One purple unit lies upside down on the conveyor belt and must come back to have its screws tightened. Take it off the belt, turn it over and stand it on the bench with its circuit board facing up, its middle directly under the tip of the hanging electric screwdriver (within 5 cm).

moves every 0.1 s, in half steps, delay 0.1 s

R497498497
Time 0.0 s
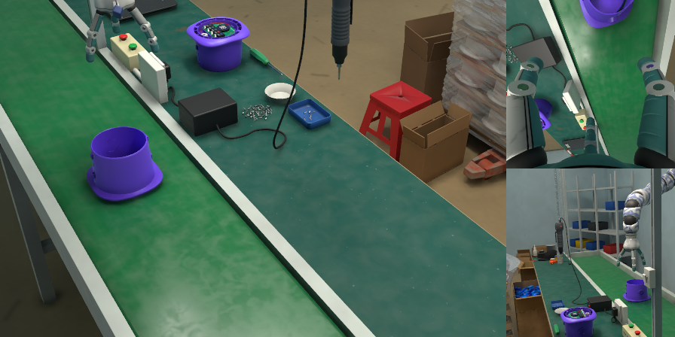C537 R424680618500600500403500525142t500418647i571541647m429541647e413591554

Rt500498499i502501499m498501499
R497498497t500490495i509505495m491505495
Rt500481488i518510489m482510489
Rt500477483i521512484m479512484
Rt500482485i517510486m483510486
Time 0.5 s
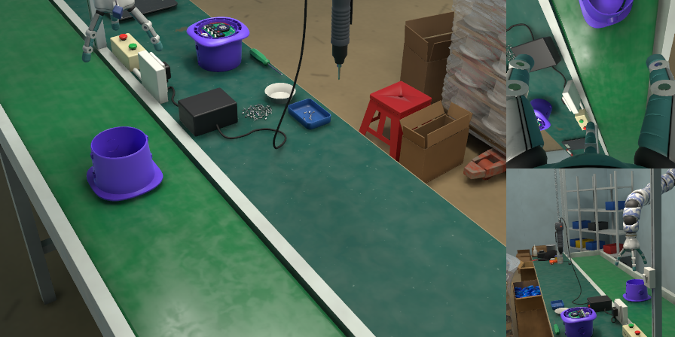C537 R424680618500600500403500525142t500401636i586549638m414549638e413591554

hold
hold
hold
R497498497500502500500t500501501i499500500m501500500
R496496487500510500500t500512510i489494508m511494508
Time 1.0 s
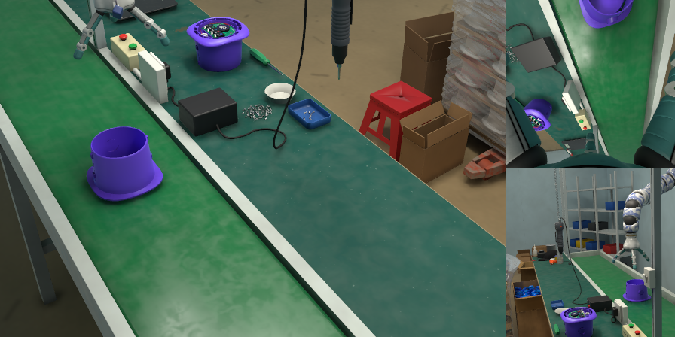C537 R424680618500600500403500525142t500391627i595555629m405555629e413591554

R497494475501520501500
R495492462501528504500t500512509i489494508m511494508
R498488456501534504500i498498501m502498501
R494488452503538506500t500501501i498498502m502498502
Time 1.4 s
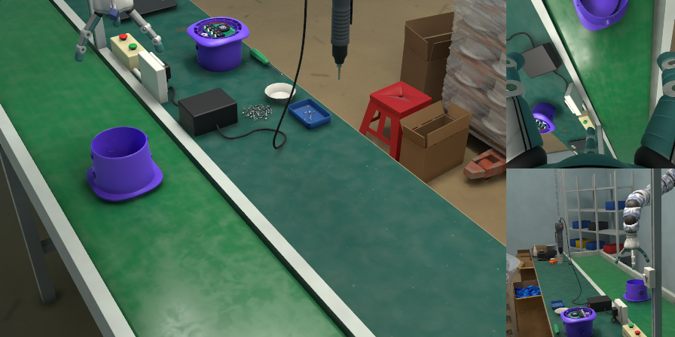C537 R423679614498600501407498536142t500404637i584549637m416549637e412594548

R494488452503540506500t500505502i490494506m510494506
R494490458503534503500t500501501i497499502m503499502e471524455
R494490466503528503500t500509504i488493506m512493506e457530469
R494488475503524503500t500499500i503502498m497502498e440536486
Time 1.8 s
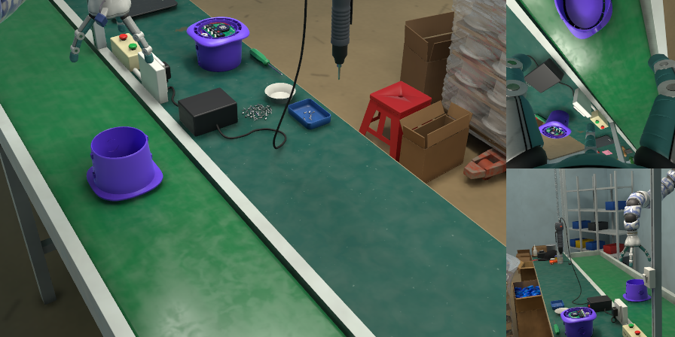C537 R423678607496600503417495555142t500407639i579545641m421545641e407598540

R496490473500522503500i503502498m497502498e429538495
R494494466500524503500e419538496
R494496455500528503500e418534495
R500496446503530503500e421530489
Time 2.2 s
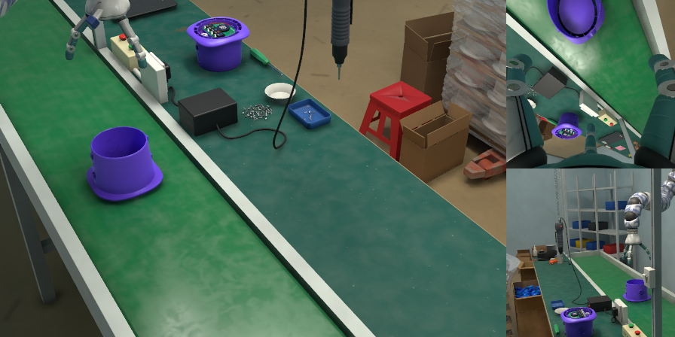C537 R422677602495600505426493566142t500407639i580547639m420547639e395604539

R501498436503530503500
R505500426501530501500
R508504418501528501500
R511506412503524500500
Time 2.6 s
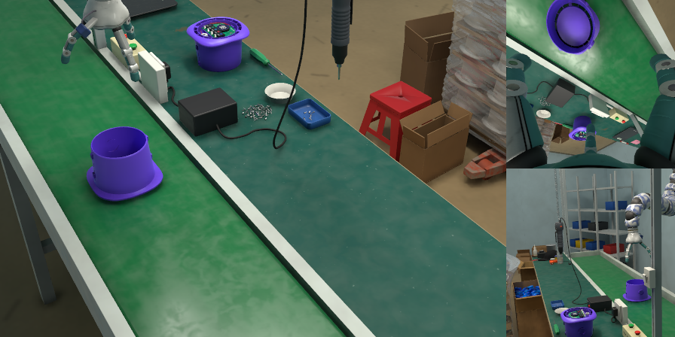C537 R423677591493599509439489579142t500406639i581547639m419547639e382607535

R509510411503520500500
R512508416503516500500
R509506439500510500500
Re499538493
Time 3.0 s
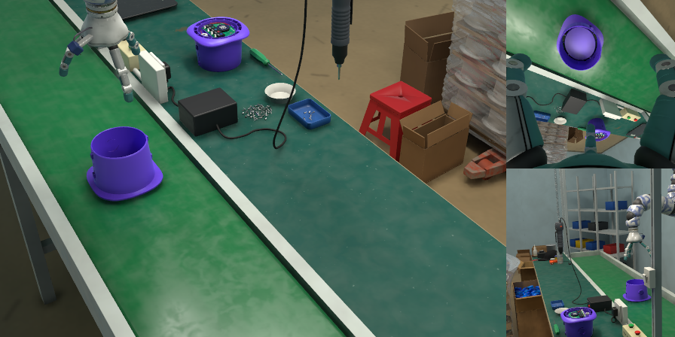C537 R425679576493599512450486585142t500406639i581547639m419547639e374610531

R501496493
hold
hold
hold
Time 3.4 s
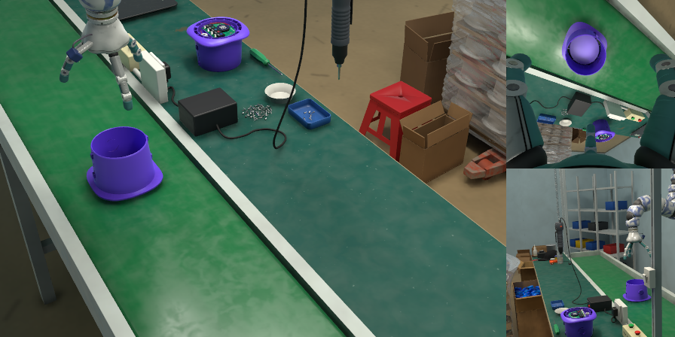C537 R426679574493599511451487586142t500406639i581547639m419547639e375614531

R497500500
R497510500e503512497
R499526499e501530499
R497544497e501550499
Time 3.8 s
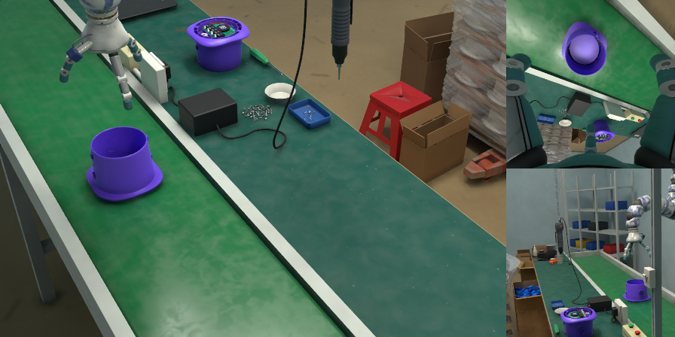C537 R426680574494599511450487586142t500406639i581547639m419547639e375616531

R497560497e501562499
R497566500e503566497
R497564500e503562497
R497554500e501556499
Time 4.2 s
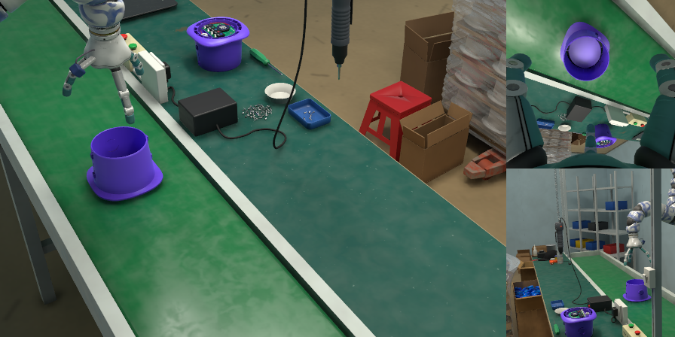C537 R426690574494599511450487586142t500406639i581547639m419547639e375626530

R499550499e500552500
R499548499e500550500
R499546499e500548500
R497538497e499544501
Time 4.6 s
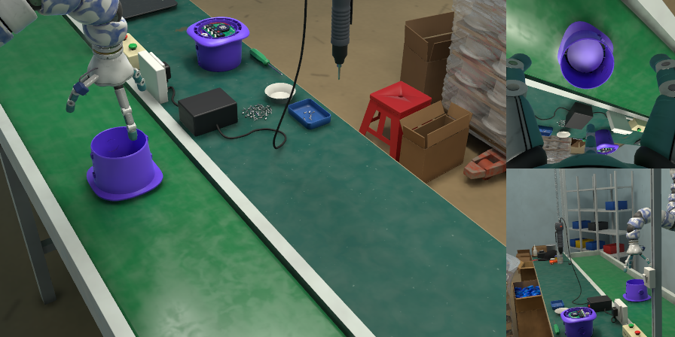C537 R426699574494599511450487586142t500406639i581547639m419547639e375635530

R497524497e500532503
hold
hold
hold
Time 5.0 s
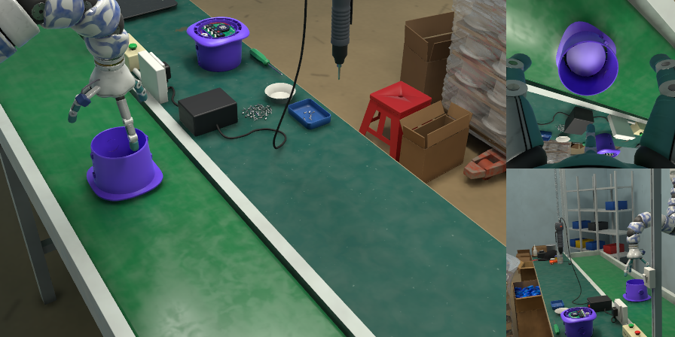C537 R426703574494599511450487586142t500406639i581547639m419547639e375639531

R499504499t500502502i501500500m499500500
R497526500499500499500t500506504i492495506m508495506
R496550499497500497500t500511507i491495507m509495507
R496570499496500496500t500505503i491495507m509495507
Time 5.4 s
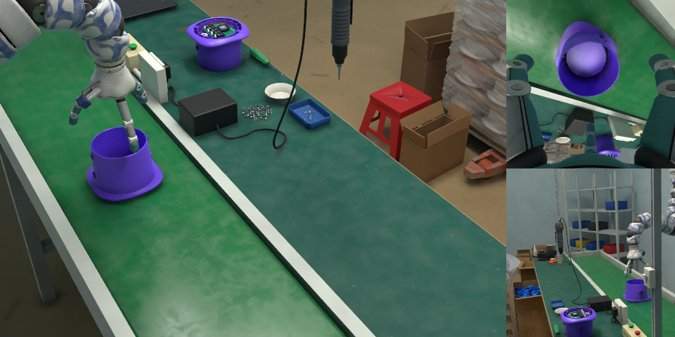C537 R426707574494599510450488586142t500412643i576544643m424544643e375641530

R496576499t500503502i496498503m504498503
R496566499497500497500t500501501i497498502m503498502
R497552500t500502501
R497530500t500500499i498499501m502499501
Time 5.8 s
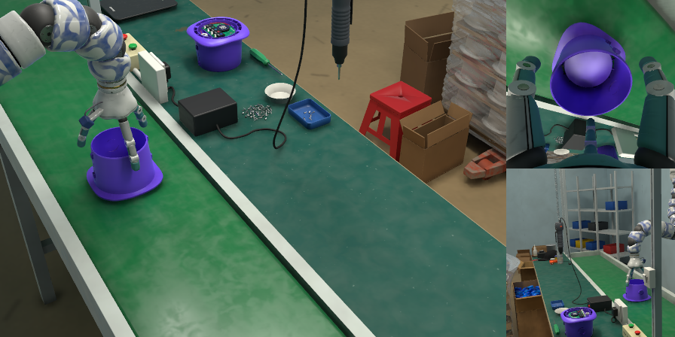C537 R425719574496600508450491586142t500416646i572541647m428541647e376648528

Rt500504501i493496503m507496503
Rt500502501i499500500m500500499
Rt500506501i496498499m504498499
Rt500513500i493496498m507496498
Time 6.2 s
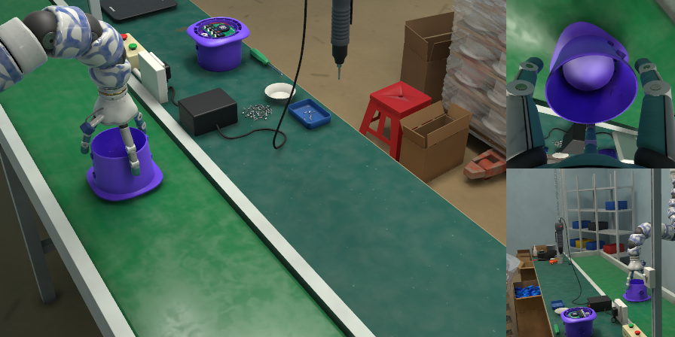C537 R425721574496600508450491586142t500419647i568539648m432539647e376649528

Rt500512500i492495499m509495499
Rt500510500i491495500m510494500
Rt500505500i498499500m509495500
Rt500501502i493495502m506496502
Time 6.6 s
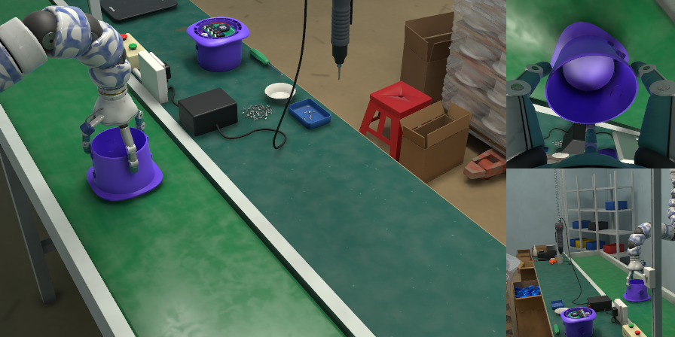C537 R425721574496600508450491586123t500430646i561536646m441534646e376649528

Rt500507503i484490503m514492503
Rt500514503i476486502m520488502
hold
Ri478488502m520490501
hold
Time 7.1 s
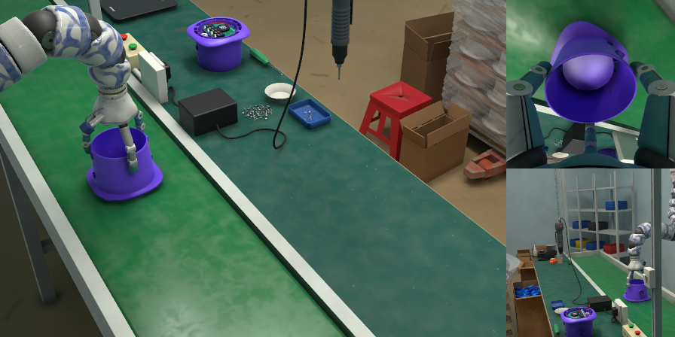C537 R425721574496600508450491586121t500430648i560534647m442532647e376649528

hold
R499480501491500497500
R500462503483500492500
R507446501473496485500
R520438494469494480500
R537442483466490478500i479487501
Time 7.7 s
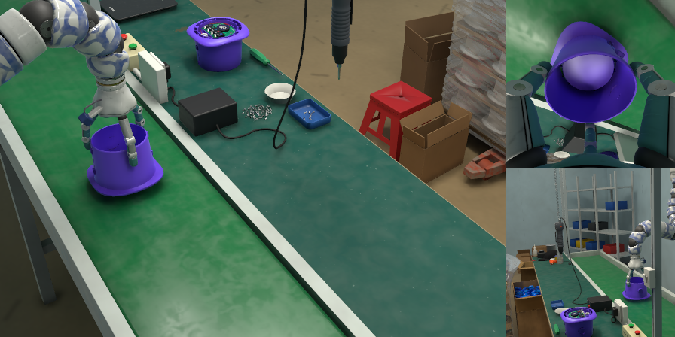C537 R426715574501600497449503586121t500430648i560534647m442532647e376646533

R553446471464486476500
R570458463466482475500
R577464455466480475500
R587466451466480472500
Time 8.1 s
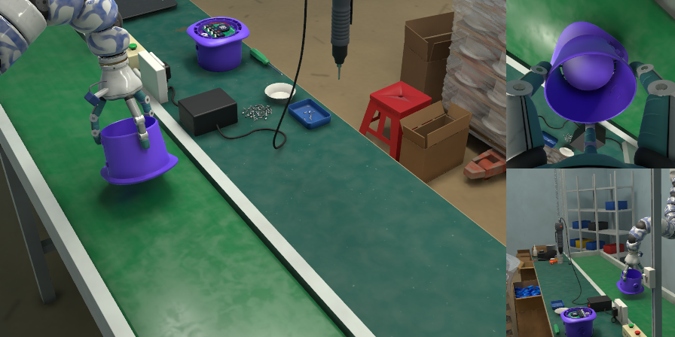C537 R436707568516596478444527578121t500430648i560534647m442532647e379645538

R589466450464478471500
R590468448466478469500
R590468448467478468500
R590470451469478466500
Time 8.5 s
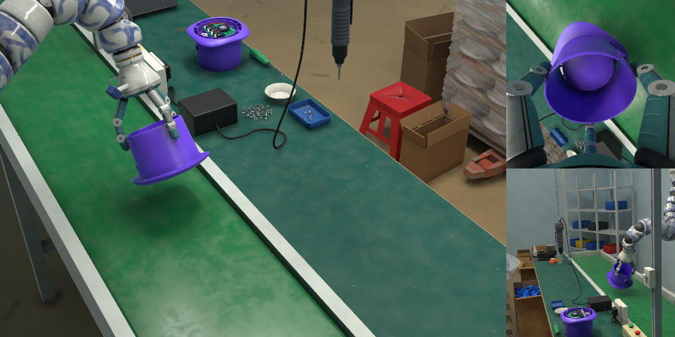C537 R452702559535586463441551563121t500430648i560534647m442532647e382649539

R597474452469478466500
R603480455470476465500i479486501e513516484
R610484459471476463500
R618486459471474461500
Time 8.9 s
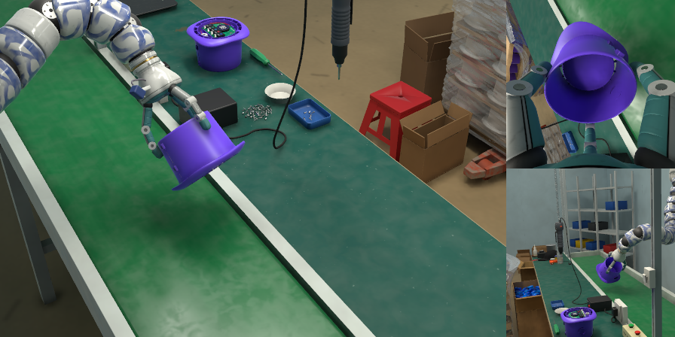C537 R469698551553571454446571545121t500430648i560534647m442532647e385654537

R628486461473472459500e535544464
R620492464477474461500
R618494462478476462500
R618494462480476461500
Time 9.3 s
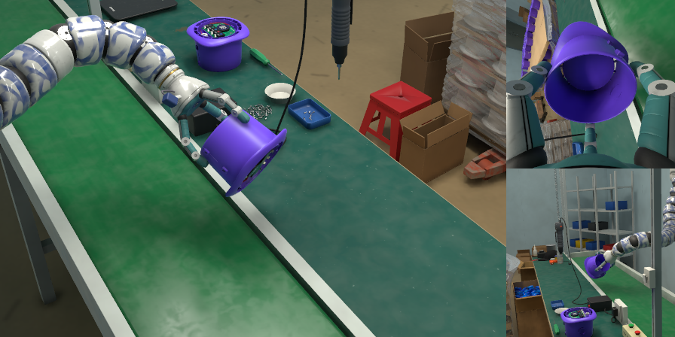C537 R491696545574549453458587526121t500430648i560534647m442533647e391663531

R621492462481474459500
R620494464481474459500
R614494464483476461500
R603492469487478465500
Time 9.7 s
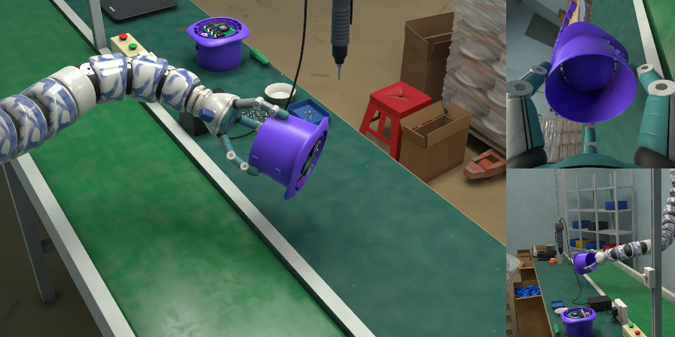C537 R512694538588525460477597509121t500430648i560534647m442533647e402674521

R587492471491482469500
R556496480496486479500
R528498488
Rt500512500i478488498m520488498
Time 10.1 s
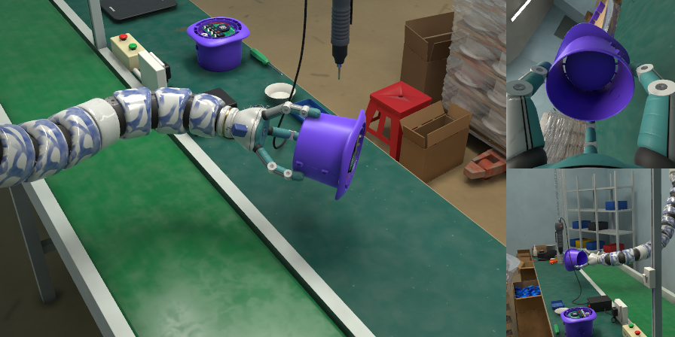C537 R526693534594508467492600502096t500439649i548526648m454527648e410679514

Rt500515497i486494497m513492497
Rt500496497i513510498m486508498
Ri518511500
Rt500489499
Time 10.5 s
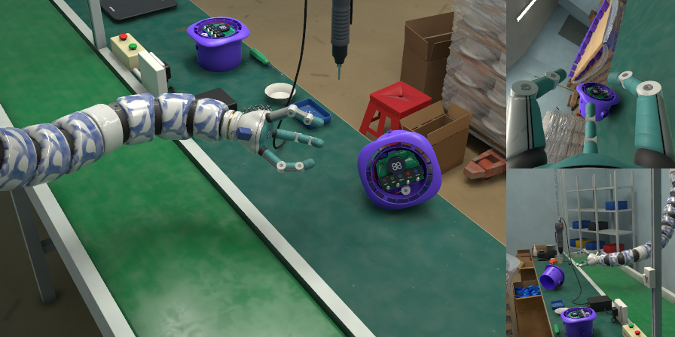C537 R527693534595507468493600502081t500447647i540523647m460523647e410679513

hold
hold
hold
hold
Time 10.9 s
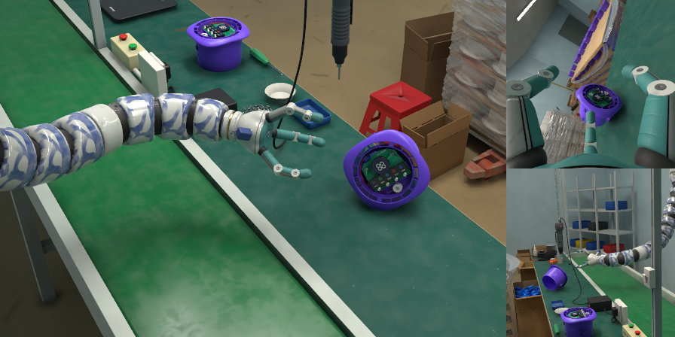C537 R527693534595508468493600502104t500440646i552530647m448530646e410679513

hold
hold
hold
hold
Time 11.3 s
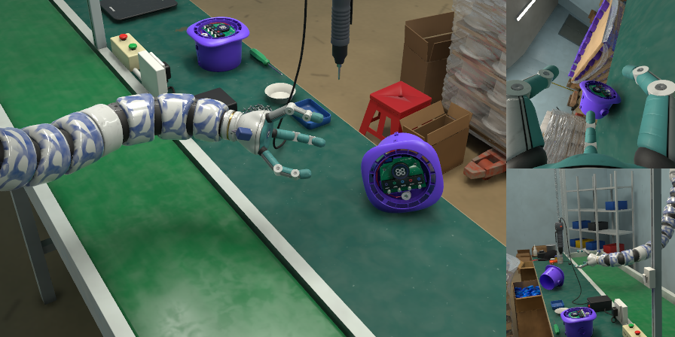C537 R527693534595508468493600502104t500440646i552530647m448530646e410679513

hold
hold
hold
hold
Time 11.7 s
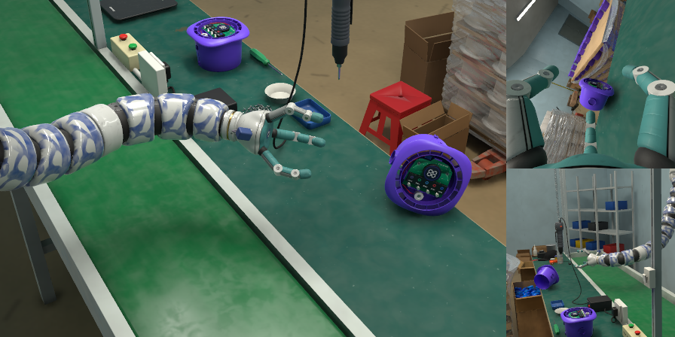C537 R527693534595508468493600502104t500440646i552530647m448530646e410679513

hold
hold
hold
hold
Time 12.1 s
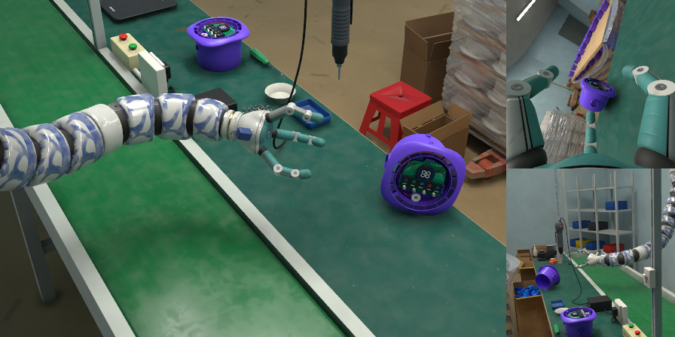C537 R527693534595508468493600502104t500440646i552530647m448530646e410679513

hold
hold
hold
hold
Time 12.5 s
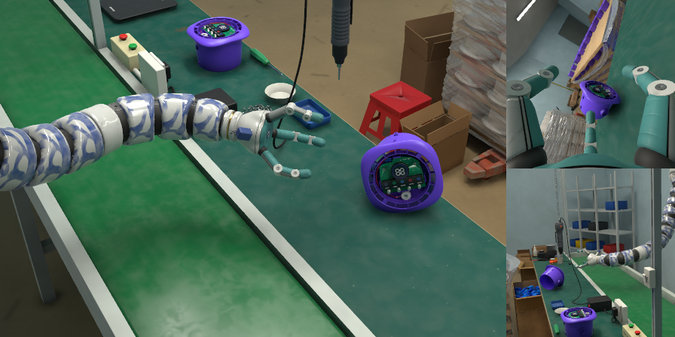C537 R527693534595508468493600502104t500440646i552530647m448530646e410679513

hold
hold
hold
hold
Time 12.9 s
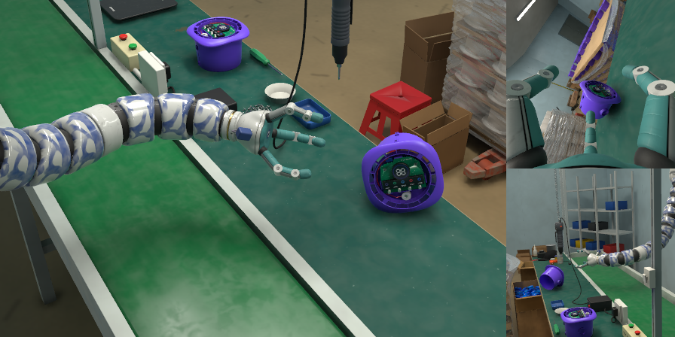C537 R527693534595508468493600502104t500440646i552530647m448530646e410679513

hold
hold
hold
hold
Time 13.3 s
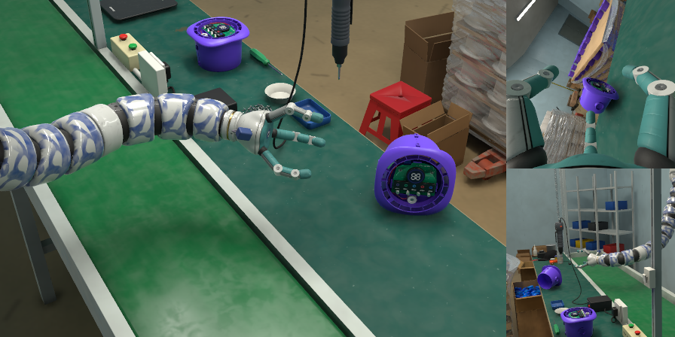C537 R527693534595508468493600502104t500440646i552530647m448530646e410679513

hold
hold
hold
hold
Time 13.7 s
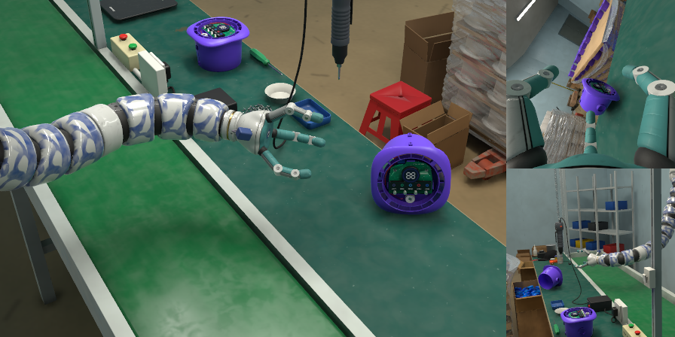C537 R527693534595508468493600502104t500440646i552530647m448530646e410679513

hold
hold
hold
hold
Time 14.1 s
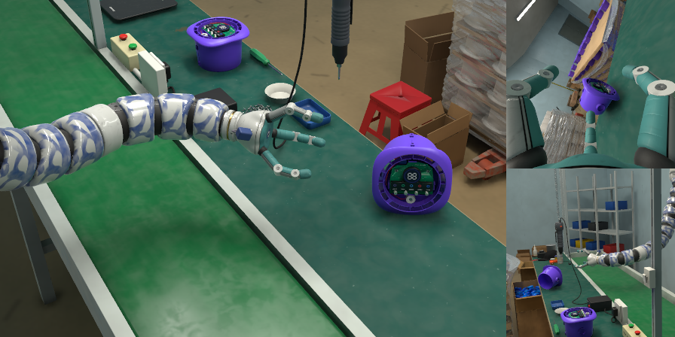C537 R527693534595508468493600502104t500440646i552530647m448530646e410679513

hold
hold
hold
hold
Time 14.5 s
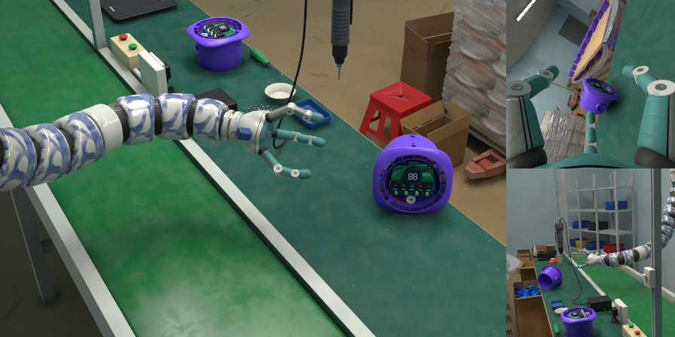C537 R527693534595508468493600502104t500440646i552530647m448530646e410679513

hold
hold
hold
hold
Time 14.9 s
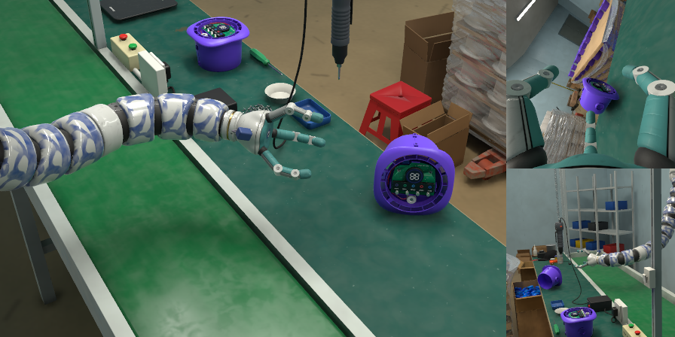C537 R527693534595508468493600502104t500440646i552530647m448530646e410679513

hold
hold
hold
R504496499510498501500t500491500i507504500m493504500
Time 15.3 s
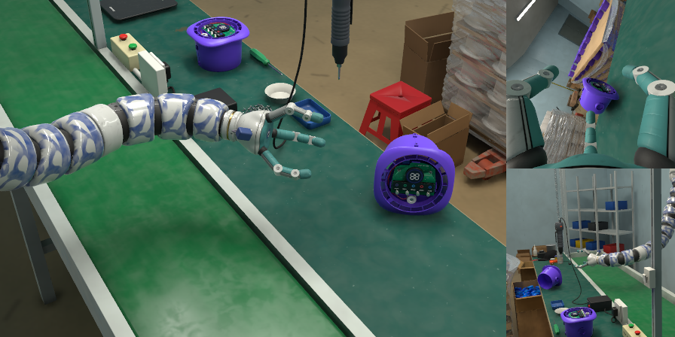C537 R527693534595508468493600502104t500440646i552530647m448530646e410679513

R510498498520498503500t500479500i518510500m482510501
R517498497531498505500t500473496i527516494m473515494
R520498497537498505500t500476492i522513492m478512492
R523498497541496507500t500486494
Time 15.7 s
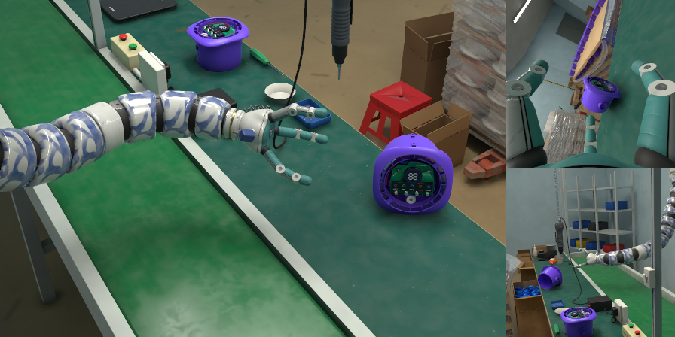C537 R529693534595513470491599514142t500416645i573542645m427542645e411678513

R524498498542496508500t500493496
R524498498542498508500
R523498497542500508500t500499499
R524500498543500511500
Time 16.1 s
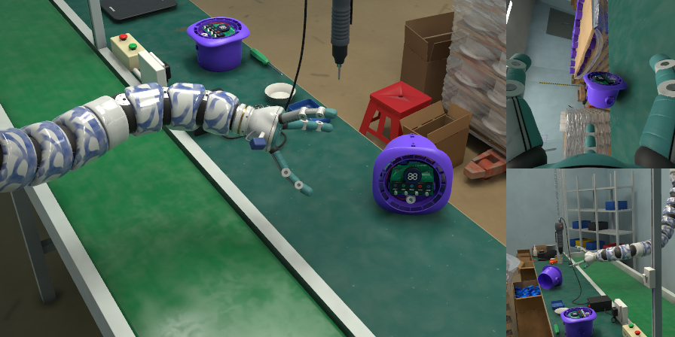C537 R533694534594524476486592538142t500406639i581547639m419547639e413675511

R524500498543502511500
R525498500544502512500
R525498497541504512500
R525496500543506514500
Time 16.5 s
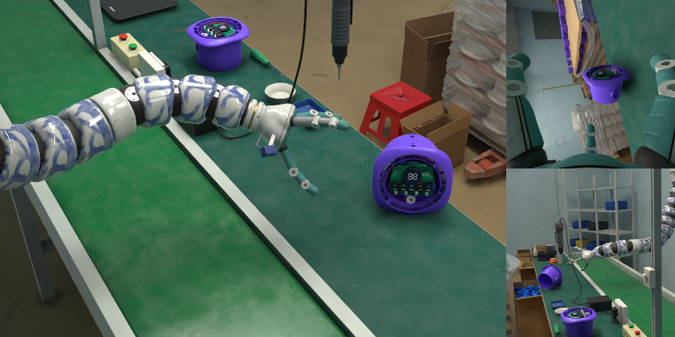C537 R538695534592535482482578560142t500405639i581547639m419547639e417671510

R527496501541508515500
R527496504541508515500
R526496508541508515500
R527496512540510517500
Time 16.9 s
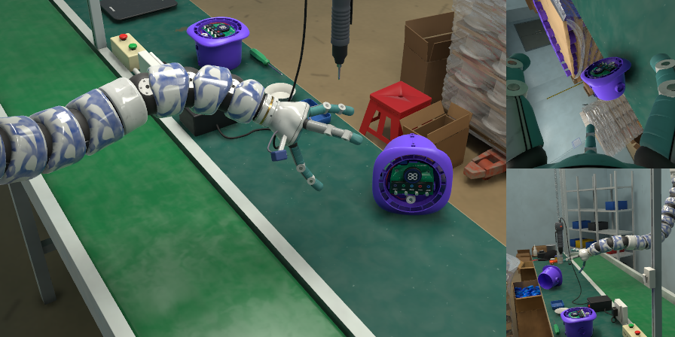C537 R543695535588546488479560577142t500405639i581547639m419547639e423666510

R527498515541512518500
R528498517540514519500
R527500515538514521500
R526500517536516521500
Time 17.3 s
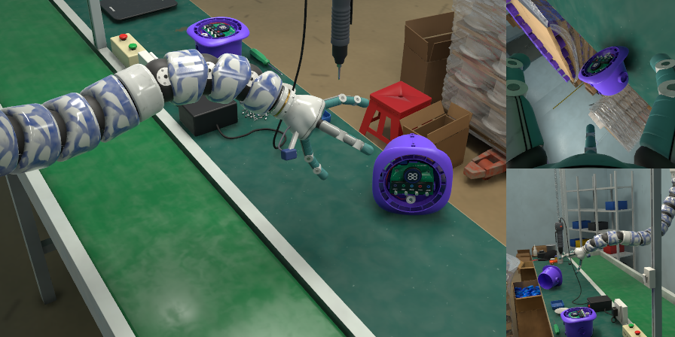C537 R548696538582557494481538591142t500405639i581547639m419547639e432658510

R526498517536516521500
R528498517536518521500
R528498517534518522500e575442484
R527498518530518521500e576440485
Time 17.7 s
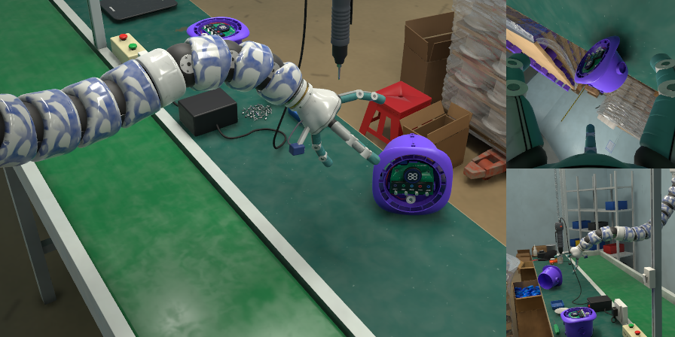C537 R553696541575567499487516598142t500406639i581547639m418547639e443650509

R526496517527518521500e575440484
R521498513524516518500e572448484
R518498510520514517500
R511496506514510511500
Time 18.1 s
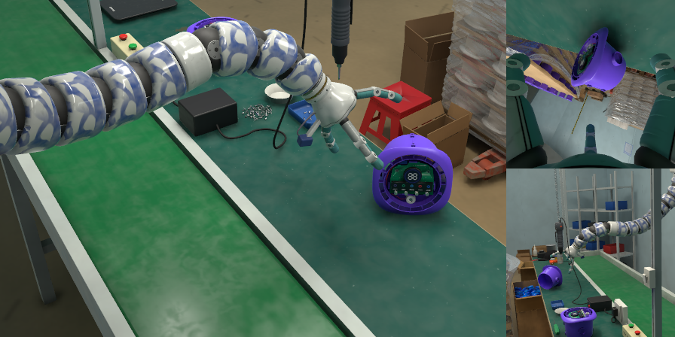C537 R557697544567574503497499600142t500406639i581547639m418547639e454641507

hold
hold
hold
hold
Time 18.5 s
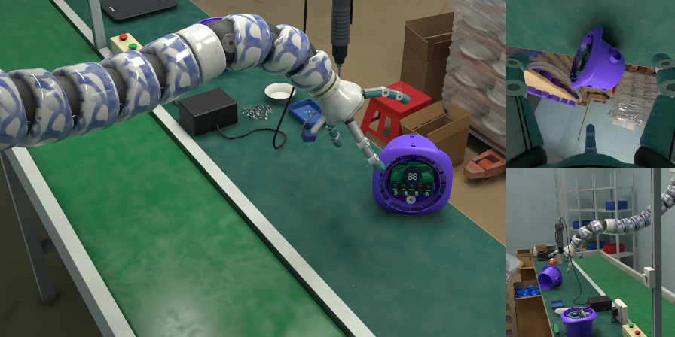C537 R558697545564577504501494600142t500406639i581547639m418547639e456639506

hold
R496494499
hold
R496494499
hold
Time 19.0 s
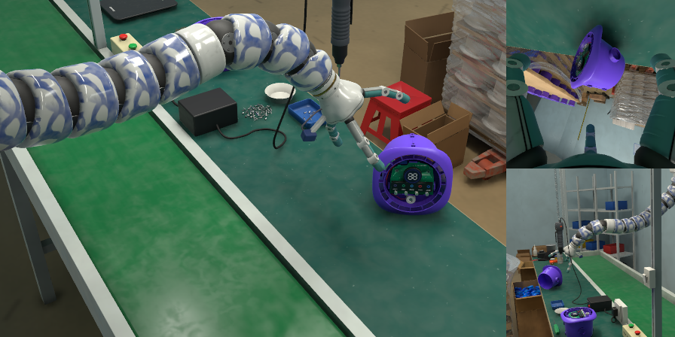C537 R558696545564577504500494600142t500406639i581547639m418547639e456639506

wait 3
Re504502499
R496494499
Re503508500
hold
R499496499e504516501
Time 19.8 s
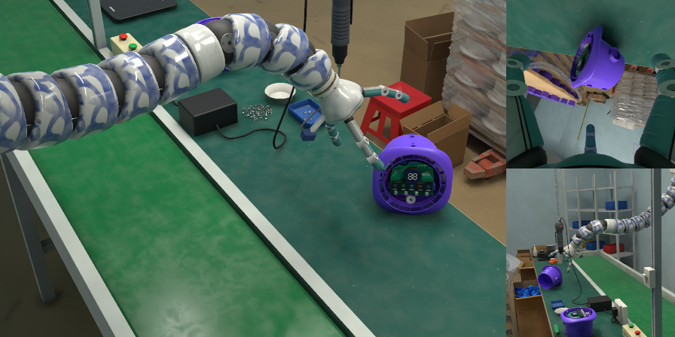C537 R558696545564577504500494600142t500405639i581547639m418547639e455641506

Re506516503
Re504522504
Re504520504
Re504522504
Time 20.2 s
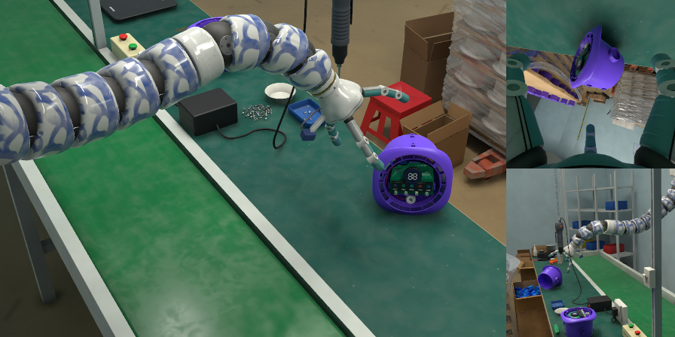C537 R558696545564577504500494600142t500405639i581547639m418547639e455644507

Re504522504
Re504524504
Re506524506
Re506526506
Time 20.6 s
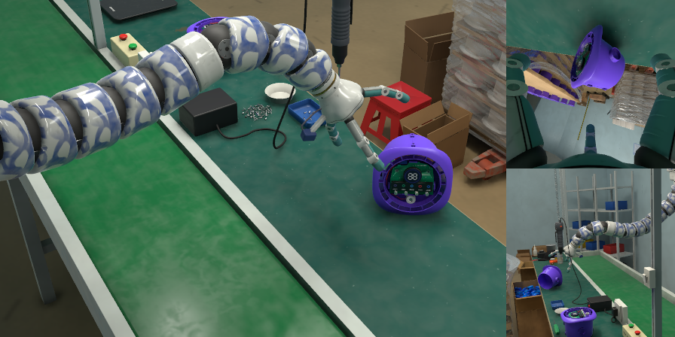C537 R558696545564577504500494600142t500405639i581547639m418547639e455648508

Re506526506
Re507524504
Re507524504
Re507524504
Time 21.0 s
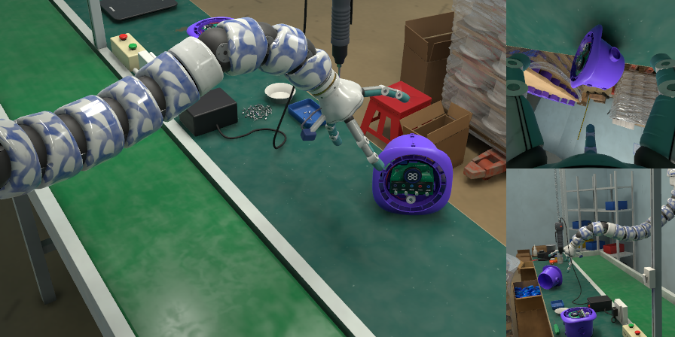C537 R558696545564577504500494600142t500405639i581547639m418547639e455653509

Re509524506
Re510524504
Re510524504
Re509524503
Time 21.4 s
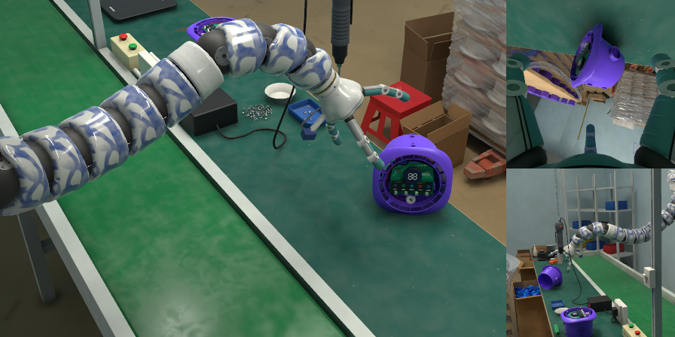C537 R558696545564577504500494600142t500405639i581547639m418547639e456657510

Re511522503
Re511522503
Re511520503
Re510518501
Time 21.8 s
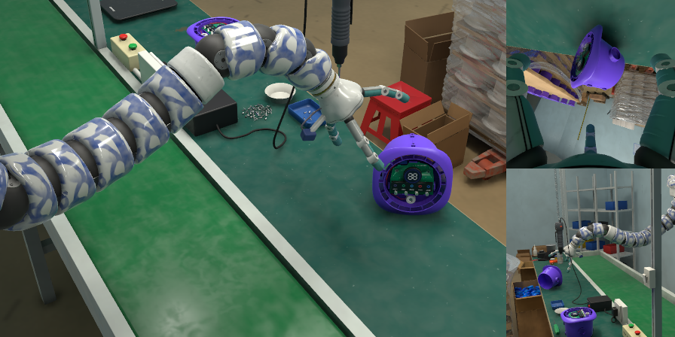C537 R558696545564577504500494600142t500405639i581547639m418547639e457661511

Re511516500
Re511514500
R499498499e510512498
Re508510500
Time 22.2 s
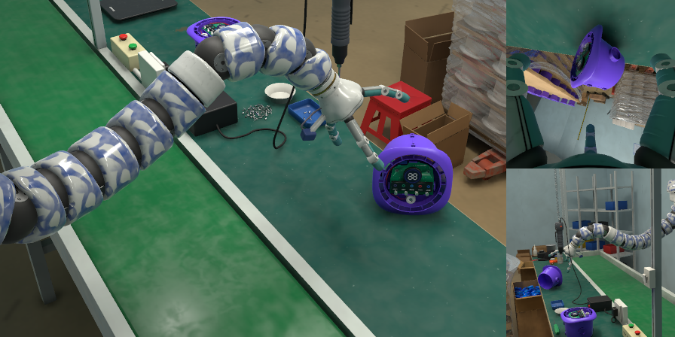C537 R558696545564577504500494600142t500405639i581547639m418547639e458663511

Re508510500
Re507510499
hold
Re507506499
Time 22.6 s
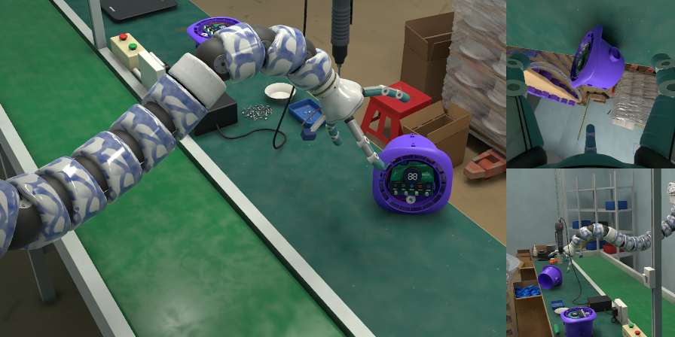C537 R558696545564577504500494600142t500406639i581547639m418547639e458665511

hold
hold
hold
hold
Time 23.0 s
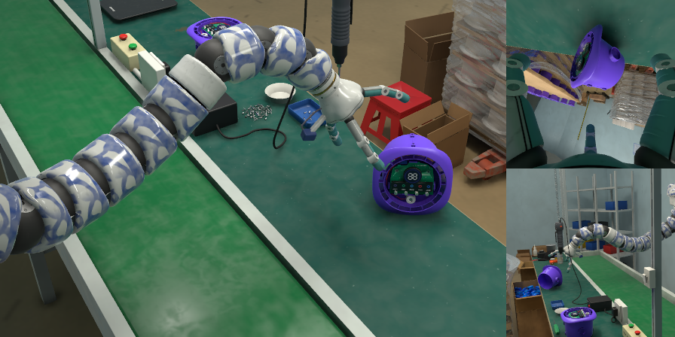C537 R558696545564577504500494600142t500406639i581547639m418547639e458665511

R514518506
R533538512500498500500
R551558519
R560568522500496500500t500506504i496497504m503499503
R560570516
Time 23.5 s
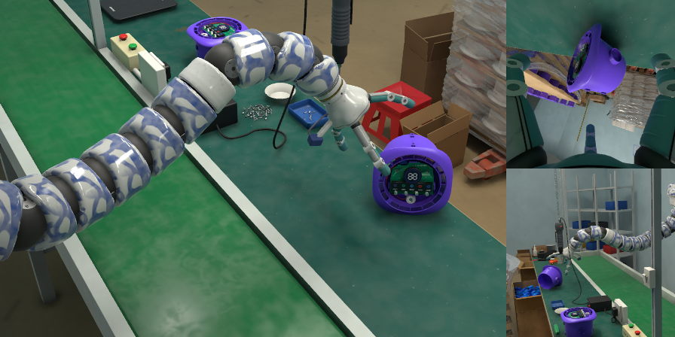C537 R564703547564577504500495600142t500406639i581547639m419547639e466665509

R555568512t500510506i495497503m508496506
R548558508t500504502i493496504m506497504
R542550505m506496504
R533538501t500501500m504498502
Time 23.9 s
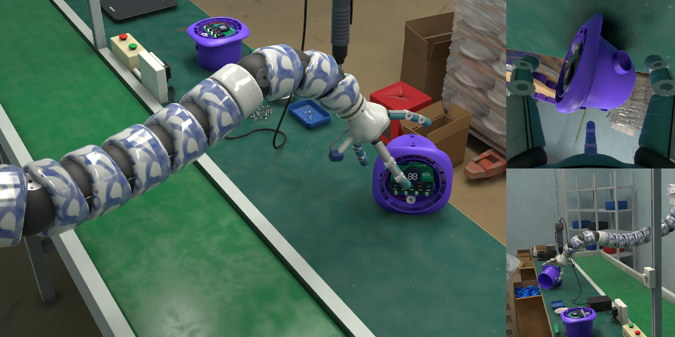C537 R573715550563577504499496600142t500414644i575543644m425544644e475663507

R520526503t500501501
R510514498t500502502
Rt500501501i496498502m505497503
Rt500509503i485492505m514491505
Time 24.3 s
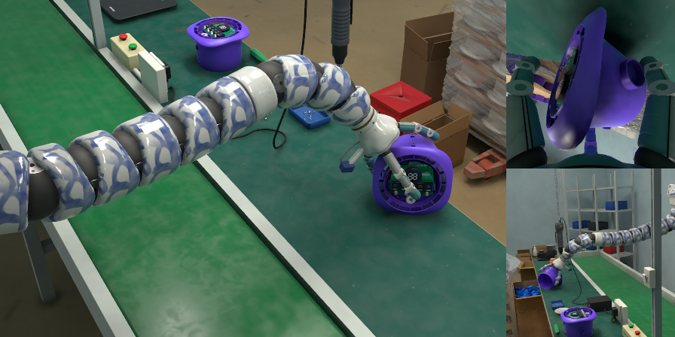C537 R577720550563577505499495600142t500416646i572541646m428542646e478661508

Rt500505501i497499501m503498501
Rt500512500i501501499m507496498
R497496497t500510499m496503498
Rt500509499m496503499
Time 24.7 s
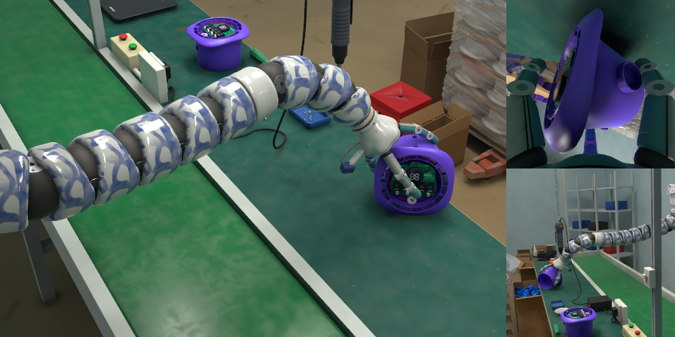C537 R578720550564577505499495600136t500426647i569540647m435537647e478661507

Rt500507500
Rt500506500
Rt500505500
Rt500504500
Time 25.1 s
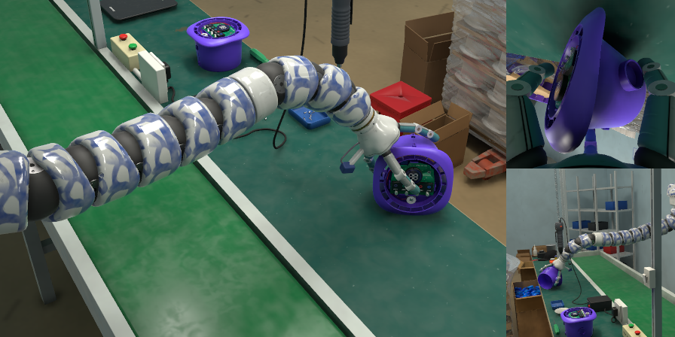C537 R577720550564577505499495600135t500436647i570540646m430541647e478661507

Rt500503500
hold
Rt500502500
Rt500496501i497498501m503499501
Rt500500501i486491504m514492504
Rt500495500i496497500m504498500
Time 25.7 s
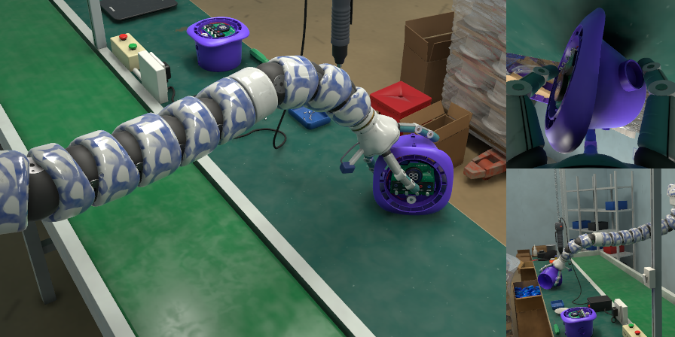C537 R577720550564577505499495600132t500437647i568540647m431540647e478661507

Rt500503499i502501499m505497499
Rm497503499
Rt500504500
Rt500503500
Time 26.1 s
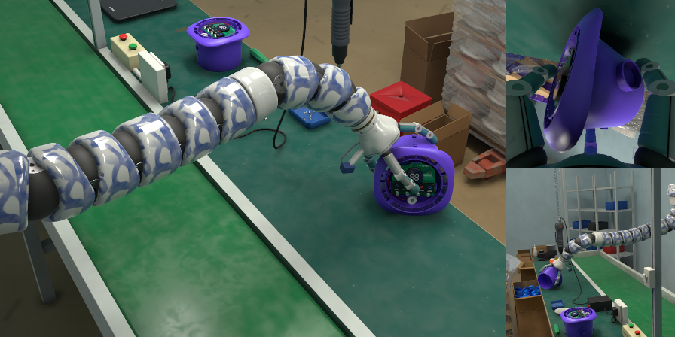C537 R577720550564577505499495600128t500439646i568539646m433539647e478661507

Rt500503500
hold
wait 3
Rt500494501i494497502m505497502
Rt500503502i480489505m519489505
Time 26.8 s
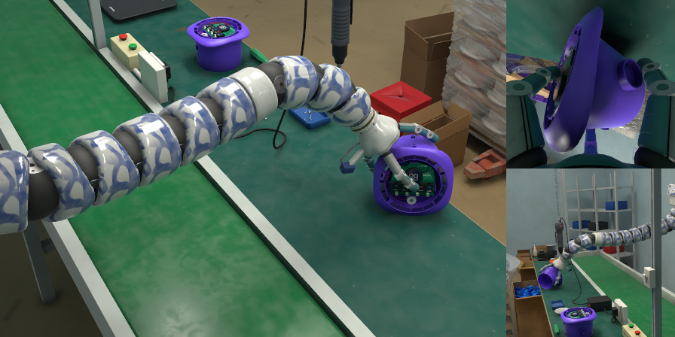C537 R577720550564577505499495600128t500442646i569539646m431540647e478661507

Rt500515501i467481504m532481505
Rt500521499i464479502m536480503
Ri464481502
hold
Rm536483503
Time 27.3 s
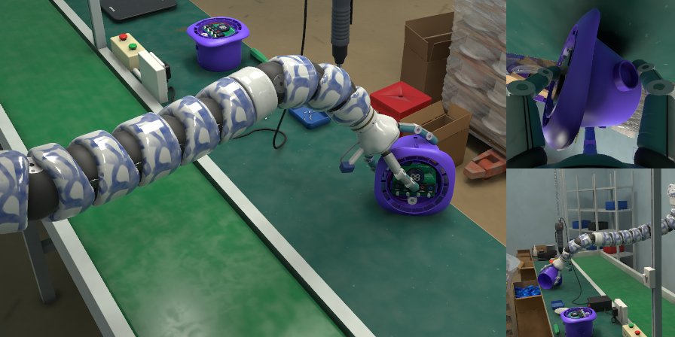C537 R577719550563577505499495600120t500443648i563536648m435535649e478661507

hold
hold
hold
hold
hold
hold
Rm537484503
hold
Ri464482502
hold
hold
hold
hold
hold
hold
hold
hold
hold
Ri464482502m537484503
hold
Ri464483502
hold
Rm538485503
hold
hold
hold
Ri463483501m538485502
hold
hold
hold
hold
hold
hold
hold
Ri463484501
Rm538486502
hold
hold
hold
hold
hold
Rm539486502
hold
Rt500516499
hold
Ri462484501
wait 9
Ri462485501
Rm540486502
hold
hold
hold
hold
Rt500515499
hold
hold
hold
hold
R489486494
R480474489499498499500
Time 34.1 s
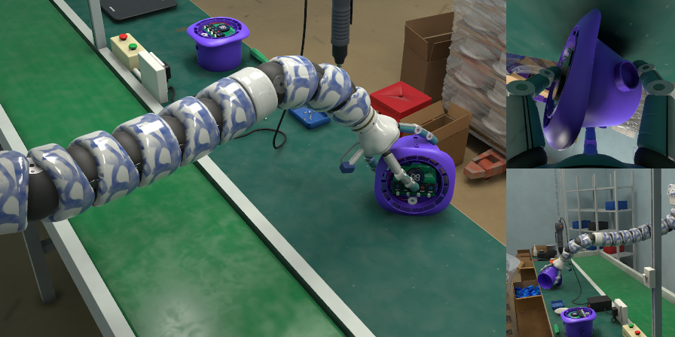C537 R577719550563577505499495600120t500444648i563537648m435536649e478662507

R466462486497496494500i461485501
R455460486496492493500
R446464489491488492500m540486502
R442472491489484489500e429544503
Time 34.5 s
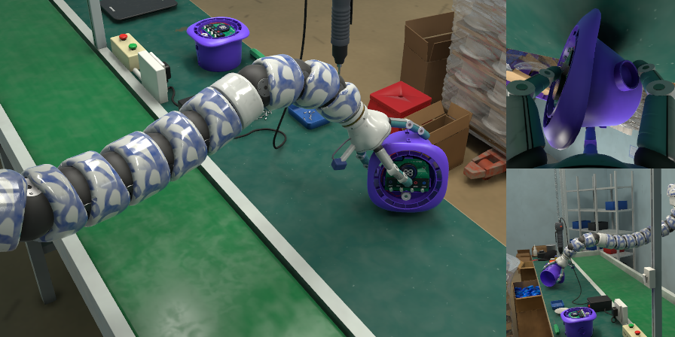C537 R571714548566575506494497600120t500444648i563537648m435536649e469669506

R438480492484480487500e426536503
R435488495483478486500e418534504
R436486499483476486500e418532512
R435490501481478485500e410538526
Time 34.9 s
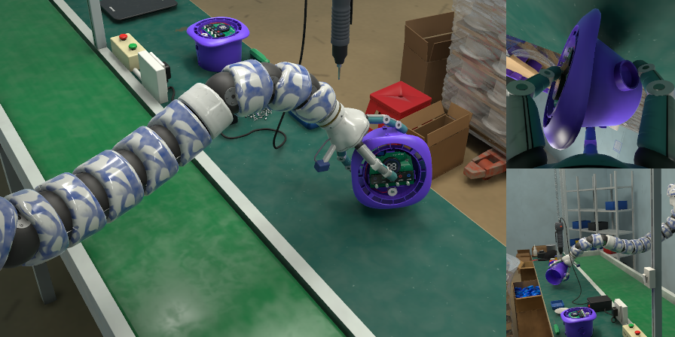C537 R560711547570571508482506598120t500444648i563537648m436536649e455675507

R438492501480478486500e410544538
R436494502480478486500e410548546
R431494499479476485500e403556550
R422492499477474480500
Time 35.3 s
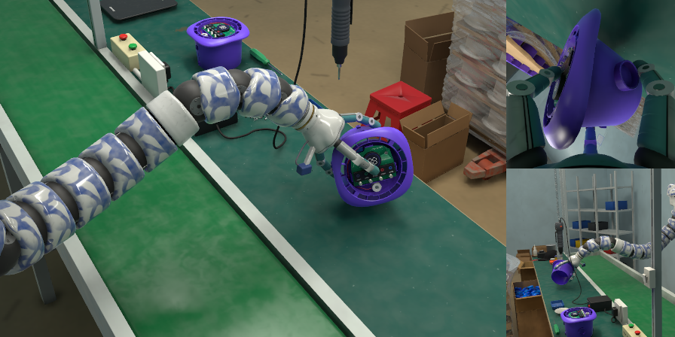C537 R550711548574566511470519593120t500444648i563537648m436537649e439683514

R418494501473472479500
R421494504470472479500m541486502
R428500505467474479500
R436498508466476478500
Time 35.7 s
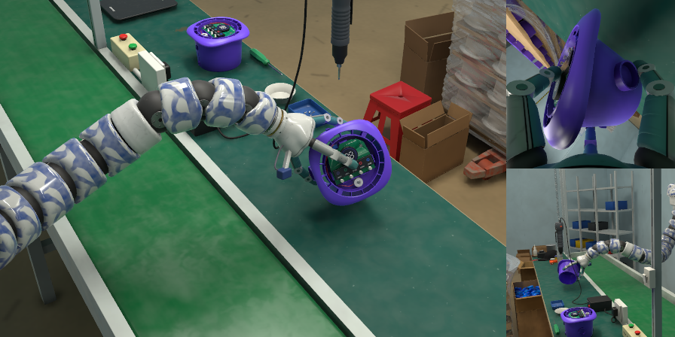C537 R537710548579560514458537583120t500444648i563537648m436537649e420688520

R446502512464476479500t500514499
R452500515462478479500
R458502515460480481500
R461504514460480481500i460486501
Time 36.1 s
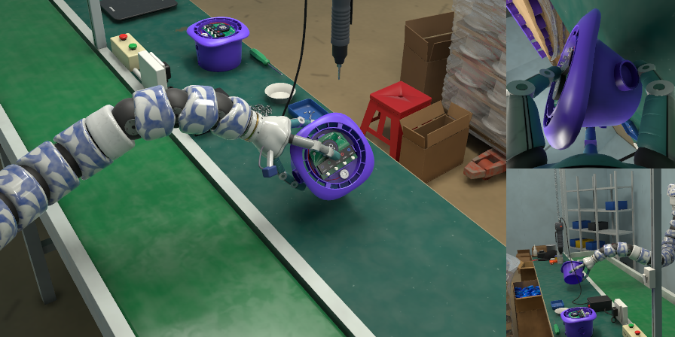C537 R529711550584553512453559566120t500444648i563537648m436537649e408693523

R461506514460480483500
R462508513460482483500
R462506516460482483500e465548507
R463504514460484483500
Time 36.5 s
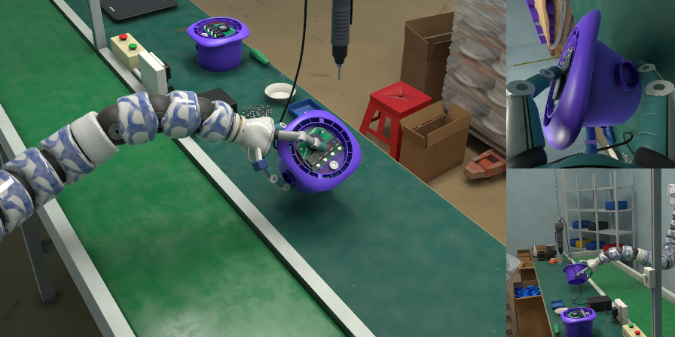C537 R523713552587548510453576545120t500444648i563537648m436537649e401698525

R462502516460484483500
R462502513459484482500
R463504512459486482500
R465504513460486483500
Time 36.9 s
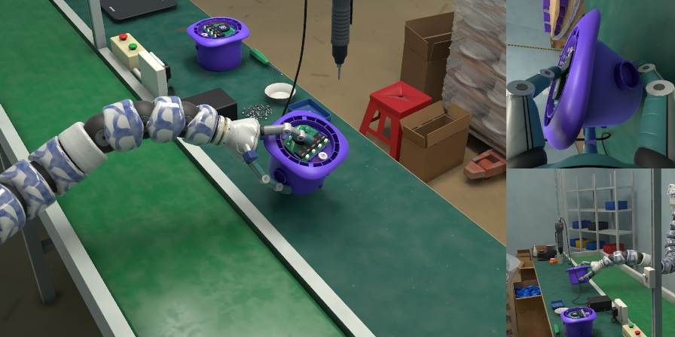C537 R517714555591542508458588520120t500444648i563537648m436537649e394705525

R468504510463488486500
R470504510467490488500
R477502506477494492500
hold
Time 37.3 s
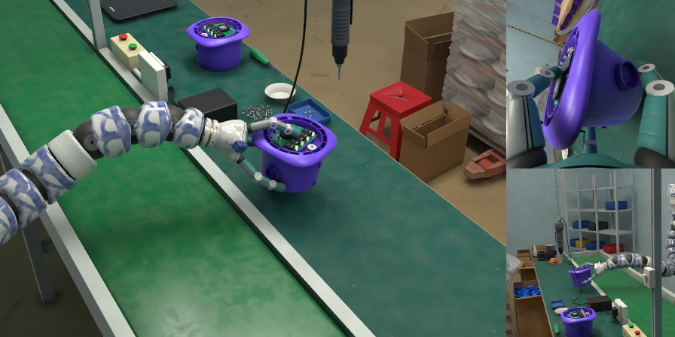C537 R512715557593536506464593499120t500444648i563537648m436537649e390710525

R496498499496500499500
hold
hold
hold
hold
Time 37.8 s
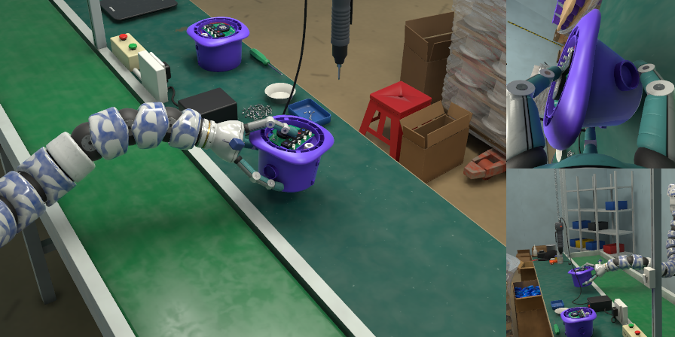C537 R512715557593536506464593498120t500444648i563537648m435537649e390710525

Ri460486501
hold
R496496499
hold
Rm542485502
hold
R499496499
Rm541486502
Rt500513500
hold
Rm542485502
hold
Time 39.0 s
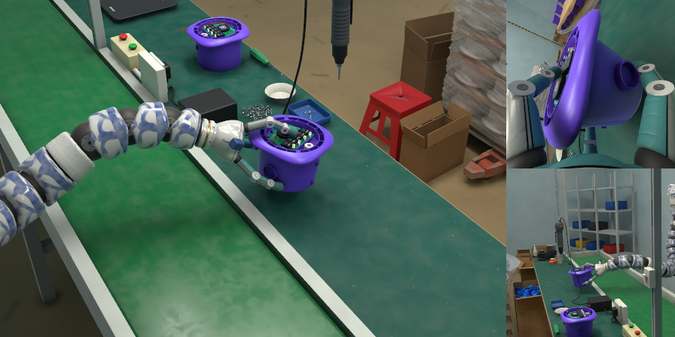C537 R512715557593536506464593498120t500444648i563537648m435537649e390710525

hold
Rm542486502
hold
hold
hold
hold
hold
hold
Ri459487501
hold
Rm541486502
Ri459486501
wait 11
Rm542487502
Rt500512499
hold
Rm541487502
R500496500
R517502511500496497500
R541508529500490494500
R568516547500482492500
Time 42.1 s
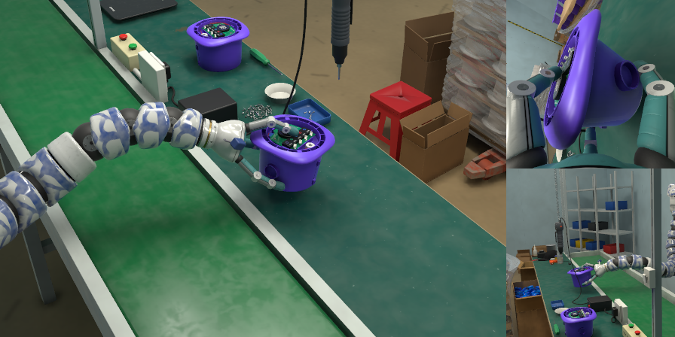C537 R515715559593535507465594497120t500444648i563537648m436537649e392711525

R587522560501478490500
R595524566503476489500
R595522563504476490500
R577528553504480493500
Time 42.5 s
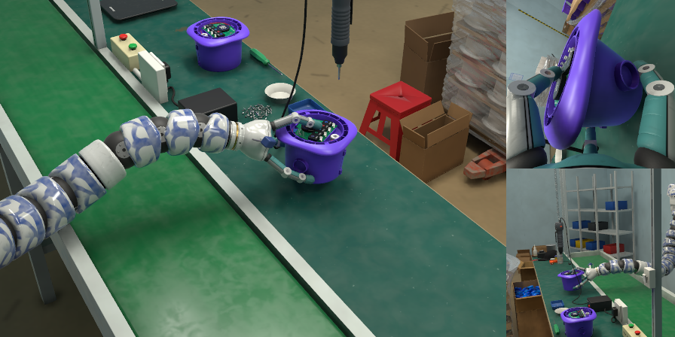C537 R530720570594529519471596494120t500444648i563537648m436537649e409714522

R557524539503484494500
R533520521
R514520508501494499500
R503518503501496499500
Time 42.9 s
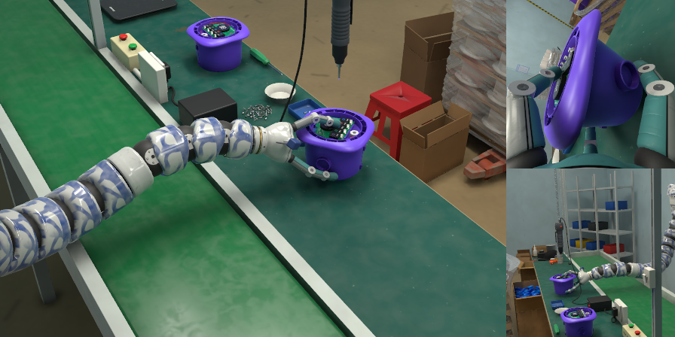C537 R538724576593527525474596493120t500444648i563537648m436537649e418715520

R499514499
R499508499i458486501m542486502
hold
Rm541487502
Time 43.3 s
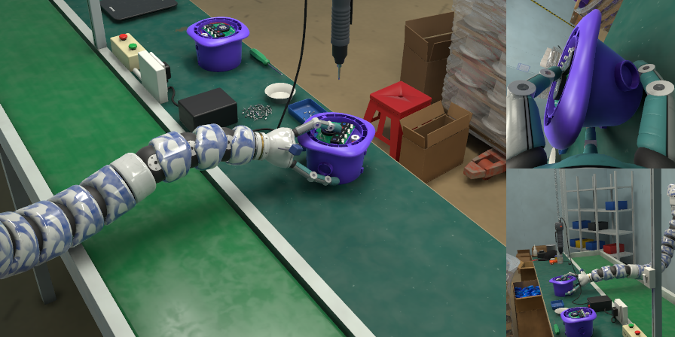C537 R538726576593526526475596493120t500444648i563537648m436537649e419717519

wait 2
Rm542486502
R496500499
R496502499
R497504500m541487502
R499506499m542486501
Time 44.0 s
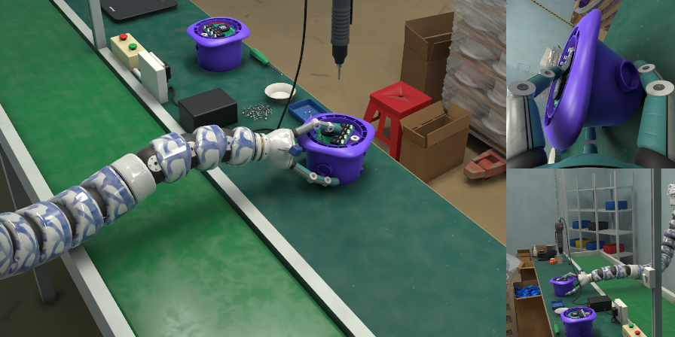C537 R538727576593526526475596493120t500444648i563537648m436537649e419717519

R499508499
R499508499t500512499m543486501
R499496499m542488501
hold
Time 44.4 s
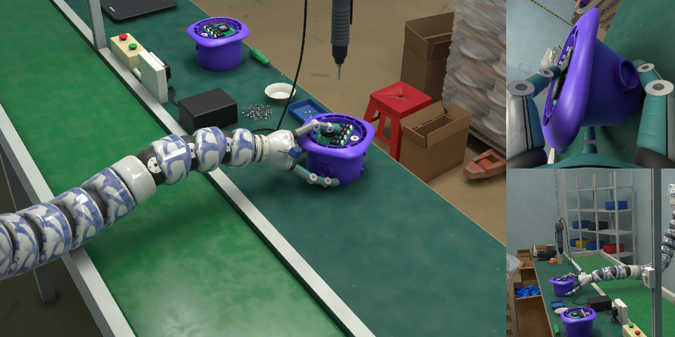C537 R538728576593526526475597493120t500442648i563536648m436535649e419718518

Rm543488501
Rm542488502
Rm541489502
hold
Rt500510500i468487502m533487503
Rt500504500i487496502m513496503
R496496499t500499500i501500500m499500500
Rt500497500i502502500m498502500
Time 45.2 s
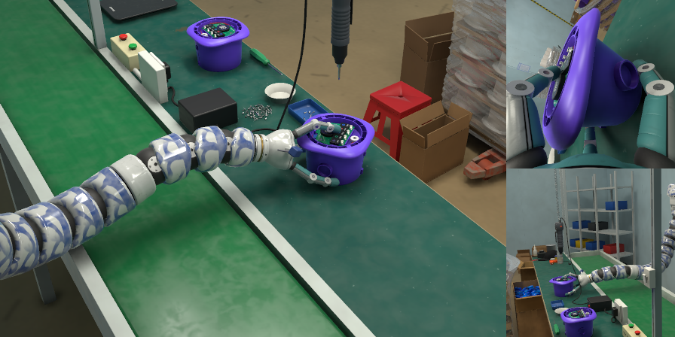C537 R538727576593526526475596493122t500442648i564537648m434536649e419717519

R494496497t500495501i504502500m496503499
Rt500478499i515509493m485510491
R493494496t500473495i515509491m484510489
R479490493t500479495i509506494m490507493
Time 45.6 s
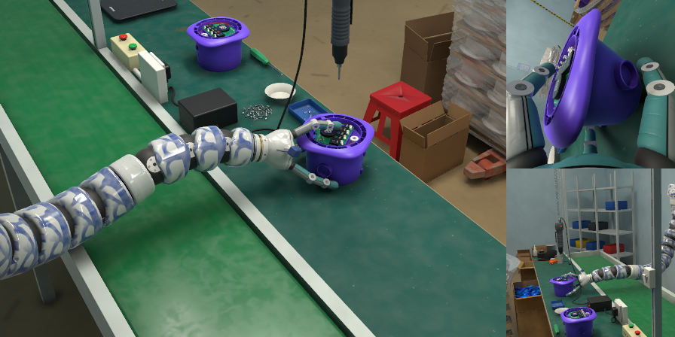C537 R538727575593526526475596493142t500423647i576544643m423544643e418717519

R459482488t500487495i502501498m499501499
R435468478500502503500t500493497
R419456465499504504500t500497499
R408442451497508509500
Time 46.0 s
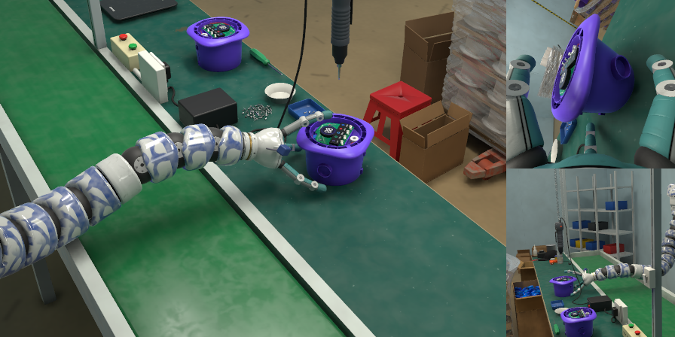C537 R529723572593528526473596493142t500409642i578545641m421545641e407716520

R402438443497510511500
R408432443497510511500t500500499e398444524
R416442448497510511500t500500499
R443462464497508509500
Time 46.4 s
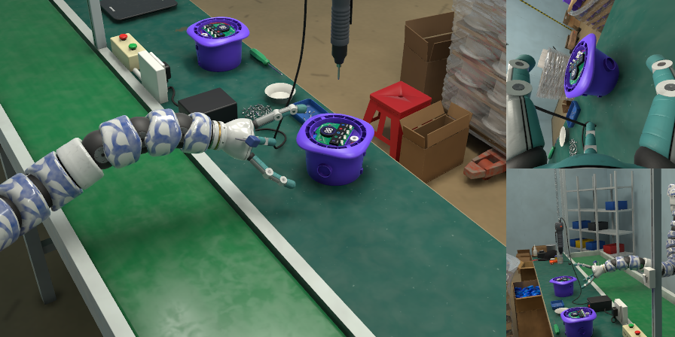C537 R513714563591535521466594493142t500410642i578545641m422545642e389708523

R470476482
hold
hold
hold
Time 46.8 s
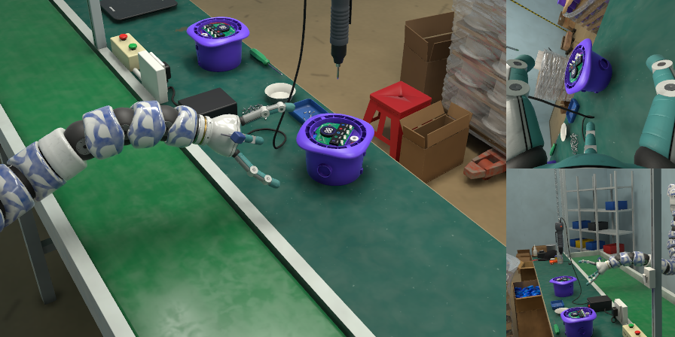C537 R509711561591537519464593493142t500410641i578545641m422545642e386706524

hold
hold
hold
hold
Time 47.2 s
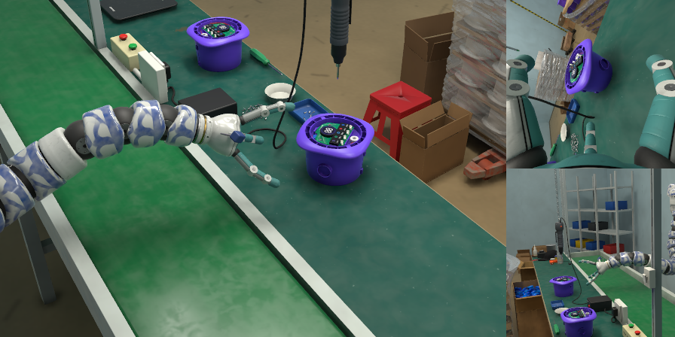C537 R509711561591537519464593493142t500410641i578545641m422545642e386706524

hold
hold
hold
hold
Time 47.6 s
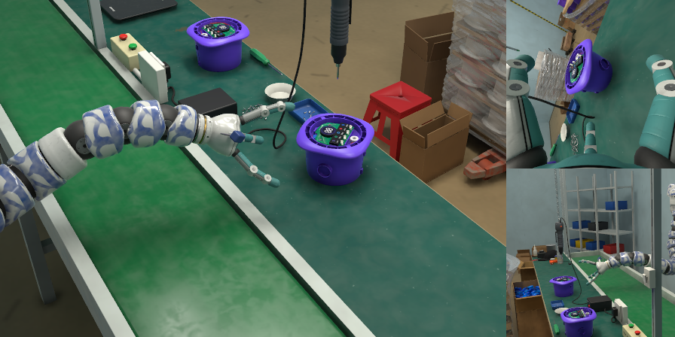C537 R509711561591536519464593493142t500410641i578545641m422545642e386706524

done
